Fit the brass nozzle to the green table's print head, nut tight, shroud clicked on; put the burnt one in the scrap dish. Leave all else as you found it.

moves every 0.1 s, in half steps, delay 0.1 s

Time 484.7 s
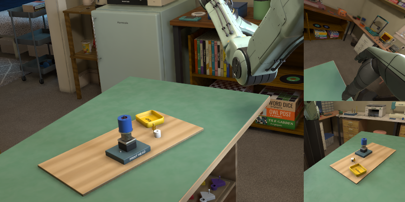C523 R571622619500599513600500503115t519487648i527625649m505626650r484626645e558597528

hold
Rm500498500
Ri497500500m500477498r500488501
Ri495500500m501448482r500451492
Ri494500499m502437455r502431465
Ri495500499m502456451r503443438
Rm502483467r504475447
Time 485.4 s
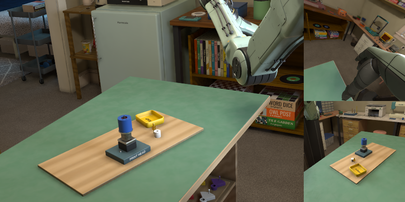C523 R571622619500599513600500503090t519487648i522623649m506570628r483573633e558597528

Rm501496487
Rm500499493r500500492
Ri500501500m500500494
R494500496500498500500t500503501i500498500m500500496
R486500490t500507501i500494500
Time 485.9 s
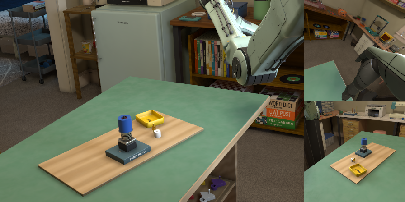C523 R571622619500599513600500503080t520487647i520620650m508553591r487548580e558597528

R476500482502494502500t500510501i500491500
R464502474502490504500t500510500i500491499
R448504464504488504500t500510500i500491500
R436502456504486504500t500510500i500491500
R426504448504484506500t500510500i500490500
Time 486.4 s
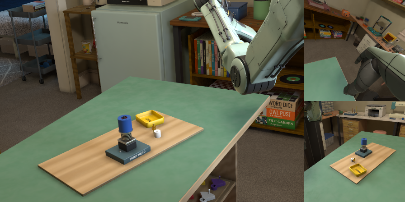C523 R563622613496599515599502510060t520501649i520607650m508553590r487548580e555602522

R420506444506482506500t500511500i500495500
R418506444508480506500t500510500i500495500
R418506444506480506500t500503500i500494500
R418506444506480506500t501514499i502481498m500500497r500501497
R418504442506480506500t500501500i499500500m500499500r500501500
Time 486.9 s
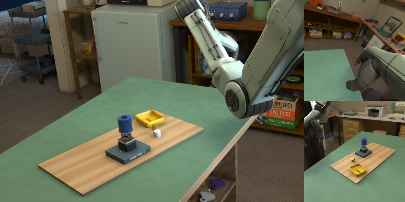C523 R540623598489597520596506528040t520515649i520595650m508553590r487548580e550611507

R418502440506482506500t499499500i499506500m500500501r500500501
R418502442506482506500
R418504442506480506500
R418504442508480506500
R418504444508482504500
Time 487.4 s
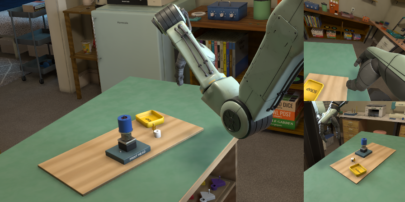C523 R517624582480595523589508545038t519517649i519595650m508552590r487548580e546617493

R416504444508482504500
R416504442510480506500
R418504442510480506500
R420504444510482504500
R418506444510482504500
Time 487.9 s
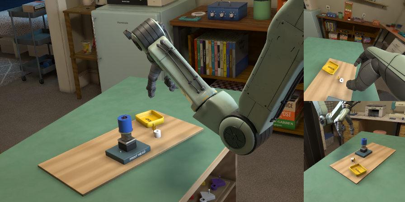C523 R494625566472592528579506561038t519517649i519595650m508553590r487548580e543620482

R420506444510482504500
R424504448510484504500
R436502454508486504500
R450502464506488504500
R462502474504490502500
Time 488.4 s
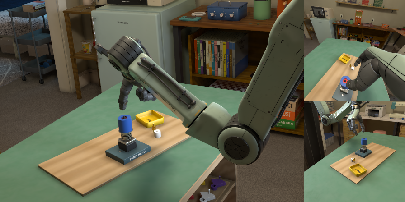C523 R473626551465588532569501573038t519517649i519595650m508553590r487548580e540621473

R474502482504494502500
R484502490502496502500
R494500496
hold
hold
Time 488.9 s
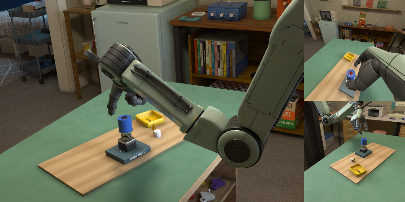C523 R466626547462587533565500576038t519517649i519595650m508553590r487548580e540621471

R502502500t500501500
R506510504t500504500i500496500
R510518508500502500500t501505500
R514532514500504500500t501515498i501487499m500500497r500500497
R514544520500506500500t500501500i500499500m500500499r499500500
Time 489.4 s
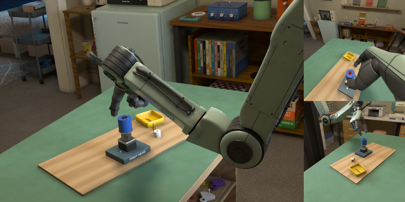C523 R468629548462586533565500576032t519521649i519592650m508553590r487548580e541622471

R504550520m500500501r500500501
R492546518
R488534514
R490520508
R496510502
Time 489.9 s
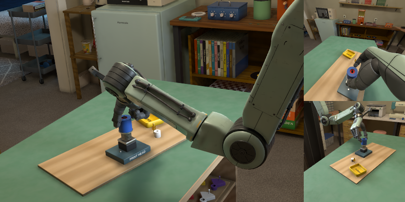C523 R467641553463587534567500574031t519522649i519591650m508552590r487548580e543622471

hold
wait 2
Rt500502500i500499500
R500500502500502500500t500506500i500496500
R500500502500500500500
Rt500505500i500496500
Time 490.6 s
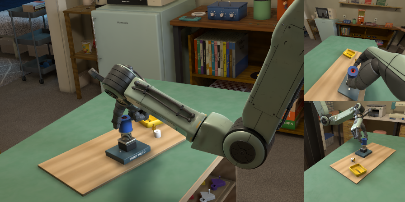C523 R467641553463587534567500574029t519524649i520590650m508552590r487548580e543622472

Rt500504500i500496500
R500498500500502500500t500499500i500496500
Ri500496500
R500500500500498500500i500496500
R500500500500498500500t500505499
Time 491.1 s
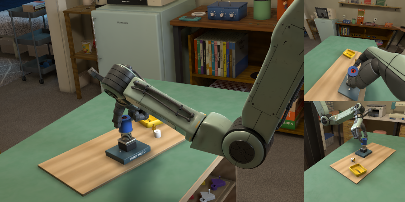C523 R467641553463587534568500574023t519526649i520585650m508552590r487548580e543622472

Rt501515497i501488497m500500497r500500497
Rt502522495i503481495m500499496r500500496
Rt502522495i503480495m500500496
Rt502522494i503479494m500500496r500500496
R500498500t502523494i503478494m500500496
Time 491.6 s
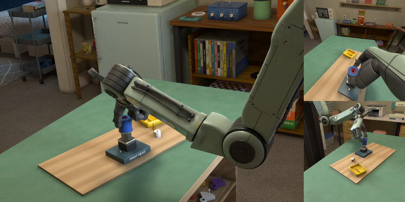C523 R467641553463587534567500574019t519530648i520583650m508552586r487548576e543622472

R500494500m500500496r500500497
R502490500t503523494i504477494m500500496r500501497
R502486500t503525493i504476493m500500496r500501497
R500482498m500500496r500501497
R500478498m500501497r500501497
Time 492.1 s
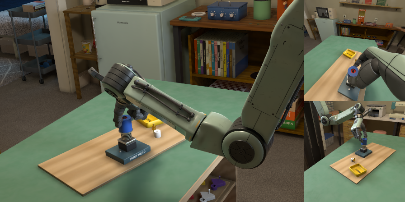C523 R467641553463587533567500574019t519530648i520583650m508552579r487549571e543622472

R502488498
R500490500m500501499r499502498
R500492502
hold
hold
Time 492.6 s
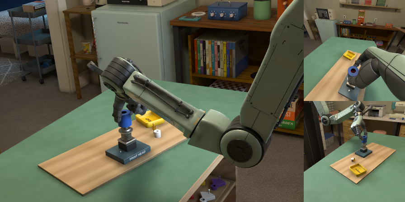C523 R467637553463587534567500574019t519530648i520582650m508554576r486552567e542622472

hold
hold
R500490500
R500476500
R498458498
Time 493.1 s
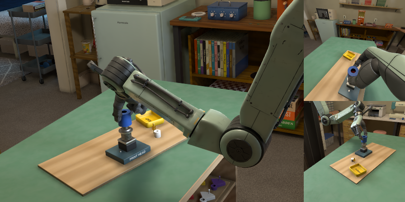C523 R467636553463587534567500574019t519530648i520582650m508554576r486552567e541621472

R492448498
R458462494500496500500
R422482488500490500500
R402496484500488500500
R398504482500488500500
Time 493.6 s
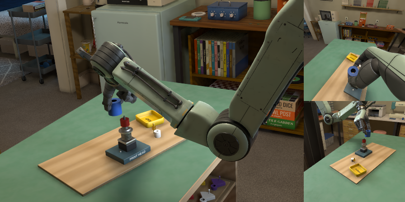C523 R458626551462587532564500577019t519530648i520582650m508554576r486552567e533618475

R404524482500488500500
R416546486500488500500
R442572490500490502500t504525493
R468592494
R488600498500496502500
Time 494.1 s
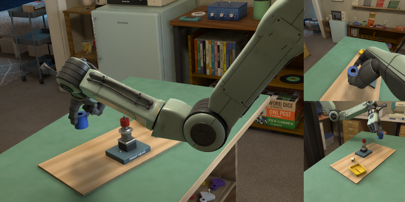C523 R434636547459587528556499583019t519530648i520582650m508554576r486552567e521611475

R498594500500496502500
R504580500
R504562500
R502540500
R502524500
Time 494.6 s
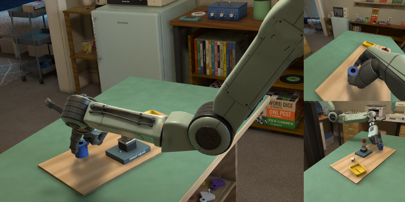C523 R432658547458586528555500584019t520530648i520582650m508554576r486552567e524613474

R502512500
hold
hold
Rt502519495i502482495
Rt501506499i501494499
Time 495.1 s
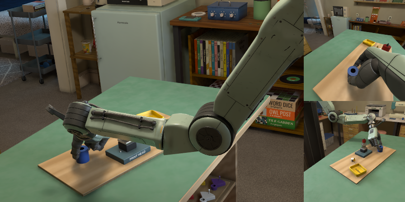C523 R433662547458586528554500584019t520530648i520582650m508554576r486552567e524613474

Rt500499500i501500500
Ri500501500
hold
Rt500500499i500501500
Rt500497500i500502500
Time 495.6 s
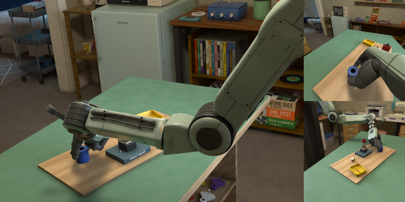C523 R433662547458586528554500584022t520528649i520585650m508554576r486552567e524613474

Rt500492500i500507500m500499504r500498503
Rt500491500i500509500m500498508r501497507
Rt500494500i500505500m500498509r501497508
R500492500m500500508r500499507e500492500
R500476500i499500500m500501505r500500505e500478500
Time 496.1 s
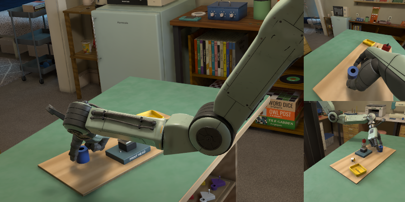C523 R433662547458586527554500584034t520519648i520593650m508551585r487548575e524613474

R500460500m500501503r500500504e500464500
R500452500e500458500
R500450500m500500501e500458500
R500454500e500460500
R500462500t499501500e500460500
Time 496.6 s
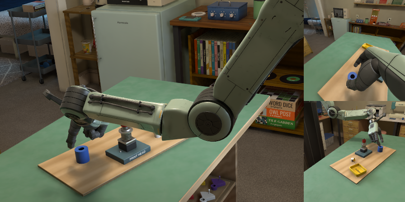C523 R432650547458586527554500584035t520518648i519593650m508552589r487548580e524604474

R500476500e500460500
hold
hold
hold
R500498500
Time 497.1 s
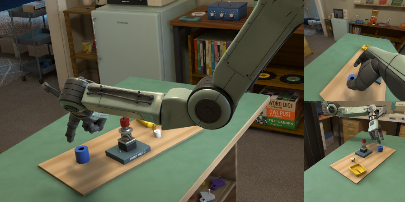C523 R432646547458586527554500584035t519519648i519593650m508552589r487548580e524597474

hold
R502496500t500502500i500497500
R506490502498500498500t500505500i500495500
R512484502496500494500i500495500
R520474504494502490500t500504500i500496500
R530464508490502488500i500496500
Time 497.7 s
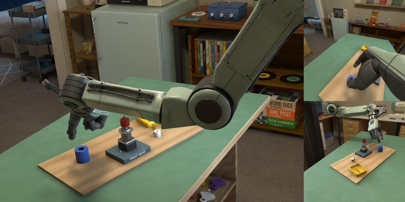C523 R434644547460588526554500584029t519523648i519589650m508552589r487548580e524597474

R542456512486502482500t500499500i500499500
R554454514484502478500t500499500i500499500
R562460516482504476500t500501500
R564468516482504474500
R566478518482504472500
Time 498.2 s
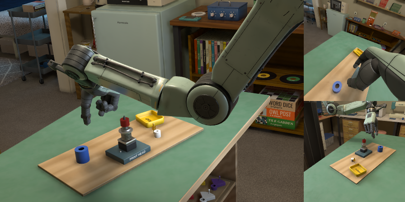C523 R447633550476596515557501582026t519524649i520587650m508552589r487548580e524596478

R564488516484504474500
R554494514486502478500
R544496512488502482500
R530498508492502488500
R518500504496502492500
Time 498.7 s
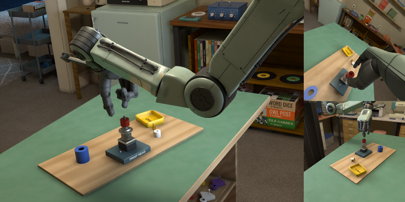C523 R464630553497600502559501581025t519525649i520586650m508552589r487548580e524594484

hold
hold
R500506500500504500500i500499500
R502514500500508500500
R502522500500516500500t501506499i501493499m500500499r500500499
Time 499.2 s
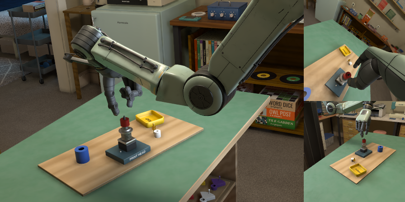C523 R466630554500600500560500580025t519525649i520586650m508552589r487548580e523594485

R502528500500522500500t500501500i500498500m500500501r500500501
R500532500500522500500t500502500i500498500m500500501r500500501
R500530500500520500500t500500501i500502500
R502524500500512500500i500501500
R502516500r500500499
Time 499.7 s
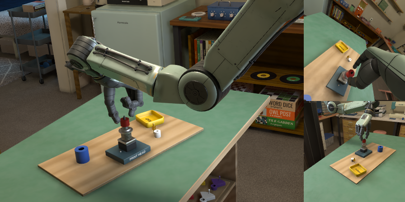C523 R467638554500600500574500568021t520528649i520583650m508552590r487548580e521592487

R500510500
hold
hold
R500498500
Rt500503500i500499500
R500500500t500506500i500496500
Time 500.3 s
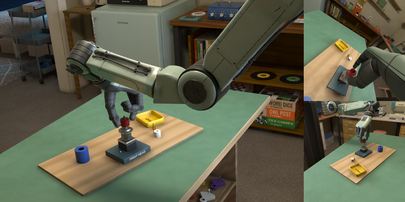C523 R467641554500600500575500566021t520528649i520584650m508552590r487548579e521591487

R498500500i500496500
Rt499505500i500496500
R498500500500498500500t499500499i500495500
R500500500500496500500
R502500500500494500500t500501500i500499500
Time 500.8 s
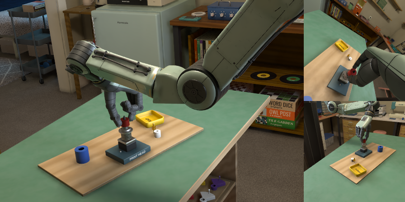C523 R466641554500600500574500567013t519534649i520579650m508552590r487548579e520591487

R500500500500492500500t502513497i502489497m500500498r500500499
R500500500500488500500t503525492i504478492m500499496r500500496
R500502500500482500500t504533488i506470488
R500502500500476500500m500500496r500500496
R500500502502466502500m500500496r500500497
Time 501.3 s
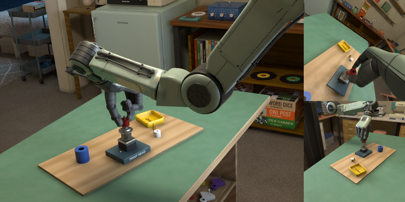C523 R466641553500600500567500574008t519536648i525576650m508551586r487548576e523594485

R500502502500456500500t508527490i495475489m500500496r500500497
R500502502500444500500t512522493i492480492m500500496r500501497
R500502502500434500500t514525491i496477490m500500496r500501497
R502502498500428500500t514530489i502474489m500500496r500501497
R502502498500426502500t511532488i504472489m500501497r500501497
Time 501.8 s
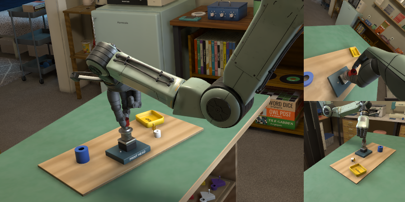C523 R466641554501600500526500596009t517536648i522576649m508552580r487549571e534601480

R500502500500426502500t507531488
R498502502500428502500t504531489m500502499r500501498
R496502500500432502500t502530489m500502499r500502499
R496502500500434502500
R496502500500434500500
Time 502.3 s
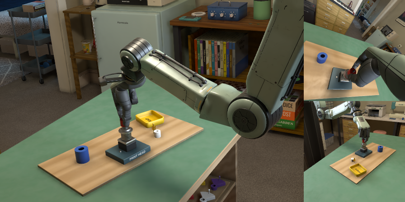C523 R467641554500600500459500591009t523537648i522577650m508554576r487551567e548606476

R496502500500434500500
R496502498498436502500
R498502498498436502500
R498502498498434500500
R498502498498432500500
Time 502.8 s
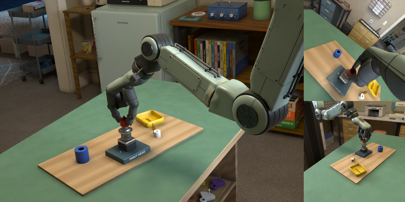C523 R467641554500600501414500550010t523537648i522577650m508554576r487552567e551606481

R498502498498430500500
R498502496498426500500
R498502496498422498500
R498502496498420498500t502530488
R500502496498416500500
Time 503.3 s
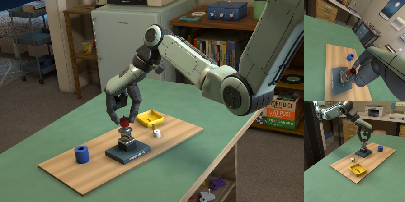C523 R466641554500600501401500484010t523537648i522576650m508554576r487552567e545600495

R500502496498416500500
R500502496500418498500
R502502496500422498500
R502502496498428498500
R502502496500432498500
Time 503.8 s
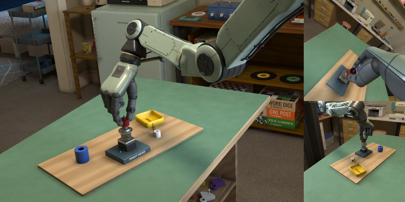C523 R466641554499600501441500419010t522537648i522577650m508554576r487552567e532584512

R502502496500438498500
R504502496500446496500
R504502496500466496500
hold
hold
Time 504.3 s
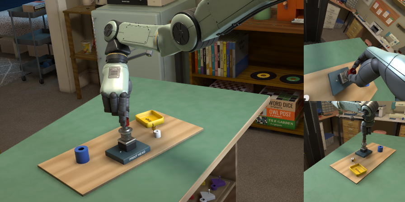C523 R466641554499600500488499401010t522537648i522576650m508554576r487552567e519567521

R502498500500500500500
Rt502530489i504471488
hold
hold
hold
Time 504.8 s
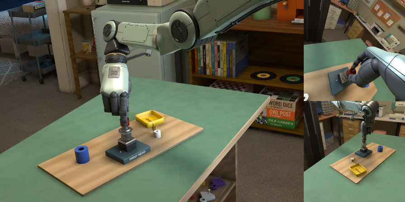C523 R465640554499600499489499401010t520537648i527576650m508554576r487552567e519566521

R500498500500500500500
Rt507530489i498471488
hold
Rt508530489
R498498500
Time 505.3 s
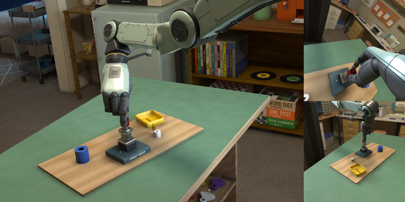C523 R466640554499600499490499401010t521537648i521577650m508554576r487552567e519566521

hold
hold
R502500500502502498500t500526491i504475491
R504500498t500511497i502489497
Rt500499500i500499500
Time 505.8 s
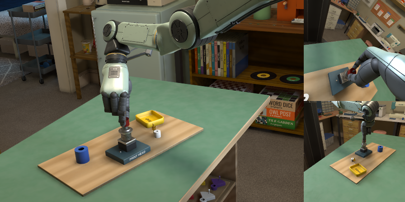C523 R466640554499600500489500401010t524537648i521577650m508554576r487552567e519567521

R502502498500502498500i500501500
Rt501500500
R502500500500506500500t501500500i500501500
R502500500500520500500t501499500i500502500
R502500500500536500500t501497499i500504499
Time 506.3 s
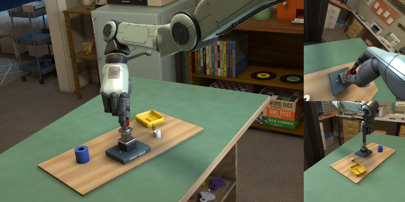C523 R466640554500600500486500401014t523534649i520579650m508554576r487552567e520568520

R502500500500554500500t501496499
R500500500500566502500t499496500i500501500m500499503r500499503
R500500500500572502500t497498501m500499507r500499506
R500502500500576500500t496499501i499500501m500500507r500499506
R500502500500578500500m500500507r500499506
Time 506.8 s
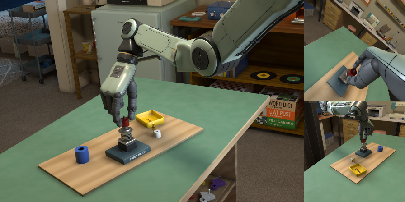C523 R466640554500600500439500421019t523529648i520582649m508553579r487551571e532584512

R500500500500582502500t498500500m500500503r500498505
R500500500500582502500m500500503r500498505
R502500500500580500500m500500503
R500502500502580500500
R500502500502576500500m499500502
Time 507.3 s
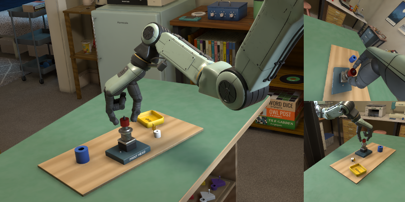C523 R466640554500600499401500486020t520529649i520583650m508553587r487549579e545600495

R500500498502572500500m499499502
R500500500502570500500
R500502500502568500500m500500501
R500502500500566500500
R498502500500564500500
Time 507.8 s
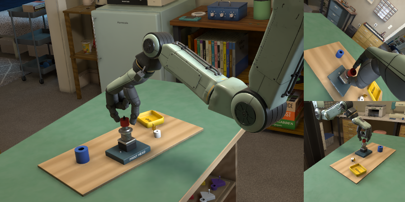C523 R466640554500600500415500553019t520529649i520583650m508552590r487549579e551606481

R498500500502564498500
R500500500502564498500
R500502500500566498500
R500502498500568498500
R498500500500570498500
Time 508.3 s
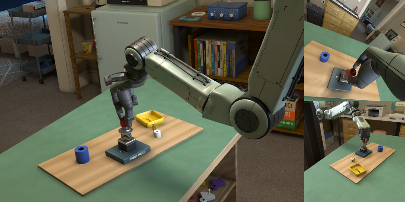C523 R467641554499600499462500592019t520529649i520583650m508552590r487549579e548606477

R498500500500574498500
R498500500500578498500
R498500498500580498500
R500500498500582498500
R500500500498578498500
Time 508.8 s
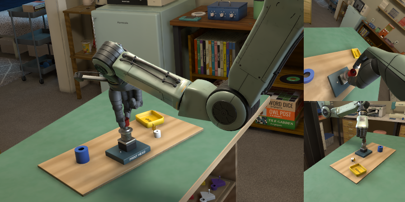C523 R466641554499600500532500595019t520529649i520583650m508552590r487549579e534601480

R500500500498566498500
R500498500498546498500
R500498498498522498500
hold
hold
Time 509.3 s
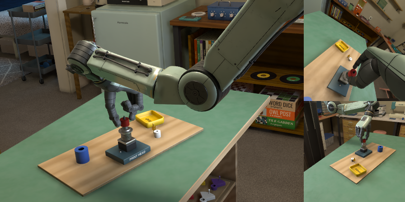C523 R466640554500600500575500567019t520529649i520583650m508552590r487549579e521592487

hold
Rt500503500i501496500
Rt500505500i501494500
R500500500500498500500t500505500i501494500
Rt499505500i500494500
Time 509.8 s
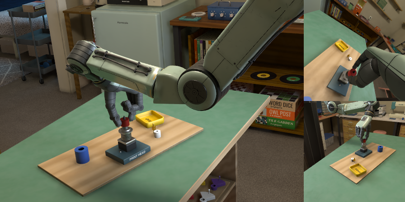C523 R466640554500600500574500567014t520532649i521578650m508553590r487549579e521592487

R500500500500498500500t500501500i500498500
R500500500500492500500t501507498i501493498m500500498r500500499
R500500500500478500500t501513496i502487496m500499496r500500496
R500500498500460500500t501517495i502484494
R500500500500438500500i502484495m500500496r500500496
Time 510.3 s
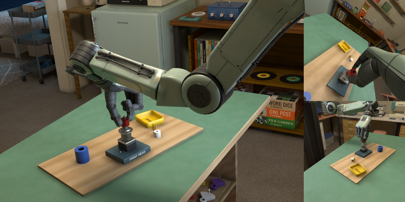C523 R466641554500600500565500576011t520535648i521576650m508552587r487549577e523593485

R500500500500422500500t501516496i503483495m500500496r500500497
R500498500500420502500m500500496r500500497
R500498500500422502500m500500496r500501497
R500500500502424502500
R500500500502426502500m500500496r500501497
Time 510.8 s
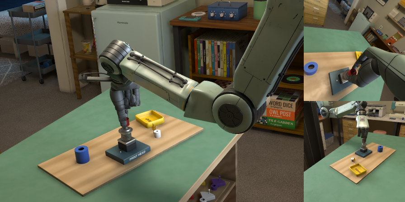C523 R466640554501600499499501600010t520535648i521576650m508552581r487549572e539603478

R500498500500430502500
R500500500500434500500m500501497r500501497
R500500500500434500500
R500498500500434502500
R500500500498436502500
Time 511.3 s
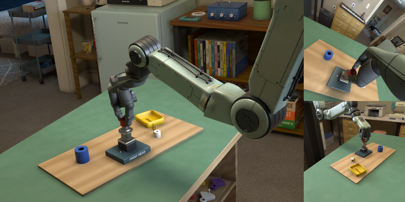C523 R466640554501600500438500579011t520535649i521576650m508553577r487551568e549607477

R500500500498436500500
R500498498500434500500
R500500498500432500500
R502500500498432500500
R502498500498430500500
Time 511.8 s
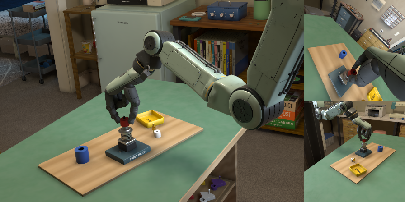C523 R466640554500600501404500527011t520535649i521576650m508553576r487551568e550605484

R500498500500426500500
R500500500500422500500
R500500500498418500500
R500500500498416498500
R500498498500416498500
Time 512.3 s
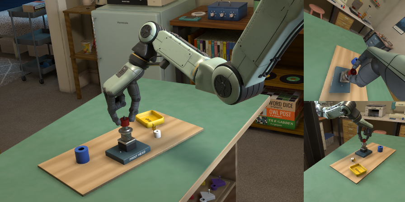C523 R466640554500600500410500455010t520535649i521576650m508553576r487551568e542596500

R502498498500420500500
R502498500500424500500
R502498500500428498500
R500498500500430498500
R500498500500436500500
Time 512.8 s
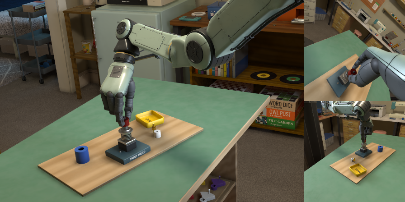C523 R466640553500600500464500407010t520535649i521576650m508553576r487551568e527579516

R502498498500444500500
R502498498500462498500
hold
hold
hold
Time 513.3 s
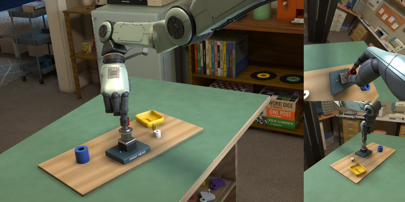C523 R466640553500600500498500400011t520535649i521576650m508553576r487551568e517564521

R502500500t501511497i502488496r500501500
R500500500t500503499i500497499r500501500
R500500500500504500500t500499500i500501500r500499500
R500500500500510500500r500499500
R500500502500524500500i500501500
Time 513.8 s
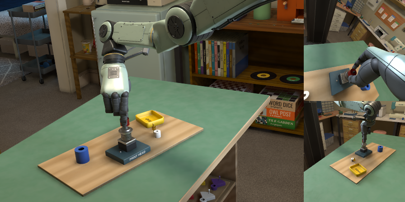C523 R466640553500600500496500400013t520533649i521577650m508553576r487551568e517564521

R500500500500540500500t500499500
R500500500502556502500t501497500i500503500
R502500500500566502500t500495500i499506500m500499503r500499504
R502502500500570500500t500497500i499504500m500500507r500499506
R500502500500574500500m500500507r500500508
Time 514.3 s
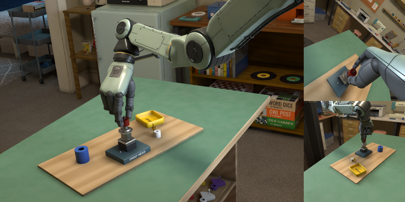C523 R466640553500600500451500413019t520529649i520583650m508553578r487550570e527579516

R500502500500578502500m500500503r500499507
R500500500500582502500m500500503r500499505
R502500500500584502500r500499503
R500500500500582500500t500501500m500500503
R500500500502580500500m500500503
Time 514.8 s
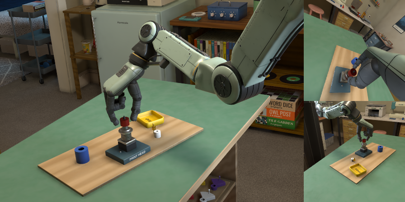C523 R466640554500600499404500471020t520529649i520583650m508553585r487548579e542596501

R500502500502578500500
R500502500502574500500m500500503
R500500500502570500500
R500502500502568500500
R500502500502566500500
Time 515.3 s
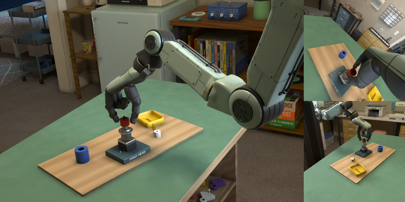C523 R466640554500600499409500541019t520530649i520583650m508552589r487548579e550605484

R498500500502564500500
R500502500500564498500
R500500500500566498500
R500502500502566498500
R498502498502566498500
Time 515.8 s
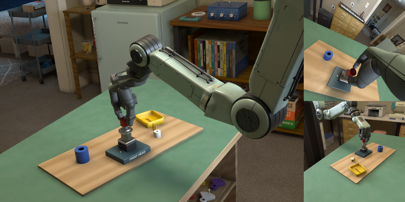C523 R467640554500600499450500587019t520530649i520583650m508552589r487548579e550607477

R498500498500568498500
R498500500500572498500
R500502500500574498500
R500500500500576498500
R498500500500580498500
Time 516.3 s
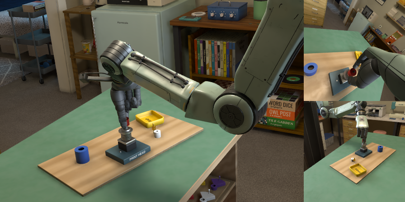C523 R467640553499600500515500599019t520530649i520583650m508552589r487548579e539603478

R498500500500584498500
R500500500498578498500
R500498500498566498500
R500498498498542498500
R500498498498518498500
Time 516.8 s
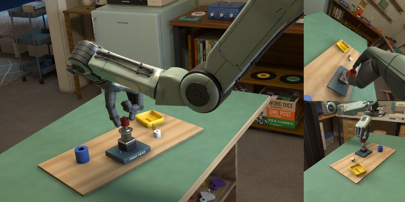C523 R466640554499600501575500566019t520530649i520583650m508552589r487548579e522593486

hold
hold
Ri500498500
Rt500504500i501495500
R500500502500498500500t500505500i501494500
R500500500t500505500i501494500
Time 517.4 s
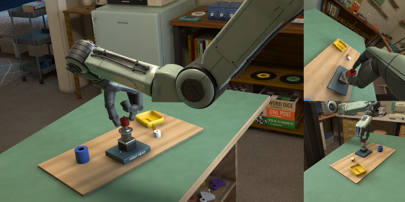C523 R467640553500600500578500563017t520531649i520581650m508552589r487548579e520591487

R500500500500498500500t500505500i500494500
R500500500500496500500t500501500i500498500
R500500500500494500500t500506498i501492497m500500499r500500499
R500502500500478500500t501513496i502487495m500500496r500500496
R500500500500460500500t501517495i502483495
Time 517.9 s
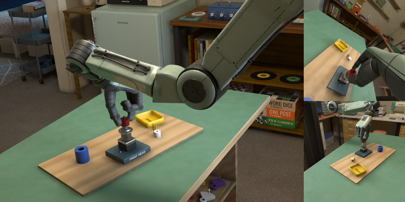C523 R466640553500600500575500566012t520534649i521576650m508552589r487548579e520591487

R500500500500438500500i502484495m500500496r500500496
R500500500500422500500m500500496r500500497
R500500500502420502500m500500496r500500497
R500500500502420502500m500500496r500501497
R500500500500422500500
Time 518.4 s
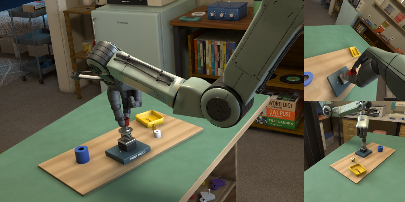C523 R466640554500600500526500597010t520535648i521575650m508553582r487548573e534601480

R500500500500426500500m500500496r500501497
R502500500500430502500
R502500500500432502500m500501497r500501497
R502500500500434502500
R502500500498434502500
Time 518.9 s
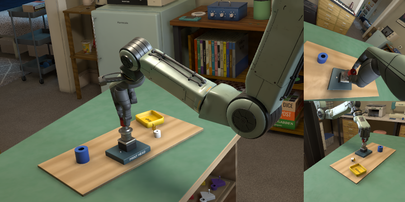C523 R466640554501600500457500591010t520535648i521576650m508553577r487550569e548606477

R500500500498434502500r500501499
R500500500498436502500
R502498500498436500500
R502500500498434500500
R500500500498432500500
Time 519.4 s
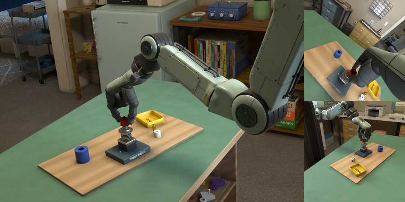C523 R466640554500600501413500549010t520535648i521576650m508554576r487551567e550606482

R502498500498430500500
R502500500498426500500
R502500500498422500500
R502500500498418500500
R500500500498416500500
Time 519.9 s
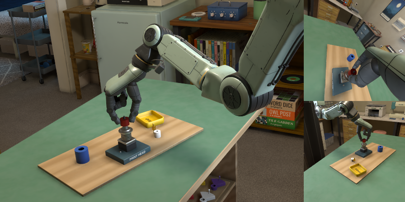C523 R466640553500600501402500482010t520535648i521576650m508554576r487551567e545600495

R500498500498418498500
R502498500498420498500
R502498500498424498500
R500498500498432498500
R500498500498448498500
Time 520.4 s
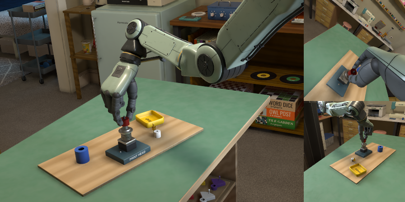C523 R466640553499600501441500419010t520535648i521576650m508554576r487551567e532584512

R502498500500474498500
hold
R502498500500500500500
hold
Rt501510498i502489497
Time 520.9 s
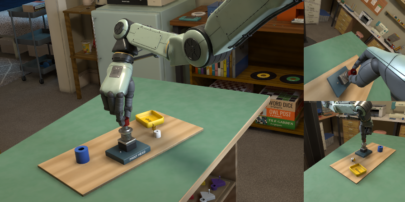C523 R466640553500600500462500407010t519535648i521576650m508554576r487551567e526577516

R500500500t500502500i500497500
Rt500499500i500501500
R500500500500504500500
R500500500500512500500t500499500
R500500500500528500500i500501500
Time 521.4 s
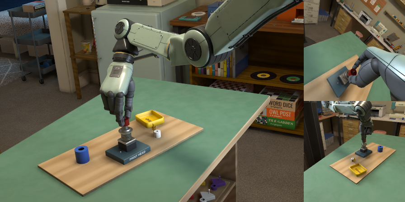C523 R466640553500600500460500408013t519533649i521578650m508554576r487551567e526577516

R500500500500546500500t500496500i499503500
R500500500500564500500i499504500
R500500500500576500500t501498500
R502502500500582500500i500502500m500499506r500498505
R502500500500584500500m500498509r500498506
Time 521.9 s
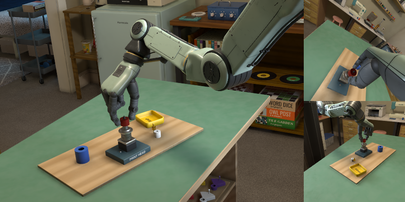C523 R466640554501600500418500443019t519530649i520582650m508554577r487551567e536590508

R500500500502582502500m500499509r500499506
R498500498502578502500t500499500m499500506r500499507
R500502498500576500500r500499506
R500502500500574500500m500500503
R500502500502570500500m500501502r500500502
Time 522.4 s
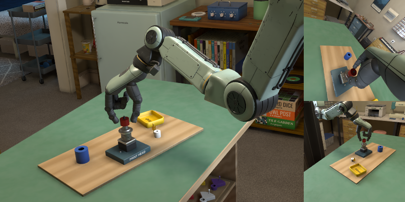C523 R466640554500600499401500516019t519529649i520583650m508552588r487548578e548603490

R500500500502566500500
R500500500502566500500
R500500500502566498500
R500502498500564498500
R498502500500566500500
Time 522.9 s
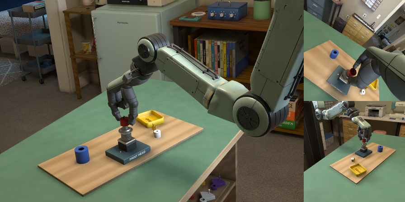C523 R467640554500600500430500572020t519529649i520583650m508553589r487548579e551607479

R498502500502566498500
R500502500502566498500
R500502498500568498500
R498500500500572498500
R498500500500574498500
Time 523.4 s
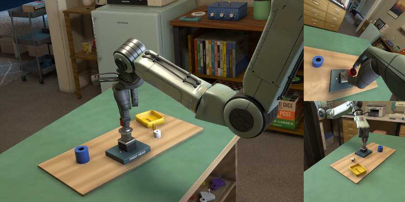C523 R467640553499600500487500599020t519529649i520583650m508553589r487548579e545606476

R500500500500578498500
R500500498498582498500
R498500498498576498500
R498498500500564498500
R500498500500542498500
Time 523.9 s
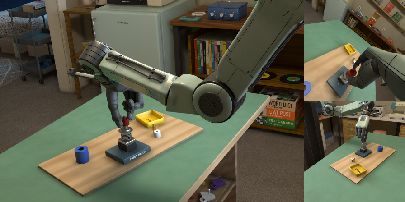C523 R466640553499600501556500583020t519529649i520583650m508553589r487548579e528598482

hold
hold
hold
Ri500499500
Rt500504500i500495500
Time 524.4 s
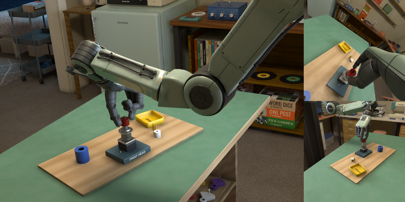C523 R467640553500600501566500575020t519529649i520583650m508553589r487548579e524594485

Rt500505500i500494500
Ri500494500
R500500500498498500500t500501500i501494500
R500500500498496500500i500497500
R500500500500492500500t500507498i501492497m500500499r500500499
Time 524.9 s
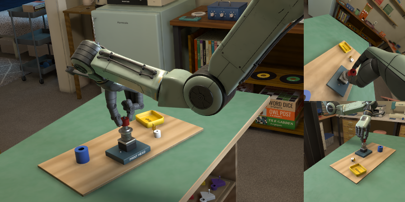C523 R467640554500600500565500576013t520532649i521577651m508553589r487548579e524594485

R500500498500478500500t501514497i502487496m500500496r500500496
R500500498500460500500t502517495i503484494
R500498500500440500500t501516496m500500496r500500496
R500498500500426502500i503483495m500500496r500500497
R500498500500422502500m500500496r500500497
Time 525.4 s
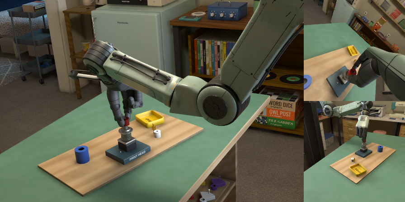C523 R467640553501600499533500594011t520535648i521576650m508553585r487548575e531599481

R500498500502422502500m500500496r500501497
R498500500502424502500
R498500498500428502500m500500497r500501497
R500498500500432502500m500500497r500501497
R500500500500434502500
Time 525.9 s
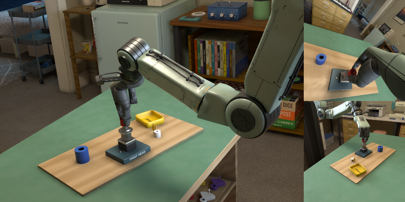C523 R466640554500600500463500593011t519535648i521576650m508553579r487550570e546606477

R500500498500436500500t502515496m500501497r500501498
R500498498500436500500
R500500500498434500500
R500500500498432500500
R500498498498432502500
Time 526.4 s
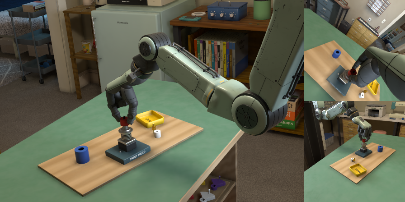C523 R466640554501600500416500554011t520535648i521576650m508554575r487551567e551606480

R500500498498432502500
R500500498500430500500
R500498498500426500500
R500500498498422500500
R500500498498420498500
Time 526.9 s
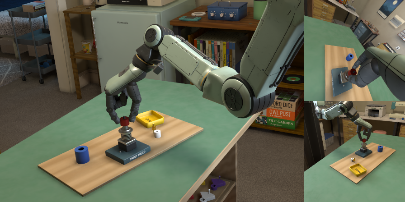C523 R466640554500600501401500488011t519535648i521576650m508554575r487551567e547601492

R502498500500418498500
R502500500500414500500
R502500498500416500500
R502498498500420498500
R500498500500424498500
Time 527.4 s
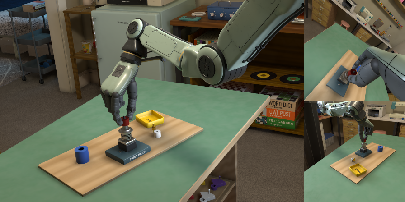C523 R466640553499600501439500421011t519535648i521576650m508554575r487551567e534587510

R500498500500430498500
R502498498500438500500
R502498498500452500500
R502496500500466498500t503516496i502483495r500501500
R500494500500478498500
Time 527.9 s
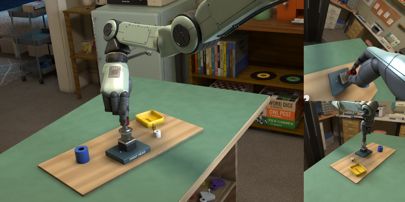C523 R466640553500600500491500400011t520534648i521576650m508554575r487551567e520569520

R500494500500488500500
hold
R502494500
hold
hold
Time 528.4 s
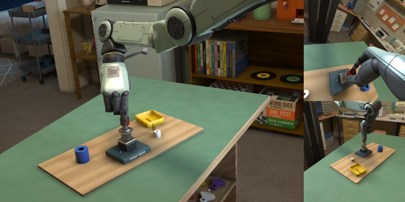C523 R466640553500600500500500400012t521534649i521576650m508554575r487552567e517564521

R502498500t501512497i502488497
R502500500t500503499i500497499
R502500500500504500500t500499500i500501500
R502500500500510500500
R500502502500524500500t500499500
R500502502500540500500i500501500
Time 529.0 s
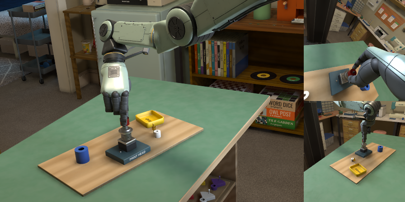C523 R466640553500600500496500400014t520532649i521578651m508554575r487552567e517565521

R500500500502556500500t500497500i499503500
R500500500502564500500t500496500i499506499m500500502r500498504
R500500500500570502500t500498500m500498509r500497507
R500500500500574502500i500502500m500500508r500497508
R502502500500578500500m500499505r500499507
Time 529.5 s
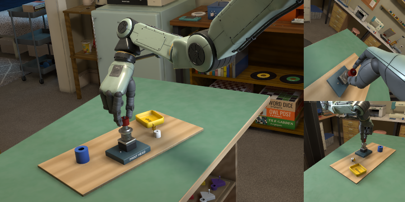C523 R466640554500600500446501416020t520529649i520583650m508553579r487550571e530582514

R502502500500582500500t499500500i500499500m500500503r500500505
R500502500500586502500
R500500500500584502500m500500503
R500500498500580502500m500500503r500500501
R500502498502576500500
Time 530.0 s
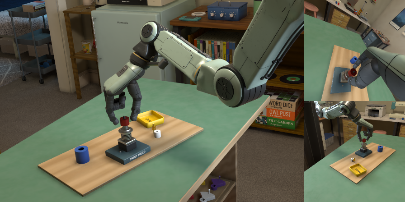C523 R466640554500600499402500478020t519529649i520583650m508552586r487549579e544598497

R500502500502574500500m500500503
R500500500502572500500
R500500500502568500500
R500502500502566500500
R500502500500566500500
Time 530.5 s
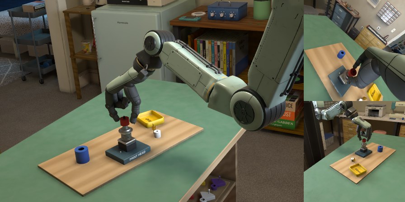C523 R466640553500600500411500546019t519529649i520583650m508552590r487549580e551606482

R500502500500564498500
R498500500502564498500
R498502498502566498500
R500502498500566498500
R500500500500568498500
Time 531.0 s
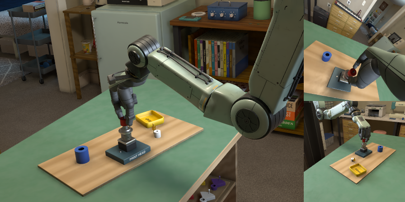C523 R466640553499600500455500589019t519529649i520583650m508552590r487549580e549607476

R498500500500572498500
R498502500500576498500
R498500500500578498500
R498500500500580498500
R500500500498584498500
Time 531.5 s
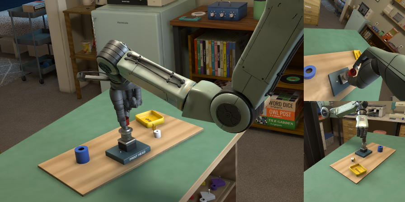C523 R467640553499600500523500597019t519529649i520583650m508552590r487549580e536602479

R500500500498578498500
R498498498498564498500
R500498498498542498500
R500498500498518498500
hold
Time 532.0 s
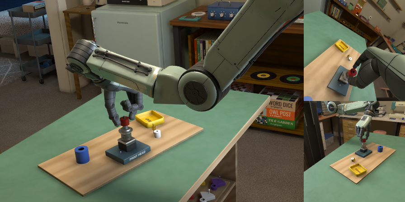C523 R466640553499600500576500565019t519529649i520583650m508552590r487549580e520591487

hold
hold
Rt500504500i500496500
Rt500505500i500495500
R500500500500498500500t500505500i500495500
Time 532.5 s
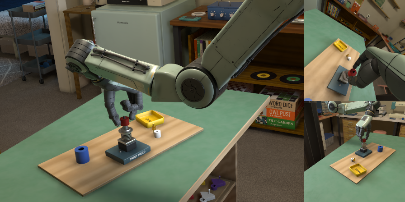C523 R466640553500600500577500564016t519531649i520581650m508552590r487549580e519590487

Rt500504500i501495500
R500500500500498500500t500499500i501495500
R502500500500492500500t500501500i500498500
R502500500500478500500t501508498i501493498m500500498r500500499
R500500500500460500500t501515496i502488496m500499496r500500496
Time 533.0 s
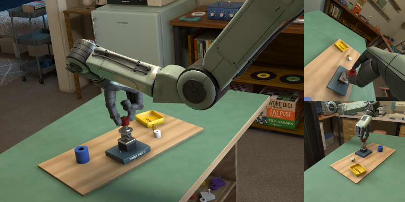C523 R467640553500600500573500568012t520533649i521577650m508552590r487549580e520591487

R500500500500440500500t501518495i502485495
R500498500502424500500m500500496r500500496
R500498500502418502500i502484495m500500496r500500497
R500498500500420502500m500500496r500500497
R500498500500424502500m500500496r500500497
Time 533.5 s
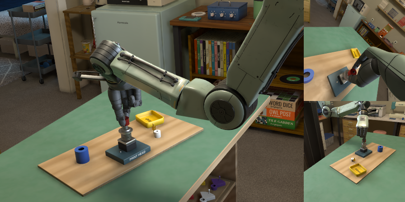C523 R466640553500600500518500598009t520535648i521576650m508552583r487549574e534601480

R500498500500428502500m500500496r500501497
R500498500500430502500
R500498500500430502500m500501497r500501497
R500498500500432502500
R500498500500434502500
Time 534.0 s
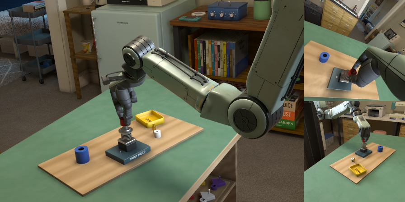C523 R466640554501600500452500588010t520536648i521576650m509552578r487550569e548606477

R500498500500434502500m500501498r500502499
R500498500498434502500
R500498500498434500500
R500498500498432500500
R500498500498432500500
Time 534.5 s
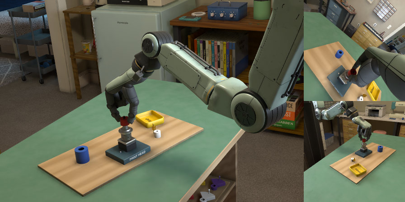C523 R466640554501600501409500542010t519536648i521576650m509554575r487552568e550606482

R500498500498430500500
R500498500498426500500
R502498500498424500500
R500498500498420500500
R500498500498416500500
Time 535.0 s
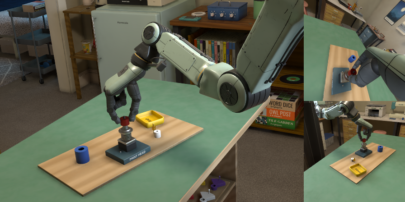C523 R466640553500600501403500474010t519536648i521576650m509554575r487552568e545599496

R500498500498420500500
R500498500498428500500
R500498498500442498500
R500496498500460498500
R500496500500474500500
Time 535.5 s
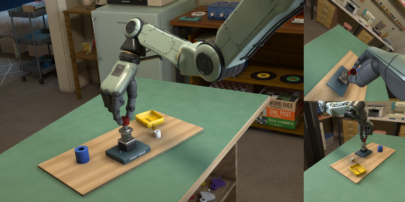C523 R466639553500600500440500420010t519536648i521576650m509554575r487552568e533585511

R502496500500484500500
R502496500
hold
hold
R500490500500502500500
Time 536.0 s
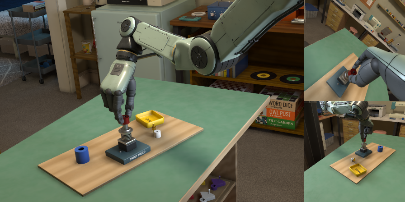C523 R466639553500600500448500415010t519536648i521576650m509554575r487552568e530582514

R498480498500506500500
R492468494500512502500
R482462484500514502500
R458476462500510500500
R434496442500506500500
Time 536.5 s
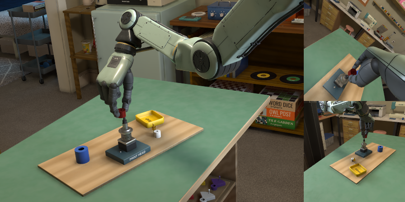C523 R463631551499600500441499419010t519536648i521576650m509554575r487552568e531584512

R428524436500504500500t503516495
R432548440500504500500
R446570452
R458584464500502502500
R468590472500504502500
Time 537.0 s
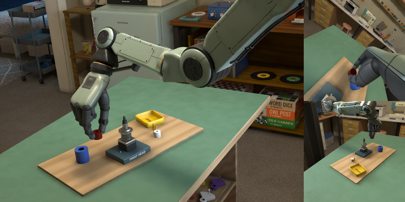C523 R446643535500600500438500421010t520536648i521576650m509554575r487552568e524585504

R474588478
R480574482
R486556488
R494538496
R500524500
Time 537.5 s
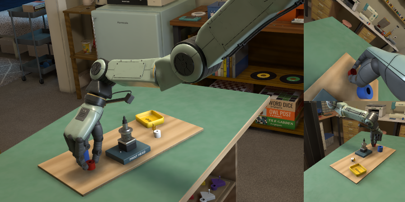C523 R440663530500600500437500422010t520536648i521576650m509554575r487552568e518581504

hold
R500502500
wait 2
Rt501512497i502488497
Rt500504499i500496499
Rt500499500i500501500
hold
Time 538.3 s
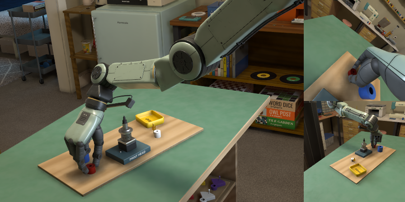C523 R440665530499600500437500422012t520535648i521577650m509554575r487552568e517580504

Rt500499500
R500496500i500501500
R500488500500502500500t500497500i499503500
R502476500t500494500i499506500m500499504r500499503
R504460502502500502500t500496500m500499507r500499506
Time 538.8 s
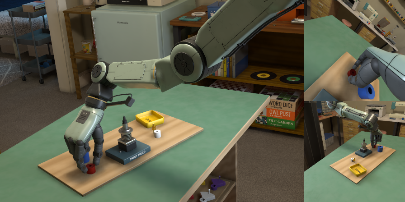C523 R440663530499600500437500423016t520532648i520580650m509554575r487552568e518581504

R506446504502500502500m499501508r500499506
R512440506504502504500m499500507r500499506
R520440510508504506500m500500506r500498505
R526440512508506508500i500499500m500499504r500498504
R530434514510508510500m500500503r500499503
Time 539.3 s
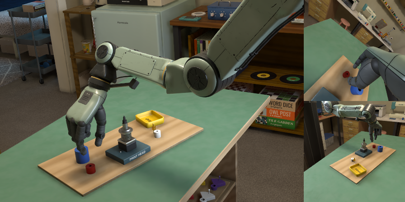C523 R443648532494600505435501424021t519529648i520585650m508552587r487549578e525589499

R532428516510508510500m500500502
R542430522512508512500
R556438532516510516500
R566460536518512518500
R570488538520514520500
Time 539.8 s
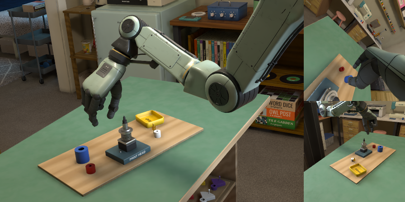C523 R454630539482597519428501430021t519529648i520584650m508552589r487548580e537598494

R566510536518514522500
R556518532516512520500
R544516524514508516500
R528512516510506512500
R516508510506504506500
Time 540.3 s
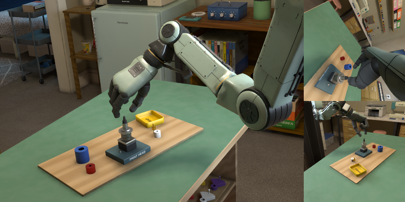C523 R469631548468588535422496438021t519529648i520584650m508552589r487548580e554606484

R506502504504502502500
hold
hold
R498510504t500502500i500496500
R494520510t500504500i501494500
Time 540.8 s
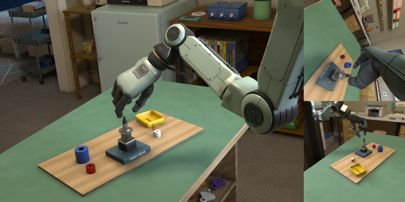C523 R470632549467586538421496439020t519529648i520584650m508552589r487548580e556607482

R488530514i501494500
R486536516t500503501
R488532514t500500501
R492520510t500504499i500495499r500500499
R496508506t500502500i499500500r499500500
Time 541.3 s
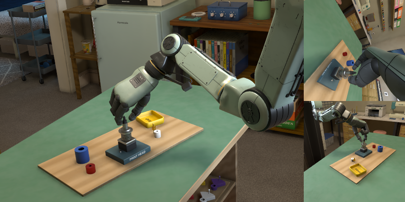C523 R467640552467587537421496439013t520533649i521577650m508552589r487548580e555606484

R500502500i500501500r499500500
Rr500500501
Rr501500500
Rt500503500i500498500
Rt500506499i500495500
Rt500507499
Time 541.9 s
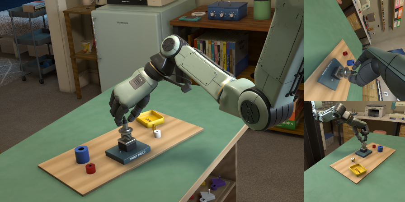C523 R467641553467587538421496439009t520536649i521576650m508552589r487548580e555606484

R500500500t500505500i501495500
Rt500503500i501495500
Rt500503500i500499500
Rt500509497i501490497m500500499r500500499
Rt502520493i504480492m500500496r500500496
Rt503528488i505471487
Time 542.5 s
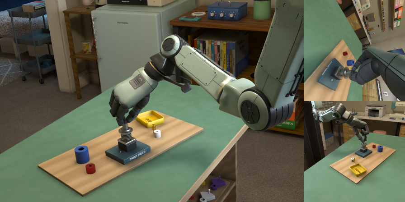C523 R467641553467587538421496439000t520542649i521571650m508552589r487548579e555606484

R500498500i505472487m500500496r500500496
R500496500t503524490i503474488m500500496r500500497
R500492500t503527489i504471487m500500496r500500497
R500486500m500500496r500500497
R500480500m500500496r500501497
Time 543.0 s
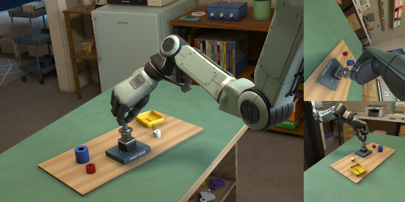C523 R467641553467587537421496439000t520544648i522569650m508553582r487549573e555606484

R500474500i505472487m500500496r500501497
R502470500
R502466500m500501498r499501498
R502474498
R502488498t507527489i503472487m500501499r500501498
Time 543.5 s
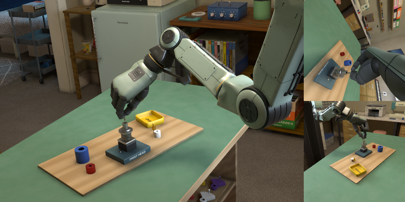C523 R467634553467586538421496439000t518545648i524569650m508553577r487550569e554606485

R500498500
hold
Rt507524490i503475489m500500499r500501500
Rt506517494i502482493r500501499
R500502502t506510497i498489496
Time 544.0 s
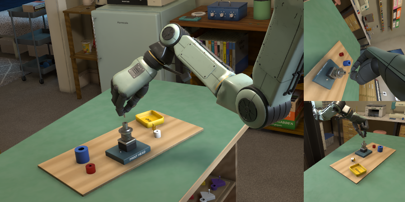C523 R467633553467587538421496439000t518545648i525568650m508554576r487551567e554606485

R502504506496504502500t506508498i496490496
R504506514492508502500t505508498i500491497
R508508526488514504500t502508498i501492498r500500501
R510512534484520506500i501493498
R512516540480524506500t500507498
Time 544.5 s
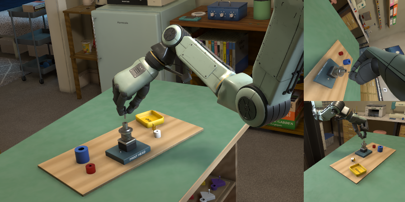C523 R468634556467588535418492444000t523543649i522570650m508554575r487552567e554605487

R512516544478524506500
R514518546478526504500i501493498
R512516544480526504500m500500501
R514516544480526504500
R514516544480528502500t500509498i501491497
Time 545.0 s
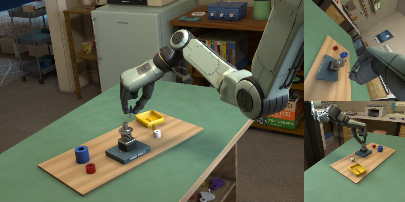C523 R471639567470593523408478468000t522543649i522570650m508554575r487552567e555603493

R512516544480528502500t500506498i501493498
R512518542480526502500t500508497i501492497
R514518544480528500500t501509497i502490497
R514518544480528498500t501511497i502489496
R512516544482528498500t501512497i502488496
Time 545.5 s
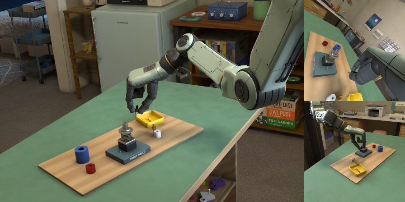C523 R475644579473596511404473498000t521543648i522570650m508554576r487552567e554600500

R512516546482528498500t501514496i502486495
R512518546482528498500i502486495
R512516544482528498500t501514495
R514516544482528496500
R514518544482528494500
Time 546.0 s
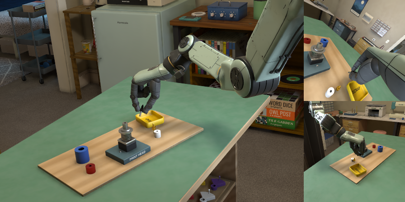C523 R478649591476597499407478528000t521543648i522569650m508554576r487552567e553595508

R512518544482528494500
R512516544484528494500
R512514542484526494500
R512514538486524494500
R508510528490518494500
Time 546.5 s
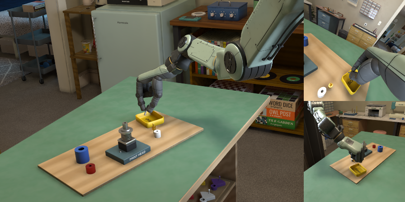C523 R482654603480597487417490554000t521543648i522569650m508554576r487552567e551588518

R506508518494512496500
hold
R500500502500502498500t501509497i502490497m500500499
R500498500t500505498i501494498
Rm500500501
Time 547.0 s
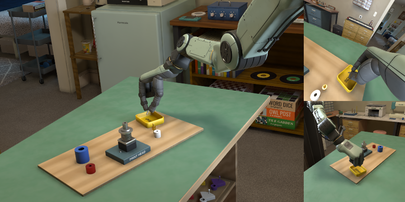C523 R483656607482597483422496563000t521543648i522569650m508554576r487552567e549583522

R500502500m500500501
R500510500r500500501
R498520498
R498530498
R498532500
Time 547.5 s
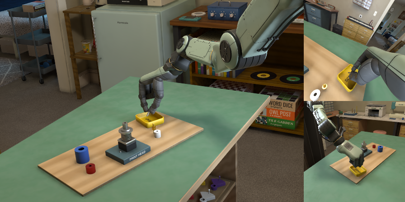C523 R483658607482597484422496563000t520542648i522569650m508554576r487552568e549583523

R500528500
R500518500
R500508500
hold
hold
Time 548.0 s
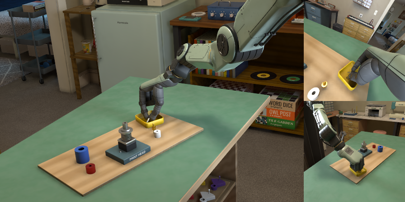C523 R483664607482597484422496563000t520542648i522569650m508554576r487552568e548580526

hold
hold
hold
hold
hold
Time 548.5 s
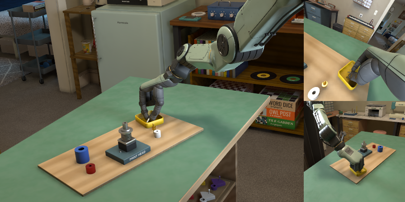C523 R483664607482597484422496563000t520542648i522569650m508554576r487552568e548580526

Rt500503499i500497499
R500502500t500499500i500499500
Ri500501500
R500500500500498500500
R500498500t500499500i500501500
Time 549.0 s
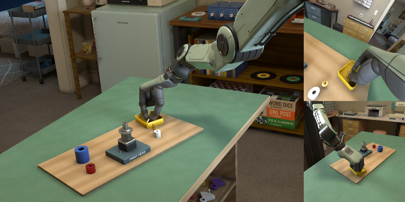C523 R483665607482597484422496563003t520541648i521571650m508554576r487552568e548580526

R500494500500502500500i500501500
R500488500t500496500i499504500
R500480498500500500500t500497500m500499503r500499503
R498464498504494502500i499504500m500498505r500497507
R500456492508488502500t500499500i500502500m500497506r500497508
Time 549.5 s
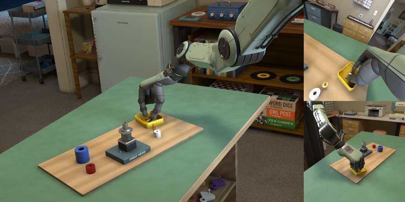C523 R483661607482597484422496563007t520537648i521575650m508553578r487551570e549582524

R504464484514482502500m500500507r500499506
R504476478520476504500m500501506r500500504
R502484476520474504500t500499501r500500503
R502488478520474504500m499500503
R504492478522472502500m499500503
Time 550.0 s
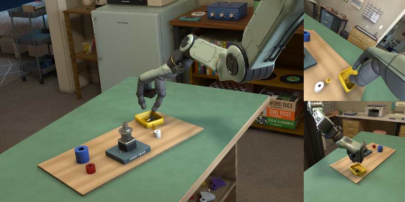C523 R484653602481598496412485544009t519536649i521576650m508552587r487549579e552590516

R504494476522472502500
R502494476520474502500
R504496474520474500500
R504496474522474498500
R504498474522474496500
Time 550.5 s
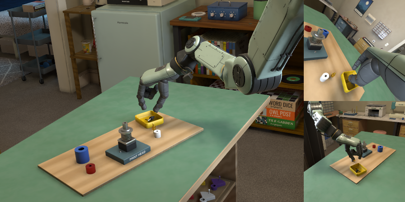C523 R485651596479597512404477516009t519536649i521576650m508552590r487549580e555595509

R502498474522474496500
R502498476522474496500
R504500474520474496500
R504500474520474494500
R504500474522474492500
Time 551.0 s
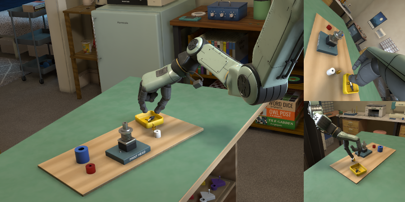C523 R486651590478594528403481487009t519536649i521576650m508552590r487549580e557599503

R502500474522476492500
R502502474522476492500
R504502476520476492500
R502500482516482492500
R502500488510488494500
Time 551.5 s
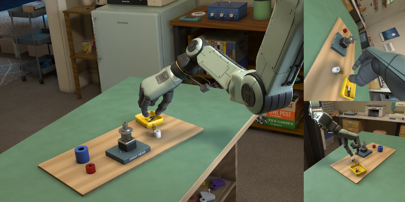C523 R487651584477588542408493463009t519536649i521576650m508552590r487549580e558602496

R502502494
R500500498502498500500
hold
R500500500
hold
hold
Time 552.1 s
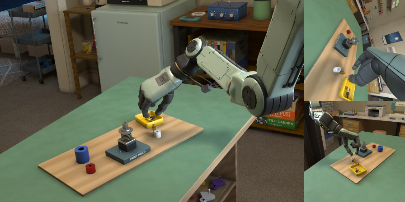C523 R487651583476587544409496459009t519536649i521576650m508552590r487549580e558603494

hold
hold
hold
hold
hold
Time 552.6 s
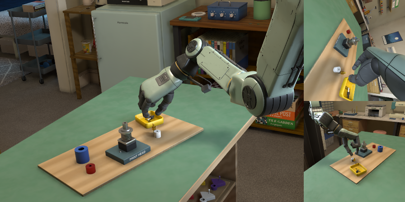C523 R487651583477587544409496459009t519536649i521576650m508552590r487549580e558603495

hold
hold
hold
hold
hold
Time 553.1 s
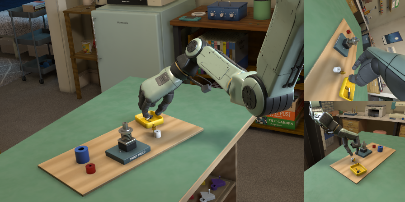C523 R487651583477587544409496459009t519536649i521576650m508552590r487549580e558603495

hold
hold
hold
hold
hold
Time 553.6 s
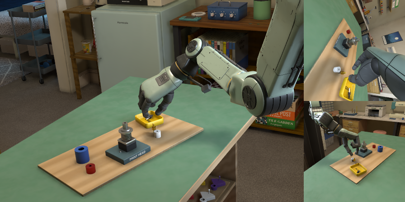C523 R487651583477587544409496459009t519536649i521576650m508552590r487549580e558603495

hold
hold
hold
hold
hold
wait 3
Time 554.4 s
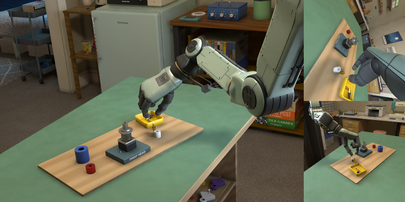C523 R487651583477587544409496459009t519536649i521576650m508552590r487549580e558603495

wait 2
R500508500
R500516500t500498500i499502500
R500528500
R500538500
R500542500
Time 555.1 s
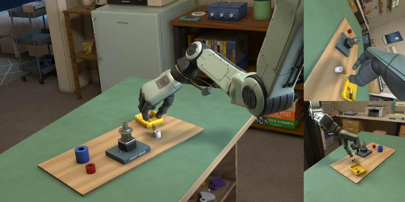C523 R487654583477587544409496459011t519535649i520577650m508552590r487549580e558603495

R500536500
R500526500
R500518500
R500508500
hold
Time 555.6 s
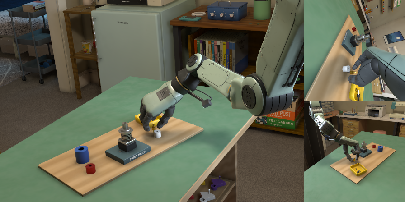C523 R487663583476587544409496459012t519534649i520578650m508552590r487549580e558603495

R500500500
hold
Rt500503500i500498500
Rt500507500i501495500
Ri501495500
Rt500506500i501494500
Rt500506500i500495500
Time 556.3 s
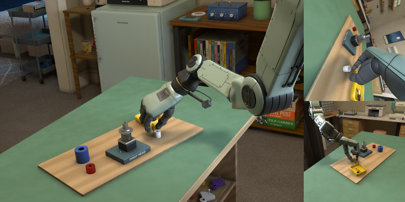C523 R487663583477587544409496459003t519540649i521573650m508552590r487549580e558603495

Rt500505500i500495500
Rt500503499i500497499m500500499
Rt501506497i501493497m500500497r500500498
Rt502510496i502489496m501500496r500500496
Ri502490497m501500496
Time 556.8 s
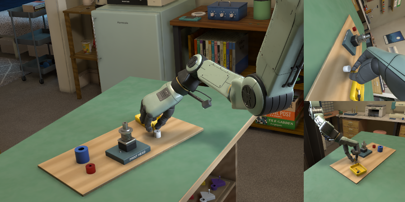C523 R487663583477587544409496459000t519543649i521570650m508553588r487549578e558603495

Rt501511497m500500496r500500497
R500496500m500500496r500500497
R500492500t501510497m500500496r500500497
R500486500m500500496r500501497
R500480500m500500496r500501497
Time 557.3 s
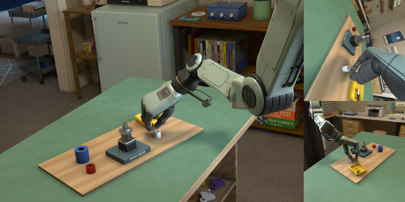C523 R487662583477587544409496459000t519543648i522570650m508553581r487549573e558603495

R500474500
R500472498m500501497r500501497
R500474500
R500482500
Rr500501499
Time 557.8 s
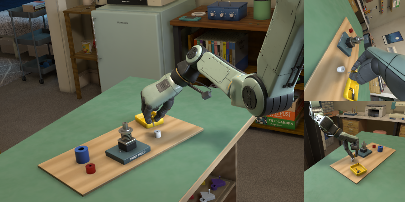C523 R487656583476587544409496459000t519543648i522570650m508554576r487551569e558603494

R500498500
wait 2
R496494494498500500500
R492490486498498500500
R486482478500494502500
R478476468500492502500
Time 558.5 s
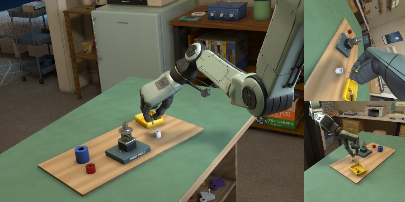C523 R486654581476587543409496458000t519543648i522570650m508554576r487551568e558603494

R470466456498490502500
R466460446498488504500
R462454442498486506500
R458452438498486506500
R458452438498486506500
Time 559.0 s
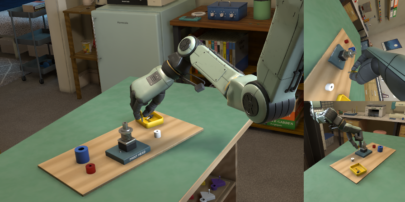C523 R478644568469586540414493449000t519543648i522570650m508554576r487551568e557605489

R464456444498486506500
R470466454498488506500
R476478464498490504500
R486496480
R494510492500498502500
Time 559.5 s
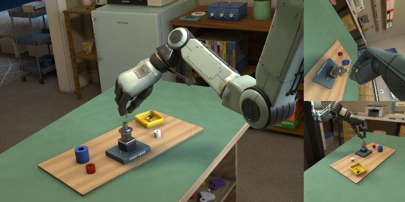C523 R468634554461585535421489440000t519543648i522570650m508554576r487551568e556606485

R498512498
hold
hold
hold
Rt503509497m500500499
R500498500
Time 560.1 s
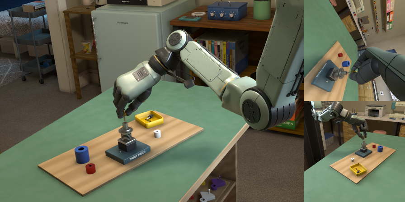C523 R467635553460585535421488439000t519543648i522570650m508554576r487551568e556606484

hold
hold
hold
R498502500502500498500
R496504500504500494500
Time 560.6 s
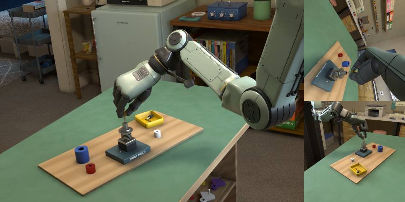C523 R467635553460585535421488439000t521543648i522570650m508554576r487551568e556606484

R496506500
R498506500
R502508500
R502508500t500510497
R500508500
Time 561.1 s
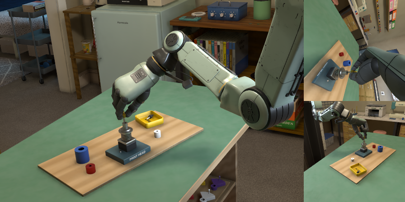C523 R467637553462585536421491439000t521543648i522570650m508554575r487551568e555606484

R500508500
hold
hold
hold
R500504500t502514496i502485495m500500501
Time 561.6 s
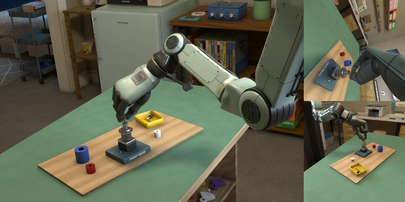C523 R467638553462585536421491439000t520543648i522570650m508554575r487551568e556606484

R500508500t502516495i502482493
R500510500t502517494
R500512500
R500512500m500500499
R500512500
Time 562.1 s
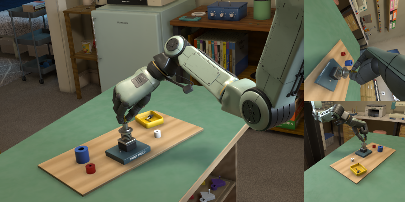C523 R467640553462585536421491439000t520543648i521569650m508554576r487551568e556606484

R500512500
R500514500
R500516500
R500518500
hold
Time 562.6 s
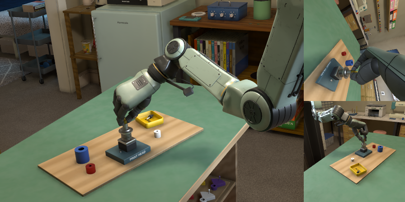C523 R467642553462585537421491439000t518544648i521570650m508554575r487551568e556606483

Rt505516495
R498510502
R498506502
hold
hold
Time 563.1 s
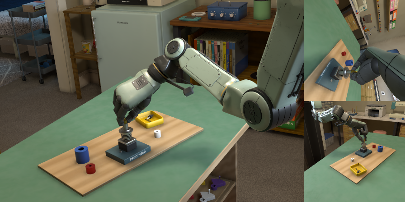C523 R467642553462585536421491439000t519544648i521569650m508554575r487551568e556607483

R500504500t502508498i501491497
Rt499500500i500500501
R498502502t500499500i500501500
hold
R498500502t500499500i500500499
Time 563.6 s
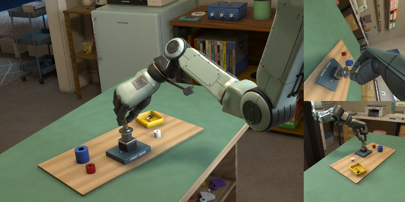C523 R467641553462585536421491439001t518542648i521571651m508554575r487551568e556607483

R500498500i500501500
R500490500t500495500i499505500m500500501r500500501
R500478500t501490500i499509500m500500502r500498505
R498462498498500498500t501489500i499511500m500499508r500499506
R492450496496498494500t501491500i499508500m500499505r500499507
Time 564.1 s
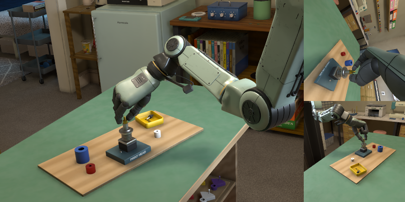C523 R467639553462585536421491439009t519537648i521576650m508554576r487551570e556606484

R478446486492492486500m500499508r500499506
R464450474486488478500t500498500m500500506r500498505
R448464462484488474500m499500506r500499503
R436482452482488474500
R430500446480486476500m500500502
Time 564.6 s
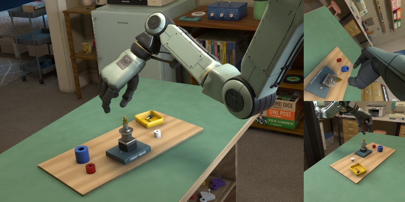C523 R460627547473593526425497434022t519528648i520584650m508552587r487548579e545601492

R432516446480486478500
R442542456484488480500
R454564466486490482500
R468580476486492486500
R478586486490494490500
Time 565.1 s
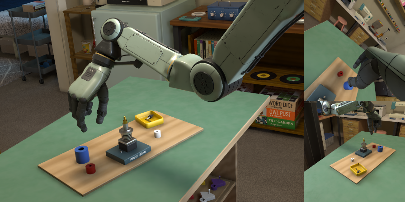C523 R444635533493599508433501426022t519528648i520585650m508552589r487548579e528591498

R488578492492494494500
R492564494494496496500
R494544496498498498500
R496528498500498500500
R500516498
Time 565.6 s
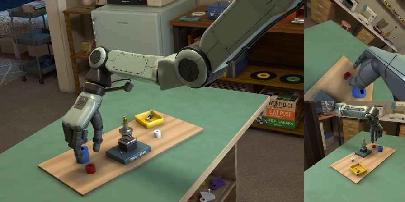C523 R440654530500600500437500423022t519528648i520585650m508552589r487548579e520584502

R500504500500500500500
hold
hold
R500510500
R500520500
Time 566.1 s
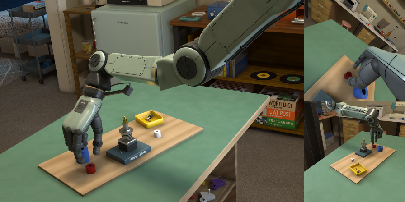C523 R440656530500600500437500422022t519528648i520585650m508552589r487548579e520583502

R500530500
R500536502
R500532502
R500520500
R500510500
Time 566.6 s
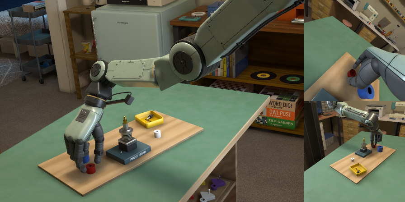C523 R440664530500600500437500422022t519528648i520585650m508552589r487548579e517580504

hold
hold
hold
Rt500501500i500498500
Rt500505500i500495500
Ri500495500
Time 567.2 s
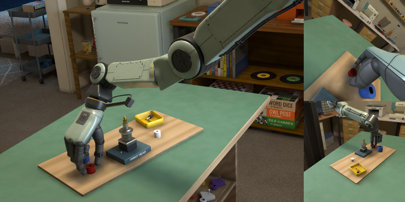C523 R440665530500600500437500422021t519528648i520584650m508552589r487548579e517579505

Rt500504500i500495500
Rt500504500i501495500
Ri501494500
Rt500501500i500497500
R500498500t501505499i501494498m500500499r500500499
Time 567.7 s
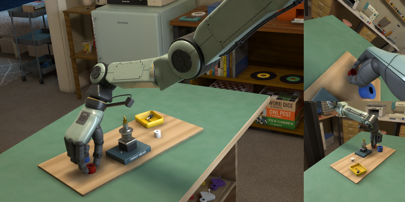C523 R440665530500600500437500422012t519534649i521577651m508552589r487548579e517579505

R500492500t501512497i502489496m500500496r500500497
R500480500t501517495i502485495r500500496
R502464502m500500496r500500496
R506448504t502516496i502485496m500500496r500500497
R514432512m500500496r500500497
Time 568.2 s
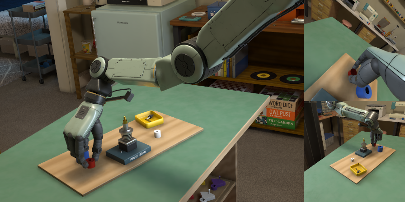C523 R440659531500600500437500422010t519535648i521576650m508552584r487548575e519582503

R522422520m500500496r500501497
R530414526498498500500
R536414530m500500496r500501497
R544422540500496498500
R554436548500496498500m500501497r500501497
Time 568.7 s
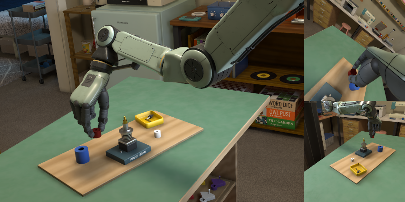C523 R448637537499600500438500422010t519535648i521576650m508553578r487550570e524585504

R560460554
R564482558498496500500
R558494552m500501499r500501499
R544500540500498498500
R528508524
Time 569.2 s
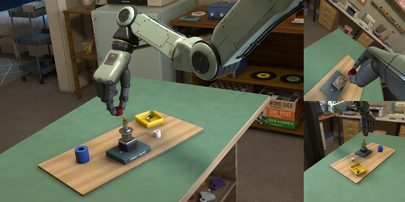C523 R464630551499600500440499420011t519535648i521576650m508554576r487551568e530584511

R514512510
R504510502
hold
hold
hold
R500502500500492500500
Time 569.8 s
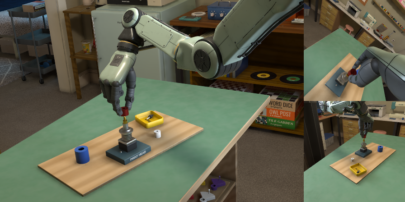C523 R466632553500600500441500420011t519535648i521576650m508554575r487551567e532584513

R500508498500482502500
R500514498500474502500
R500520498500468500500
R500520500500466498500
R500518500500470500500
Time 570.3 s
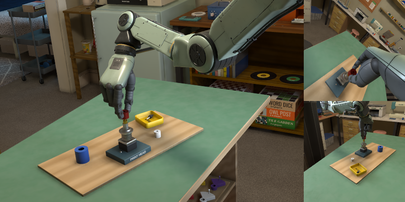C523 R466635553499600500456500410011t519535648i521576650m508554575r487551567e528580515

R500514500500478500500
R502510498500486500500
R500508500
R500510500
R500506500500504498500
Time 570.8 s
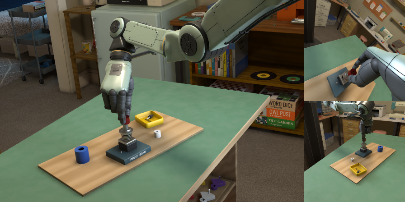C523 R466639553499600499474499404011t519535648i521576650m508554575r487551567e524574518

R500502500502510498500
R502500500502518500500
R502502500500526500500
R502502502500542500500
R500502502500558500500
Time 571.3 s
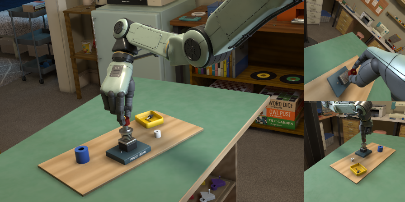C523 R466640553500600500461500408011t519535648i521576650m508554575r487551567e527578516

R502502500500570500500
R502502500500578502500
R502502502500584502500t504515496
R502502500500586500500
R502502500502584500500
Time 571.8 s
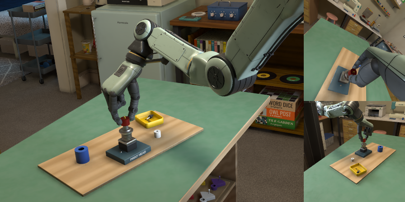C523 R466640553500600500412500452011t519536648i521576650m508554575r487551567e540594503

R502502500502580500500
R502502500500576500500
R502502500500574500500
R502502500502572500500
R502502500502568500500
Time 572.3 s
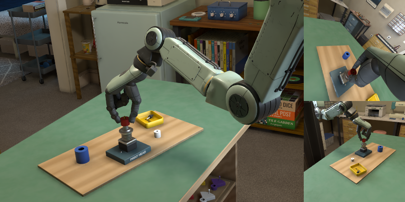C523 R467640553500600499403500525011t521536648i521576650m508554575r487551567e549604487

R502502498502566500500
R502502500502566500500
R502502500502566498500
R502502498500566498500
R500502498500566498500t500515496
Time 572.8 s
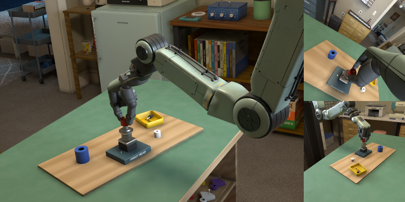C523 R467640553500600500437500578011t521536648i521576650m508554575r487551567e550607477

R500502500500568498500
R502502500500570498500
R502502500500572498500
R500502500500574498500
R500502500500576500500
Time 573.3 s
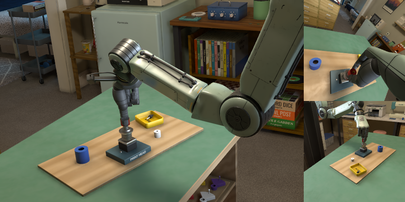C523 R467640553500600500498500600011t520535648i521576650m508554575r487551567e542604477

R502502500500580500500
R500502500500582498500
R500502500500578498500
R500502500498566498500
R502502500498548498500
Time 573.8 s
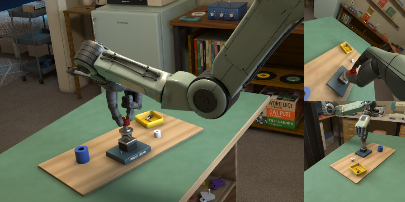C523 R467640553500600501567500575011t520535648i521576650m508554575r487551567e524594484

R502502500500522500500
hold
hold
R500500500t500509498i501491498
R500500500498498500500t500501500i500499500
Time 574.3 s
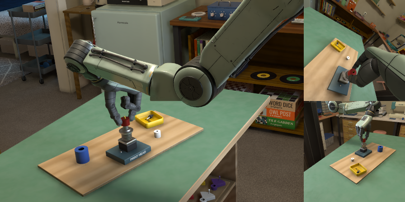C523 R467640553500600501581500558011t520535649i521575650m508554575r487551567e519590488

R500500500498496500500t500499500i500501500
R500500500500490500500
R500500500500474500500t500499500i500501500
R500500500500456500500
R500500500500436502500t499496500i499504500
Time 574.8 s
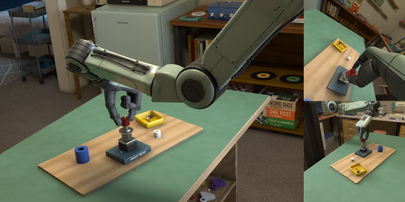C523 R467640553501600500575500566014t520533649i521578650m508554575r487551567e520591487

R500500500500422502500t499495499i499506499m500499506r500498505
R500500500502418500500t499497499m500499507r500497508
R500500502502418502500i500502500m500500507r500497508
R500500502500422502500t500501500m499501505r500499506
R500500500500426502500i500499500m499500503r500500504
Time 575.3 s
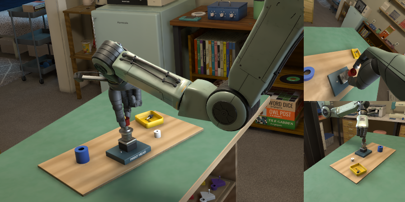C523 R467640553501600500514500599021t519529648i520584650m509553582r487548575e537603478

R500500500500428502500m500500503
R500500500500430502500m500500503r500500502
R500498502500432502500
R500500502500434502500m500500502
R498500502500434502500
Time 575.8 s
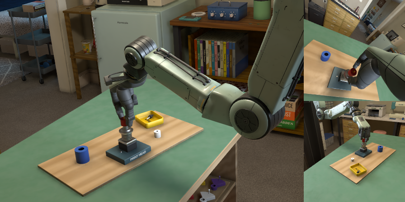C523 R467640553501600500449500586020t520529648i520583650m508553587r487548580e549607477

R500500500498434502500m500499502
R500500500498434502500
R500500502498434500500
R500500502500434500500
R500500500498430502500
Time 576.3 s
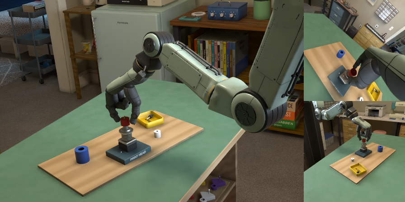C523 R467640553501600500408500539019t520529648i520583650m508552589r487548580e550605483

R500500500498428500500
R500498502498424500500
R500498502498420500500
R500498502498418500500
R498500500498418500500
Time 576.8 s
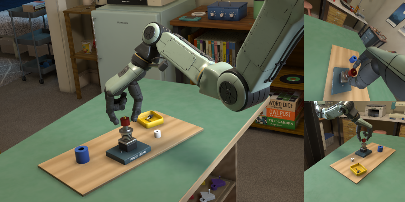C523 R467640553500600500405500470019t520529648i520583650m508552590r487548580e543598498

R498500500500418498500
R500498498500420498500
R500496498500424500500
R500498500500428500500
R500498500500438498500
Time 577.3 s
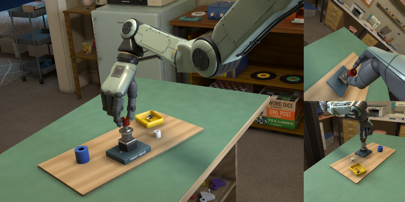C523 R467640553499600500452500412019t520529648i520583650m508552590r487548580e529581514

R500498500500452498500
R500498498500474498500
hold
R500500500500500500500
hold
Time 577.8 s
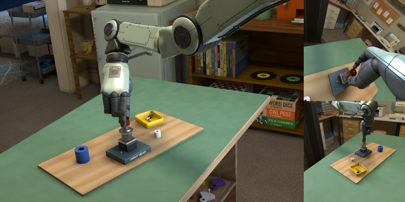C523 R467640553500600500487500401019t520529648i520583650m508552590r487548580e520570519

hold
R500500500
Rt500499500
Rt500503500i500496500
hold
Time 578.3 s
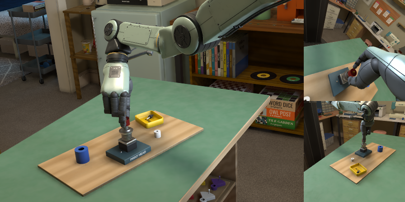C523 R466640553500600500487500401019t519529648i520583650m508552590r487548580e520570519

R500500502500502500500i500496500
Rt500503500i501495500
R500500500500502500500
R500500500500504500500t500503501i500501500
R500502500500516500500t499500500i500498499
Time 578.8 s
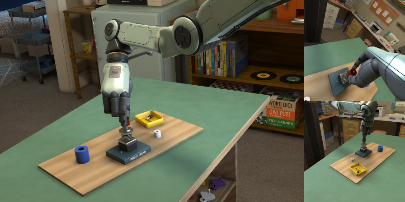C523 R466640553500600500485500401013t520533648i521578650m508552590r487548580e521570519

R500502500500532500500t500506499i501491498m500500498r500501498
R502502500500550500500t501512496i502485496m500499496r500500496
R502500500500564500500t502515496i502484496
R500500502500574500500m500500496r500500496
R500500502500580500500t503515496i502484495m500500496r500500497
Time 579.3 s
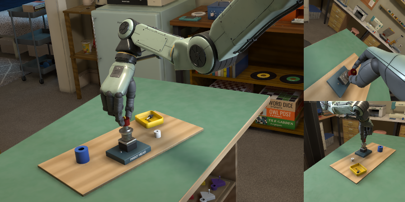C523 R466640553501600500445500417010t518535648i521576650m508552586r487548576e529581514

R502500502502584502500m500500496r500500497
R502500502502584502500t503515496m500500496r500501497
R502500502500584500500
R502500502500582500500m500500496r500501497
R502500500502578500500
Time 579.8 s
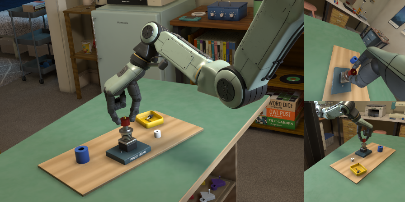C523 R466640553501600499402500480010t519535648i521576650m508552580r487549571e543598498

R502500500502574500500t503515496m500501497r500501497
R502500500502572500500
R502500500502570500500
R502500500502568500500m500501499r500501499
R502500500502566498500
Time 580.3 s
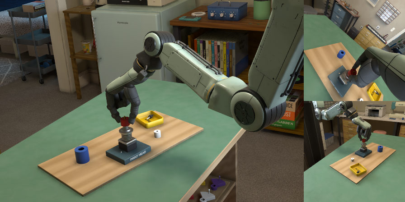C523 R466640553500600499412500548011t519535648i521576650m508553576r487551568e550606483

R502500500502566498500
R502500500502566498500
R502500500500566498500
R500500500500566498500
R500500500502568498500
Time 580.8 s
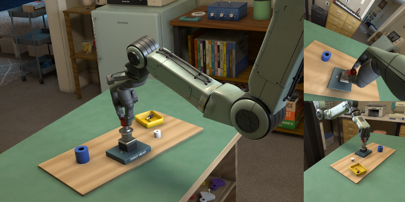C523 R467640553500600499457500590011t520535648i521576650m508554576r487551567e549607477

R500500498502570500500
R500500498500572500500
R500500500498576498500
R500500500498580498500
R500500500500582498500
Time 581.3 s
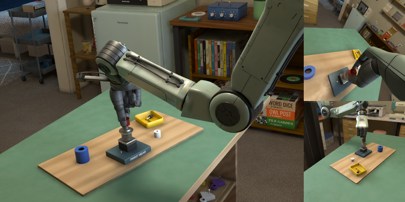C523 R467640553500600500525500597011t519535648i521575650m508554576r487551567e537603479

R500500500500580498500t503516496i502486496
R500500500500570500500
R500500500500554500500
R500500500500528500500
R500500500498508500500
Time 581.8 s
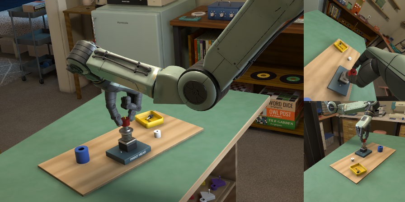C523 R467640553500600501578500563011t519535648i521576650m508554576r487551567e521592487

hold
hold
R500498500t502511497i501490497
Rt500503499i500497499
R500498500500496500500t500499500i500501500
R500498500500490500500
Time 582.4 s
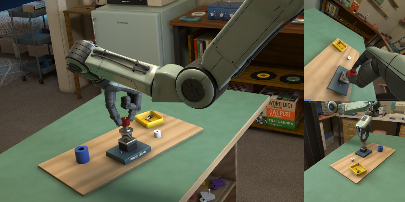C523 R467640553500600500578500563012t519534648i521577650m508554576r487551567e520591487

R500498500500474500500
R500498500500456500500t500499500i500501500
R500500498500438500500t500497500i500503500
R500500500500424500500t500496500i500504500
R500500500502418502500t500498500m500500501r500499501
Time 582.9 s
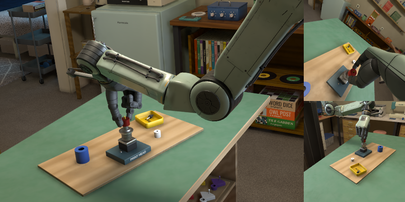C523 R467640553501600499547500588017t519531648i521580650m508554576r487551567e527597483

R500500500502418502500i499502500m500499507r500498506
R502500500500422502500r500498509
R500500500500426502500m500500507r500498508
R500500500500430502500m500500503r500499506
R500500500500432502500m500500503
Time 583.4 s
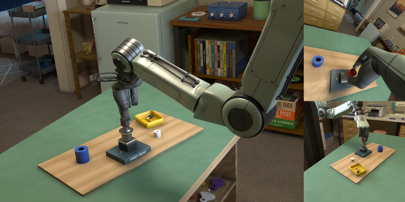C523 R467640553501600500475500597019t519530648i520583650m508553584r487548577e544605477

R500502502500434502500m500500503r500500502
R500500502500434502500
R500500500500434500500m499500503
R500500500498436500500
R500502502498434502500m500500502
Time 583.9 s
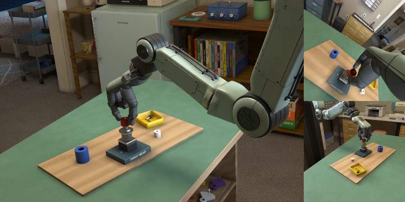C523 R466640553501600501422500563019t519530648i520583650m508552588r487548579e551607478

R500500502498432502500
R500500500498430500500m500500501
R500500500498428500500
R500500500498426500500
R500500500498424500500
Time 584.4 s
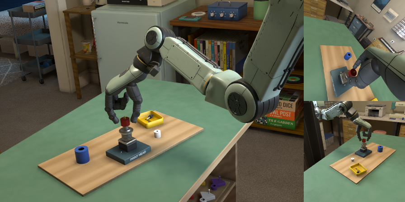C523 R466640553500600500400500502019t519530648i520583650m508552589r487548579e548603489

R500500500498420500500
R502500500500416500500
R500498500500416498500
R500498500498418498500
R500498500498422498500
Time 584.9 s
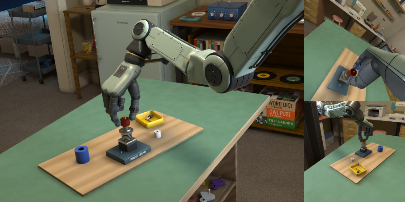C523 R466640553499600501427500431019t519530648i520583650m508552589r487548579e537591506

R500498500500426498500
R500498498500430498500
R500498498500438498500
R500498500500454500500
R500498500500478500500
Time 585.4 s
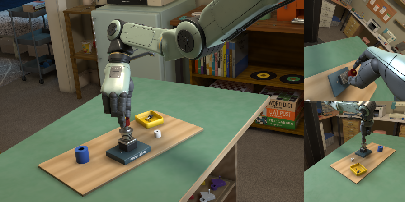C523 R466640553500600500484500401019t519530648i520583650m508552589r487548579e522572518

hold
hold
hold
Rt500502500i500497500
Rt500504500i501495500
R500502502t500504500i501495500
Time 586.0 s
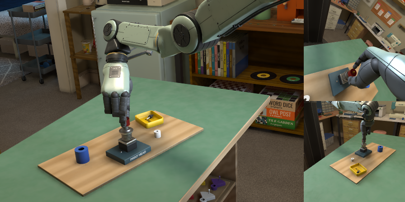C523 R467640553500600500489500401018t520530648i520582650m508552589r487548579e520569520

R500502502500502500500t500504500i501495500
R500500500500504500500t500504500i500495500
R500500500500508500500t500499500i500498500
R500502500500520500500t501505499i501493498m500500499r500500499
R500502500500536500500t501512497i502487496m500500496r500500497
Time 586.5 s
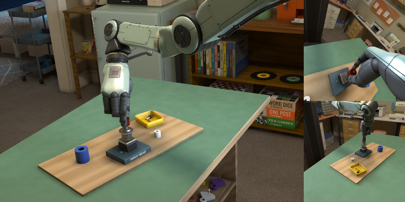C523 R466640553500600500486500401012t519534649i521578651m508552589r487548579e520570520

R502502502500554500500t501516496i502484495r500500496
R502500502500568500500m500500496r500500496
R500500500500574500500t502516496i502484495m500500496r500500497
R500502500500578502500m500500496r500500497
R502502500500582502500m500500496r500501497
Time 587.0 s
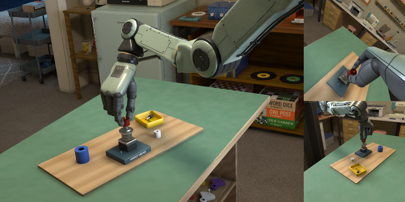C523 R466640553501600500438500421010t519535648i521576650m508553584r487548574e532585512

R502500500500584500500
R500502500500584500500m500500496r500501497
R500502500502582500500
R502500500502580500500m500501497r500501497
R502502500502576500500
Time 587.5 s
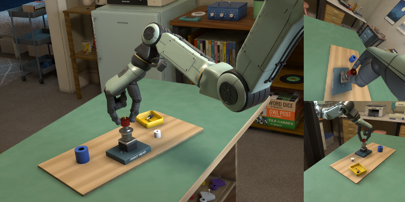C523 R466640553501600500401501489010t519535649i521576650m508553578r487550570e546600494

R502502500502572500500
R502500500502568500500r500502499
R502502500502566500500
R500502500502566500500
R500500500500564500500
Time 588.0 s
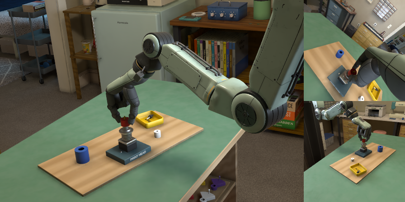C523 R467640553500600500416500554010t520536649i521576650m508554576r487552567e551606481

R500500500500564500500
R500502500502566498500
R502502500502566498500
R500500500500568498500
R500500500500570500500
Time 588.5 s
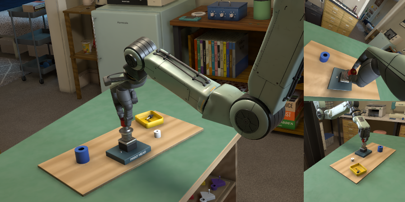C523 R467640553500600500463500593010t520535649i521576650m508554576r487552567e548607476

R500502500500572500500
R500500500500576498500
R500500500500580498500
R500502500500582500500
R500502500500582500500
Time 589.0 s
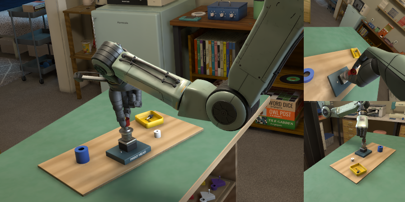C523 R467640553500600500533500594011t520535649i521576650m508554576r487552567e534601480

R500500500498574498500
R500500500498560498500
R500500500500536500500
R502500500500514500500
hold
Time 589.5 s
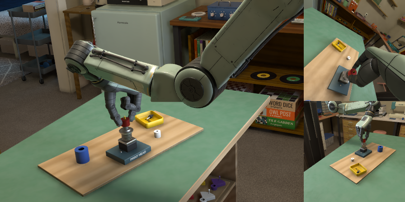C523 R467641553500600501581500559010t520535649i521576650m508554576r487552567e519590488

hold
R500498500t500514496i502486496
R500498500498498500500t500506499i501494499
R500498500500494500500t500499500i500501500
R500498500500490500500
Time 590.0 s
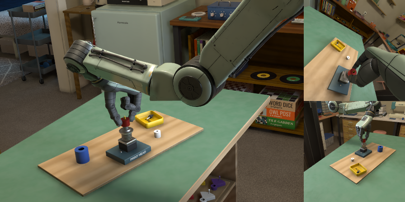C523 R467640553500600500581500558011t520535649i521576650m508554576r487552567e518589488

R500498500500476500500t500499500
R500500500500458500500i500500499
R500500500500438500500t500498500i500502500
R500500500500422502500t500495500i499505500m500500502r500499502
R500500500500418502500t499496500i499505500m500499507r500497507
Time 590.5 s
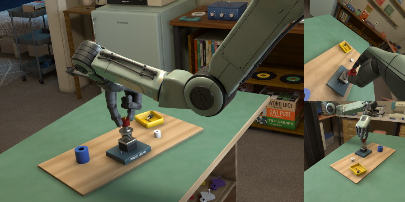C523 R467640553501600499559500581015t520533649i521579650m508554576r487552567e526596484

R502500500502420502500t499498500i499503500m500498509r500497508
R500500500502422502500m500499507r500498508
R500502500500424500500i500499500m500500506r500499505
R500502502500428500500m500500503r500500504
R500500500500432502500m500500503
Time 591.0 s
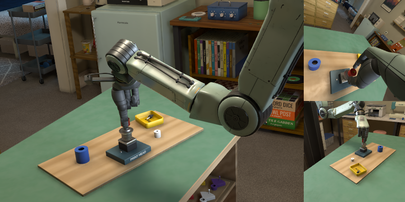C523 R467640553501600500487500599020t519529649i520584650m508552586r487548578e543605477

R500500500500432504500m500501502
R500500500500434502500
R500500502498434502500
R500502502498434502500
R500500502498434502500
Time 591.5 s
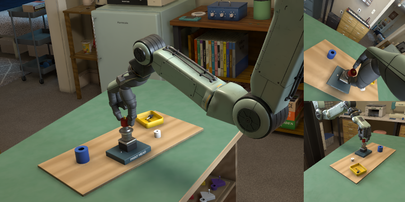C523 R467640553501600500430500571020t519529649i520583650m508552589r487549580e551607478

R500500500498434500500
R500500500500432500500
R500500500500430500500
R500498502498428500500
R500500502498424500500
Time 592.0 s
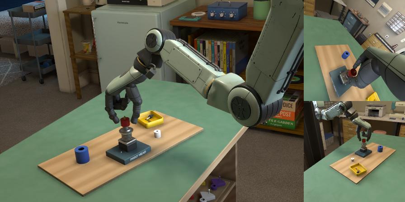C523 R467640553500600501401500514020t519529649i520583650m508552590r487549580e549604488

R500500500498420500500
R500500500498418500500
R500498500498416498500
R500498500498416498500
R498498500498418500500
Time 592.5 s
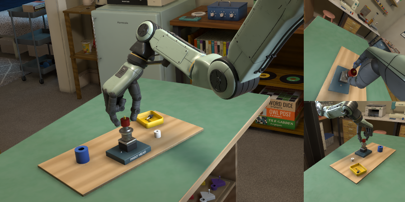C523 R467640553500600501419500442020t519529649i520583650m508552590r487549580e538592505

R500498500498424500500
R500498498500436498500
R500498498500450498500
R500498500500474498500
R500498500500492500500
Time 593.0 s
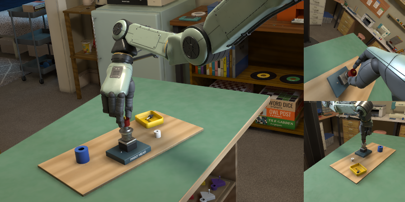C523 R467640553500600500471500404020t519529649i520583650m508552590r487549580e524575518

hold
hold
Rt500503500i500498500
Rt500506500i501495500
R500502500500502500500
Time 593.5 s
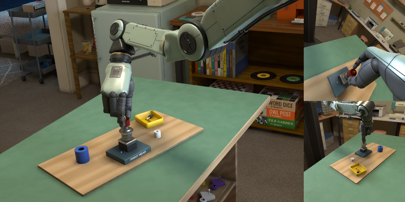C523 R467640553500600500474500403019t519530649i520583650m508552590r487549580e523574518

Rt500505500i500495500
R500500500500504500500t500500499i500495500
R500500500500508500500t500501500i500499500
R500502500500520500500t501507498i501494498m500500499r500500499
R500502500500536500500t502514497i502489497m500499496r500500496
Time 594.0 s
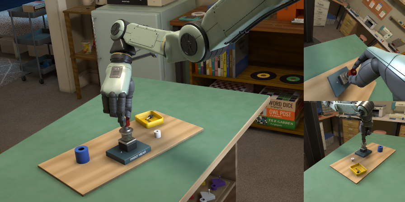C523 R467640553500600500471500404013t519533649i520577650m508553590r487549580e524575518

R500500500500556500500t502518495i502485495
R500500500500570500500m500500496r500500496
R500500500500578500500i502485495m500500496r500500497
R500500500500582500500m500500496r500500497
R500500500502584500500m500500496r500501497
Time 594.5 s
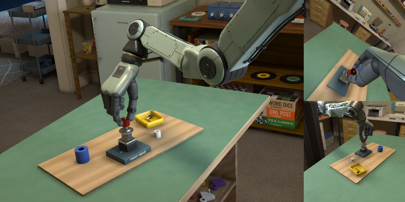C523 R466641553501600500425500434010t519536648i521576650m508552584r487549574e536589508

R500500500502584500500
R502500500500582502500m500500496r500501497
R502500500500578502500
R500500500500574500500m500501497r500501497
R500500500502570500500
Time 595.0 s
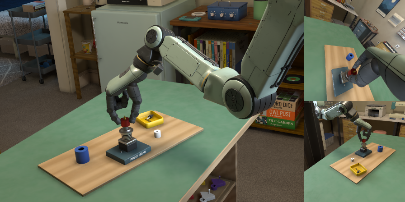C523 R467641553500600499400500506009t519536648i521576650m509552578r487550570e548603490

R500500500502568500500
R500500500500566500500
R500500500500566500500
R500500500502566500500
R500500500502564500500
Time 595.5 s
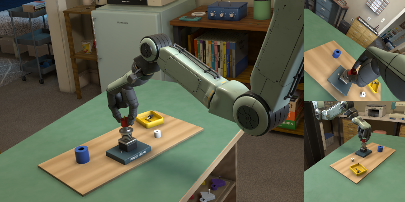C523 R467641553500600499424500565010t519536648i521576650m509553577r487551568e551607479

R500500500500566498500
R500500500500566498500
R502500500500568500500
R502500500500570500500
R502500500500572498500
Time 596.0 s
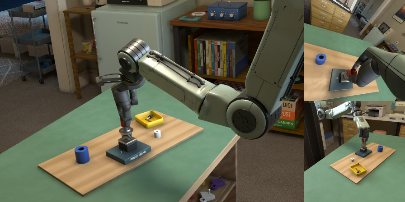C523 R467641553499600500478500597010t519536648i521576650m509553577r487551568e546606476

R500500500500576498500
R500500500500580498500
R500500500500582500500
R500500500500578500500
R500500500498566498500
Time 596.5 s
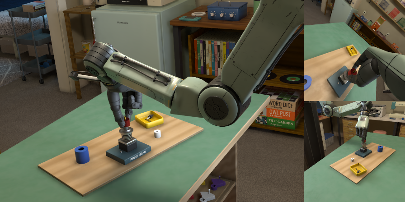C523 R467641553499600500549500587010t519536648i521576649m509553577r487551568e529598482

R502500500498550498500
R502500500500526500500
hold
hold
R500498500t501511497i501490497r500501500
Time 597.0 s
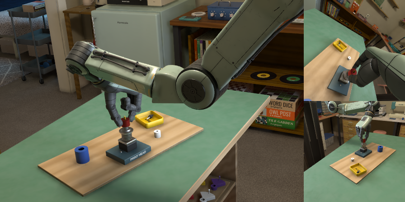C523 R467641553500600500578500563010t519536648i521576649m509553577r487551568e520591487

Rt500503500i500498500r500501500
R500498500500496500500t500499500i500501500r500499500
R500498500500490500500r500499500
R500498500500474500500
R500498500500456500500t500499500i500501500
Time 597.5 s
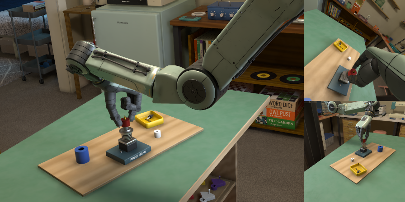C523 R467641553500600500576500565013t520534649i521578650m509553577r487551568e520591487

R500500500500436500500t500497500i500503500
R500500500500420500500t499496500i499503500
R502500500500416502500t500497500m500500501r500500501
R502500500500420502500i500501500m500499506r500499506
R500500500500422502500i500501500m500498509r500497507
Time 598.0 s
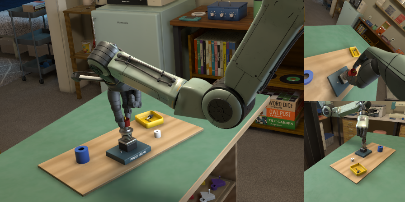C523 R467640553501600499524500597018t519530649i520581650m509553577r487551568e535602479

R498500500500426502500m499499508r500498508
R500500500502428502500i500501500m499500503r500500506
R500500502500432502500m500500503
R500500502500434502500m500500503r500500502
R500500502500434502500
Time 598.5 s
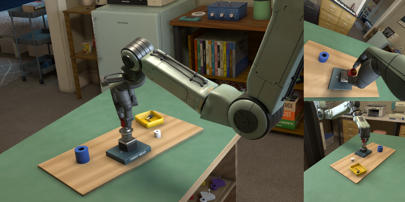C523 R467641553501600500456501590019t520530649i520583650m508551586r487549579e548607476

R500500500500434502500m500501502
R500500500498434502500
R500500500498434500500m500501501
R500500502498434500500
R500500502498432502500
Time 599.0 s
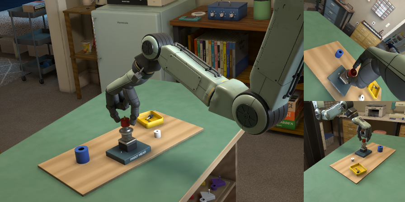C523 R467640553501600501411500546019t520530649i520583650m508552589r487548580e551606482

R500500500498428502500
R500500500498424500500
R500500502498422500500
R500500500498420500500
R500498500500416498500
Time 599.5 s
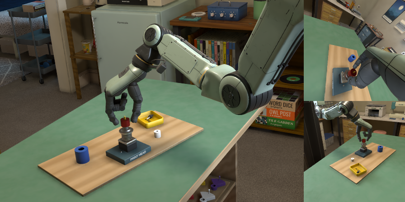C523 R466641553500600500402500478019t520530649i520583650m508552589r487548580e545599496

R500498500500416498500
R500498500498418498500
R500498500498422498500
R500498500498426500500
R500498498500430500500
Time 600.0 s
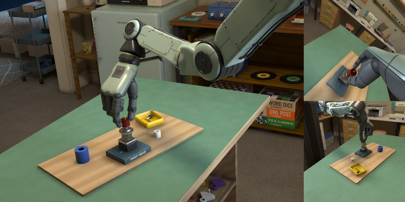C523 R467641553500600500446500416019t520530649i520583650m508552589r487548580e531583513

R500498498500436498500
R498498498500444498500
R500498500500460500500
hold
hold
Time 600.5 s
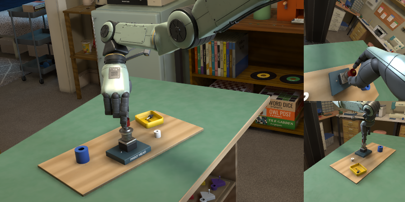C523 R466641553500600499498499400019t520530649i520583650m508552589r487548580e517565521

hold
Rt500501500
Rt500504500i500497500
Rt500505500i500496500
Rt500505500i500496500
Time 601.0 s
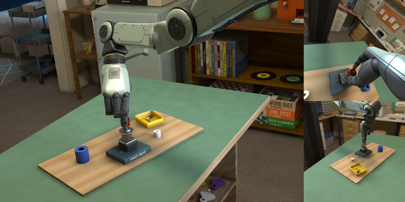C523 R467640553500600500499500400016t520532649i520582650m508552589r487548580e517565521

R500502500500502500500t500499500i500496500
R500504500500504500500t500499500i500496500
R500506500500506500500i501496500
R500506500500518500500t500506499i500496499
R500502502500536500500t501515496i502488496m500500497r500501497
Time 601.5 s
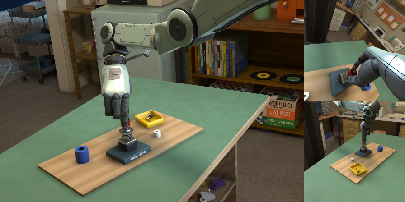C523 R466641553500600500495500400013t519532649i521577650m508552589r487548580e517565521

R500502502500550500500t502520494i503482494m500499496r500500496
R500502500500560500500t502521494i503480494m500500496
R500500500500566500500t503524493i504477492m500500496r500500497
R500500500500572500500m500500496r500500497
R502502500502578500500m500500496r500500497
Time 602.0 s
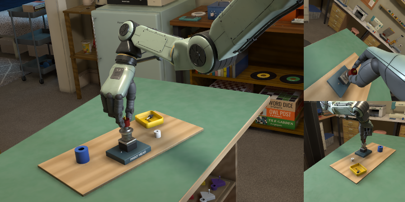C523 R466641553501600500445500417010t519535648i522576650m508552584r487549575e529581515

R502502500502582502500m500500496r500501497
R502502500500584502500m500500496r500501497
R500502500500584500500
R500502500500582500500t504523492m500501497r500501497
R500502500502578500500
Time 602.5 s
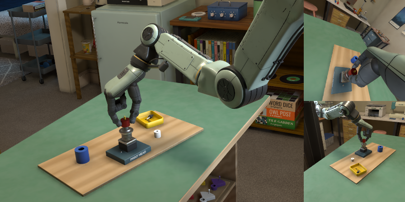C523 R466642553501600499402500479010t518536648i523576650m508552578r487549570e543598498

R500502500502574500500
R500502500502572500500t505523492m500501499r500502499
R500502500502570500500
R500500500502566500500
R500500500502564500500
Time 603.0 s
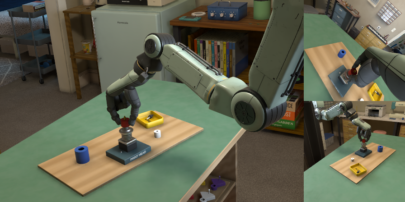C523 R467642553500600500411500546010t520536648i523576650m508554576r487552568e551606483

R500502500502564500500
R500502498500564498500
R500500500500564498500
R500502500500564498500
R500502500500566498500
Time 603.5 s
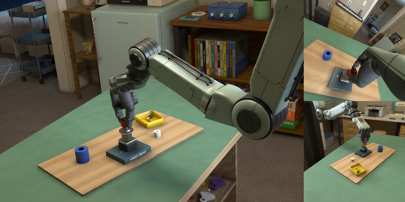C523 R467642553499600499454500589011t520535648i523576650m508554576r487552568e550607476

R500500500500568498500
R500500500500572498500
R500502500500576498500t507523493
R500500500500578498500
R500500500500576498500t510523493i501478492
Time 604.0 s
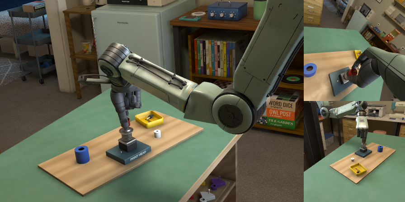C523 R467642553499600500520500598010t515536648i523575650m508554576r487552568e539603478

R500500498500570498500
R500500498500560500500t513523493
R500500498498552500500
R500500498498544500500t515524493i502480493
R500500500500536498500
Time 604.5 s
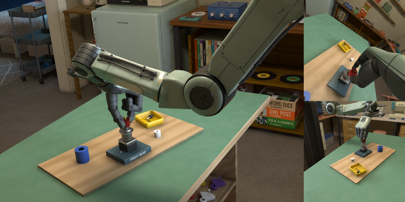C523 R467642553500600500570500571009t512536647i522575649m508554576r487552568e524594485

R498498502500526500500t516524493i503480493
R496500504500514500500
hold
hold
R500500500
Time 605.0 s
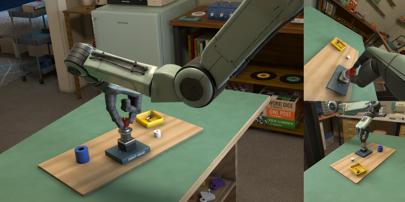C523 R467642553501600500581499559008t515537648i521574649m508554575r487552568e519590488

Rt515523492
hold
hold
R498500506t513521494i503482494
Rt502509498i501493498
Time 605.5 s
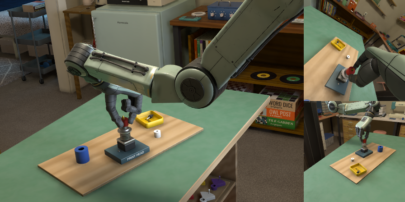C523 R467642552500600500581499559006t524538648i521572649m508554575r487552568e519590487

R498498508t492498500i499502500
Rt493498500i500503501
Rt495498500
R500496502t499498500i500502500
R500490500500496502500t499498500i499502500
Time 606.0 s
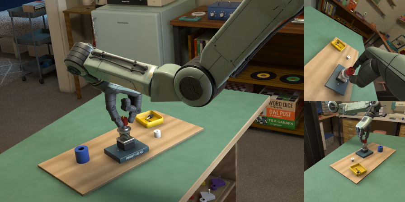C523 R467642553500600500581499559010t517536648i521575650m508554575r487552568e519590488

R500484500504488506500t500494500i499506500m500500502r500499502
R502474498508480508500t502491500i499510500r500498506
R502466496510474510500t502488500i499513500m500499508r500499506
R492460494514476514500t501490500i499511500m500500507r500499507
R478462490516480518500t501493500m500500507r500499506
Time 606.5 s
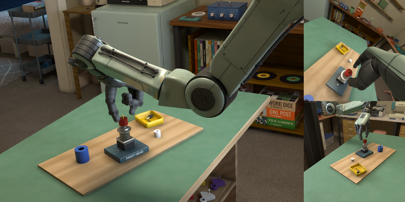C523 R467635553493600506570501571028t518524648i520588650m508553581r487550574e524595484

R450474480518484520500t501497501m500499506r500498505
R422492472518486522500m500499505
R408510468518488524500
R408526468518488524500
R428552474516490522500
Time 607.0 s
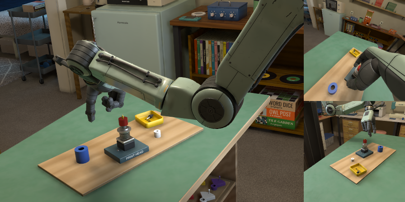C523 R447631547471594520559501581034t519519649i519593650m508552589r487548579e527598477

R450574482514492518500
R474576490510494514500
R492568496506496508500
R500550500502498504500
R502532500502500504500
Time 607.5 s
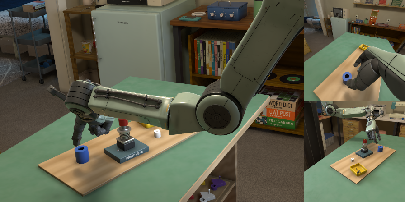C523 R437649544459587527554500584034t519519649i519593650m508553589r487548579e528600472

R502516500
hold
hold
R498504502t500501500i500499501
R494512504t500504499i500497500
R488522508t500501500i500499500
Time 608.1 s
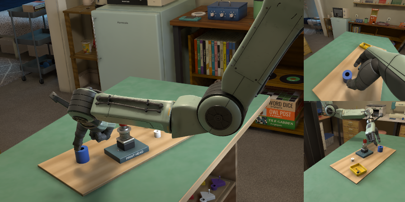C523 R437652544458586527554500584034t519520649i519593650m508553589r487548579e529600472

R484530512
R484532512
R486528510
R488520506
R492514504
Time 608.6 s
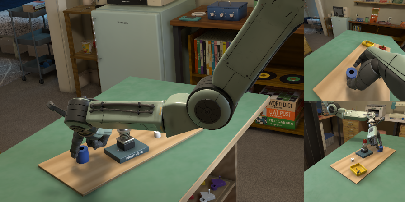C523 R433660547458587527554500584032t519521649i519591650m508553589r487548579e523597474

hold
hold
hold
Rt500504500i500497500
R500502500t500505500i500495500
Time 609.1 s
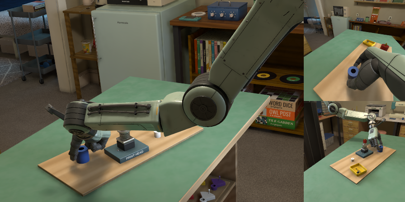C523 R432661547458586527554500584032t519521649i519591650m508553589r487548579e522596475

Rt500505500i500495500
Rt500505500i500495500
Rt500504500i500495500
Rt500505500i501495500
Rt500501500i500499500
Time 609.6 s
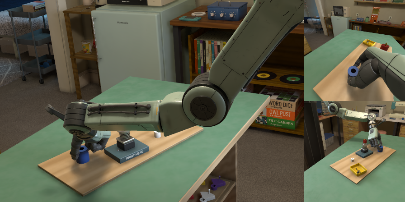C523 R432662547458587527554500584022t519528649i520584650m508553589r487548579e522596475

Rt501514497i502487497m500500499r500500499
Rt502528491i504473491m500500496r500500496
R500498500t504538486i506463486
R500490500m500500496r500500496
R502480500t504537486i507463486m500500496r500500497
R504464500m500500496r500500497
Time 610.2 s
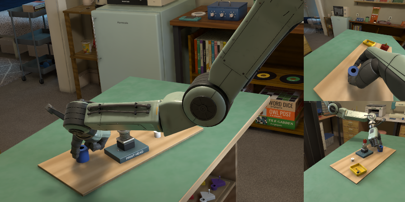C523 R432661547458586527554500584018t520531648i520583650m508553585r487548575e522596475

R508448502m500500496r500501497
R518434504500502500500
R528422506500506500500m500500496r500501497
R536416508500506500500
R542412510500506500500m500501497r500501497
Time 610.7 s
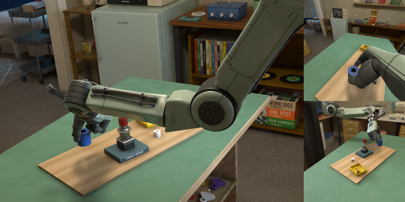C523 R436645548458586528556500583018t520531648i520583650m508553579r487549571e526599474

R556422512500510498500
R566436516500512498500
R576460518500512500500r500501499
R580482518500510500500
R572496516500510500500
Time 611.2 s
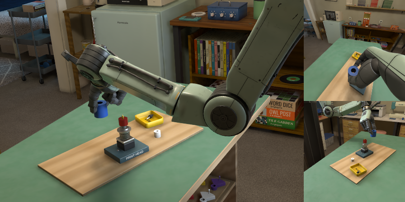C523 R452627552461587531563500578018t520531648i520583650m508554576r487551568e534602474

R558502512500508498500
R534508508502506498500
R516514504
R506510502500502500500
hold
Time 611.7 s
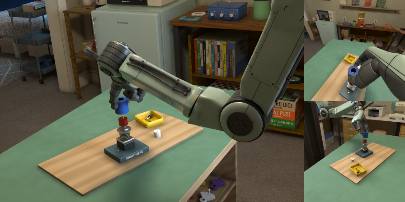C523 R466628555463587534567500574018t520531648i520583650m508554576r487551567e542606472

hold
hold
R498506498
R496516498500500498500
R496524500
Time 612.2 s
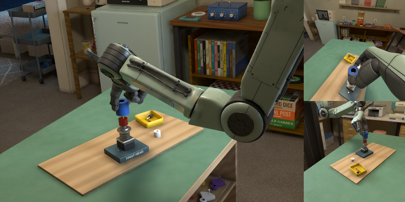C523 R466629555463587534568500574018t520531648i520583650m508554576r487551567e542606472

R498528500
R502530500
R502530500
R502526500
R500522500
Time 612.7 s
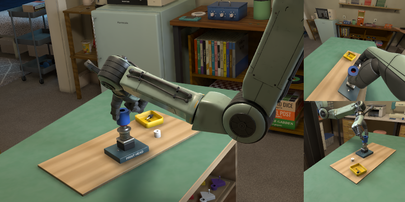C523 R465637555464587534568500574018t520531648i520583650m508554576r487551567e543606472

R500518500
R500514500
R500512500
R500512500
R500514500
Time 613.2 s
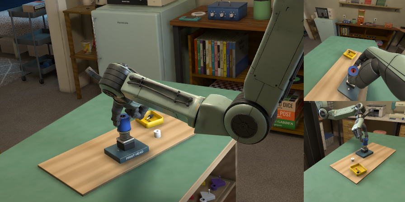C523 R465641555464587534568500574018t520531648i520583650m508554576r487551567e544606471

R500520500
R500526500
R500530500
R500534502
R500538502
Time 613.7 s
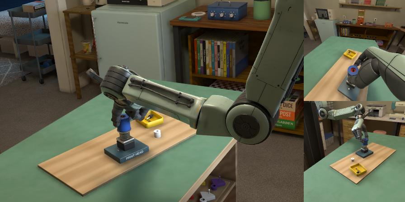C523 R465642554463586535568499574018t522532648i521583650m508554576r487551567e544606471

R500538502
R498540502
hold
hold
R498528502t500519495i502480495
R498516502t499500500i500499500
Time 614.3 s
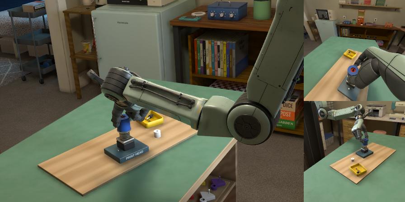C523 R466642554462586536568499574018t523531648i521582649m508554576r487551567e544606471

R498508502t500499500i500501500
R498502502
R500498502
R500496500t500499500i500501500
R504490496t500496500i500504500m500500501r500500501
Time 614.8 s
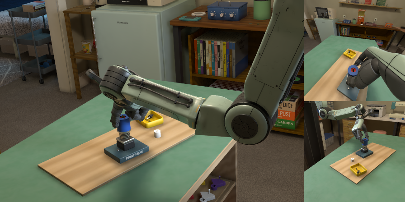C523 R465642555464587534568499574022t523528648i521585650m508554576r487551567e544607471

R508480494t498490500i499510500m500499506r500498506
R514464488t498488500i499512500m500500507
R518448482t498489500i499512500m500500507r500499507
R522432478t498492500m499500507r500499506
R522424478i500503500m499499506r500499505
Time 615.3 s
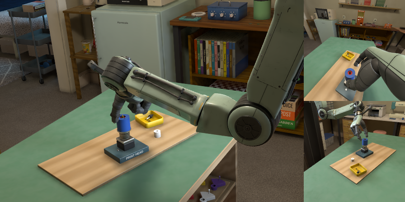C523 R468634552464587534568500574041t521516648i520598650m508553583r487549574e546607470

R520428482r500499503
R516438486r500500502
R510456490
R504474494
R502488498
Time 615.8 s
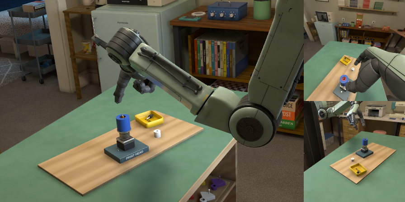C523 R473617547464587534568500574047t519511648i520601650m507552589r487548579e546607469

hold
R500500500
hold
hold
hold
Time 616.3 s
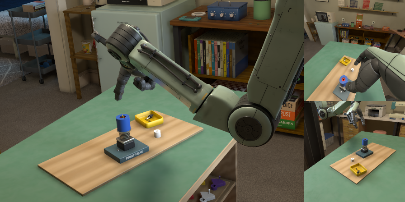C523 R474615547464587534568500574047t519511648i520601650m507552589r487548580e545607469

hold
hold
hold
hold
hold
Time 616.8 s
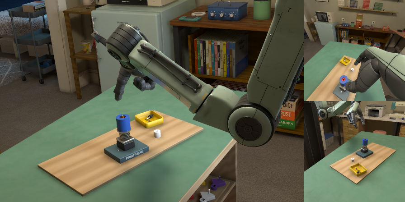C523 R474615547464587534568500574047t519511648i520601650m507552589r487548580e545607469

done
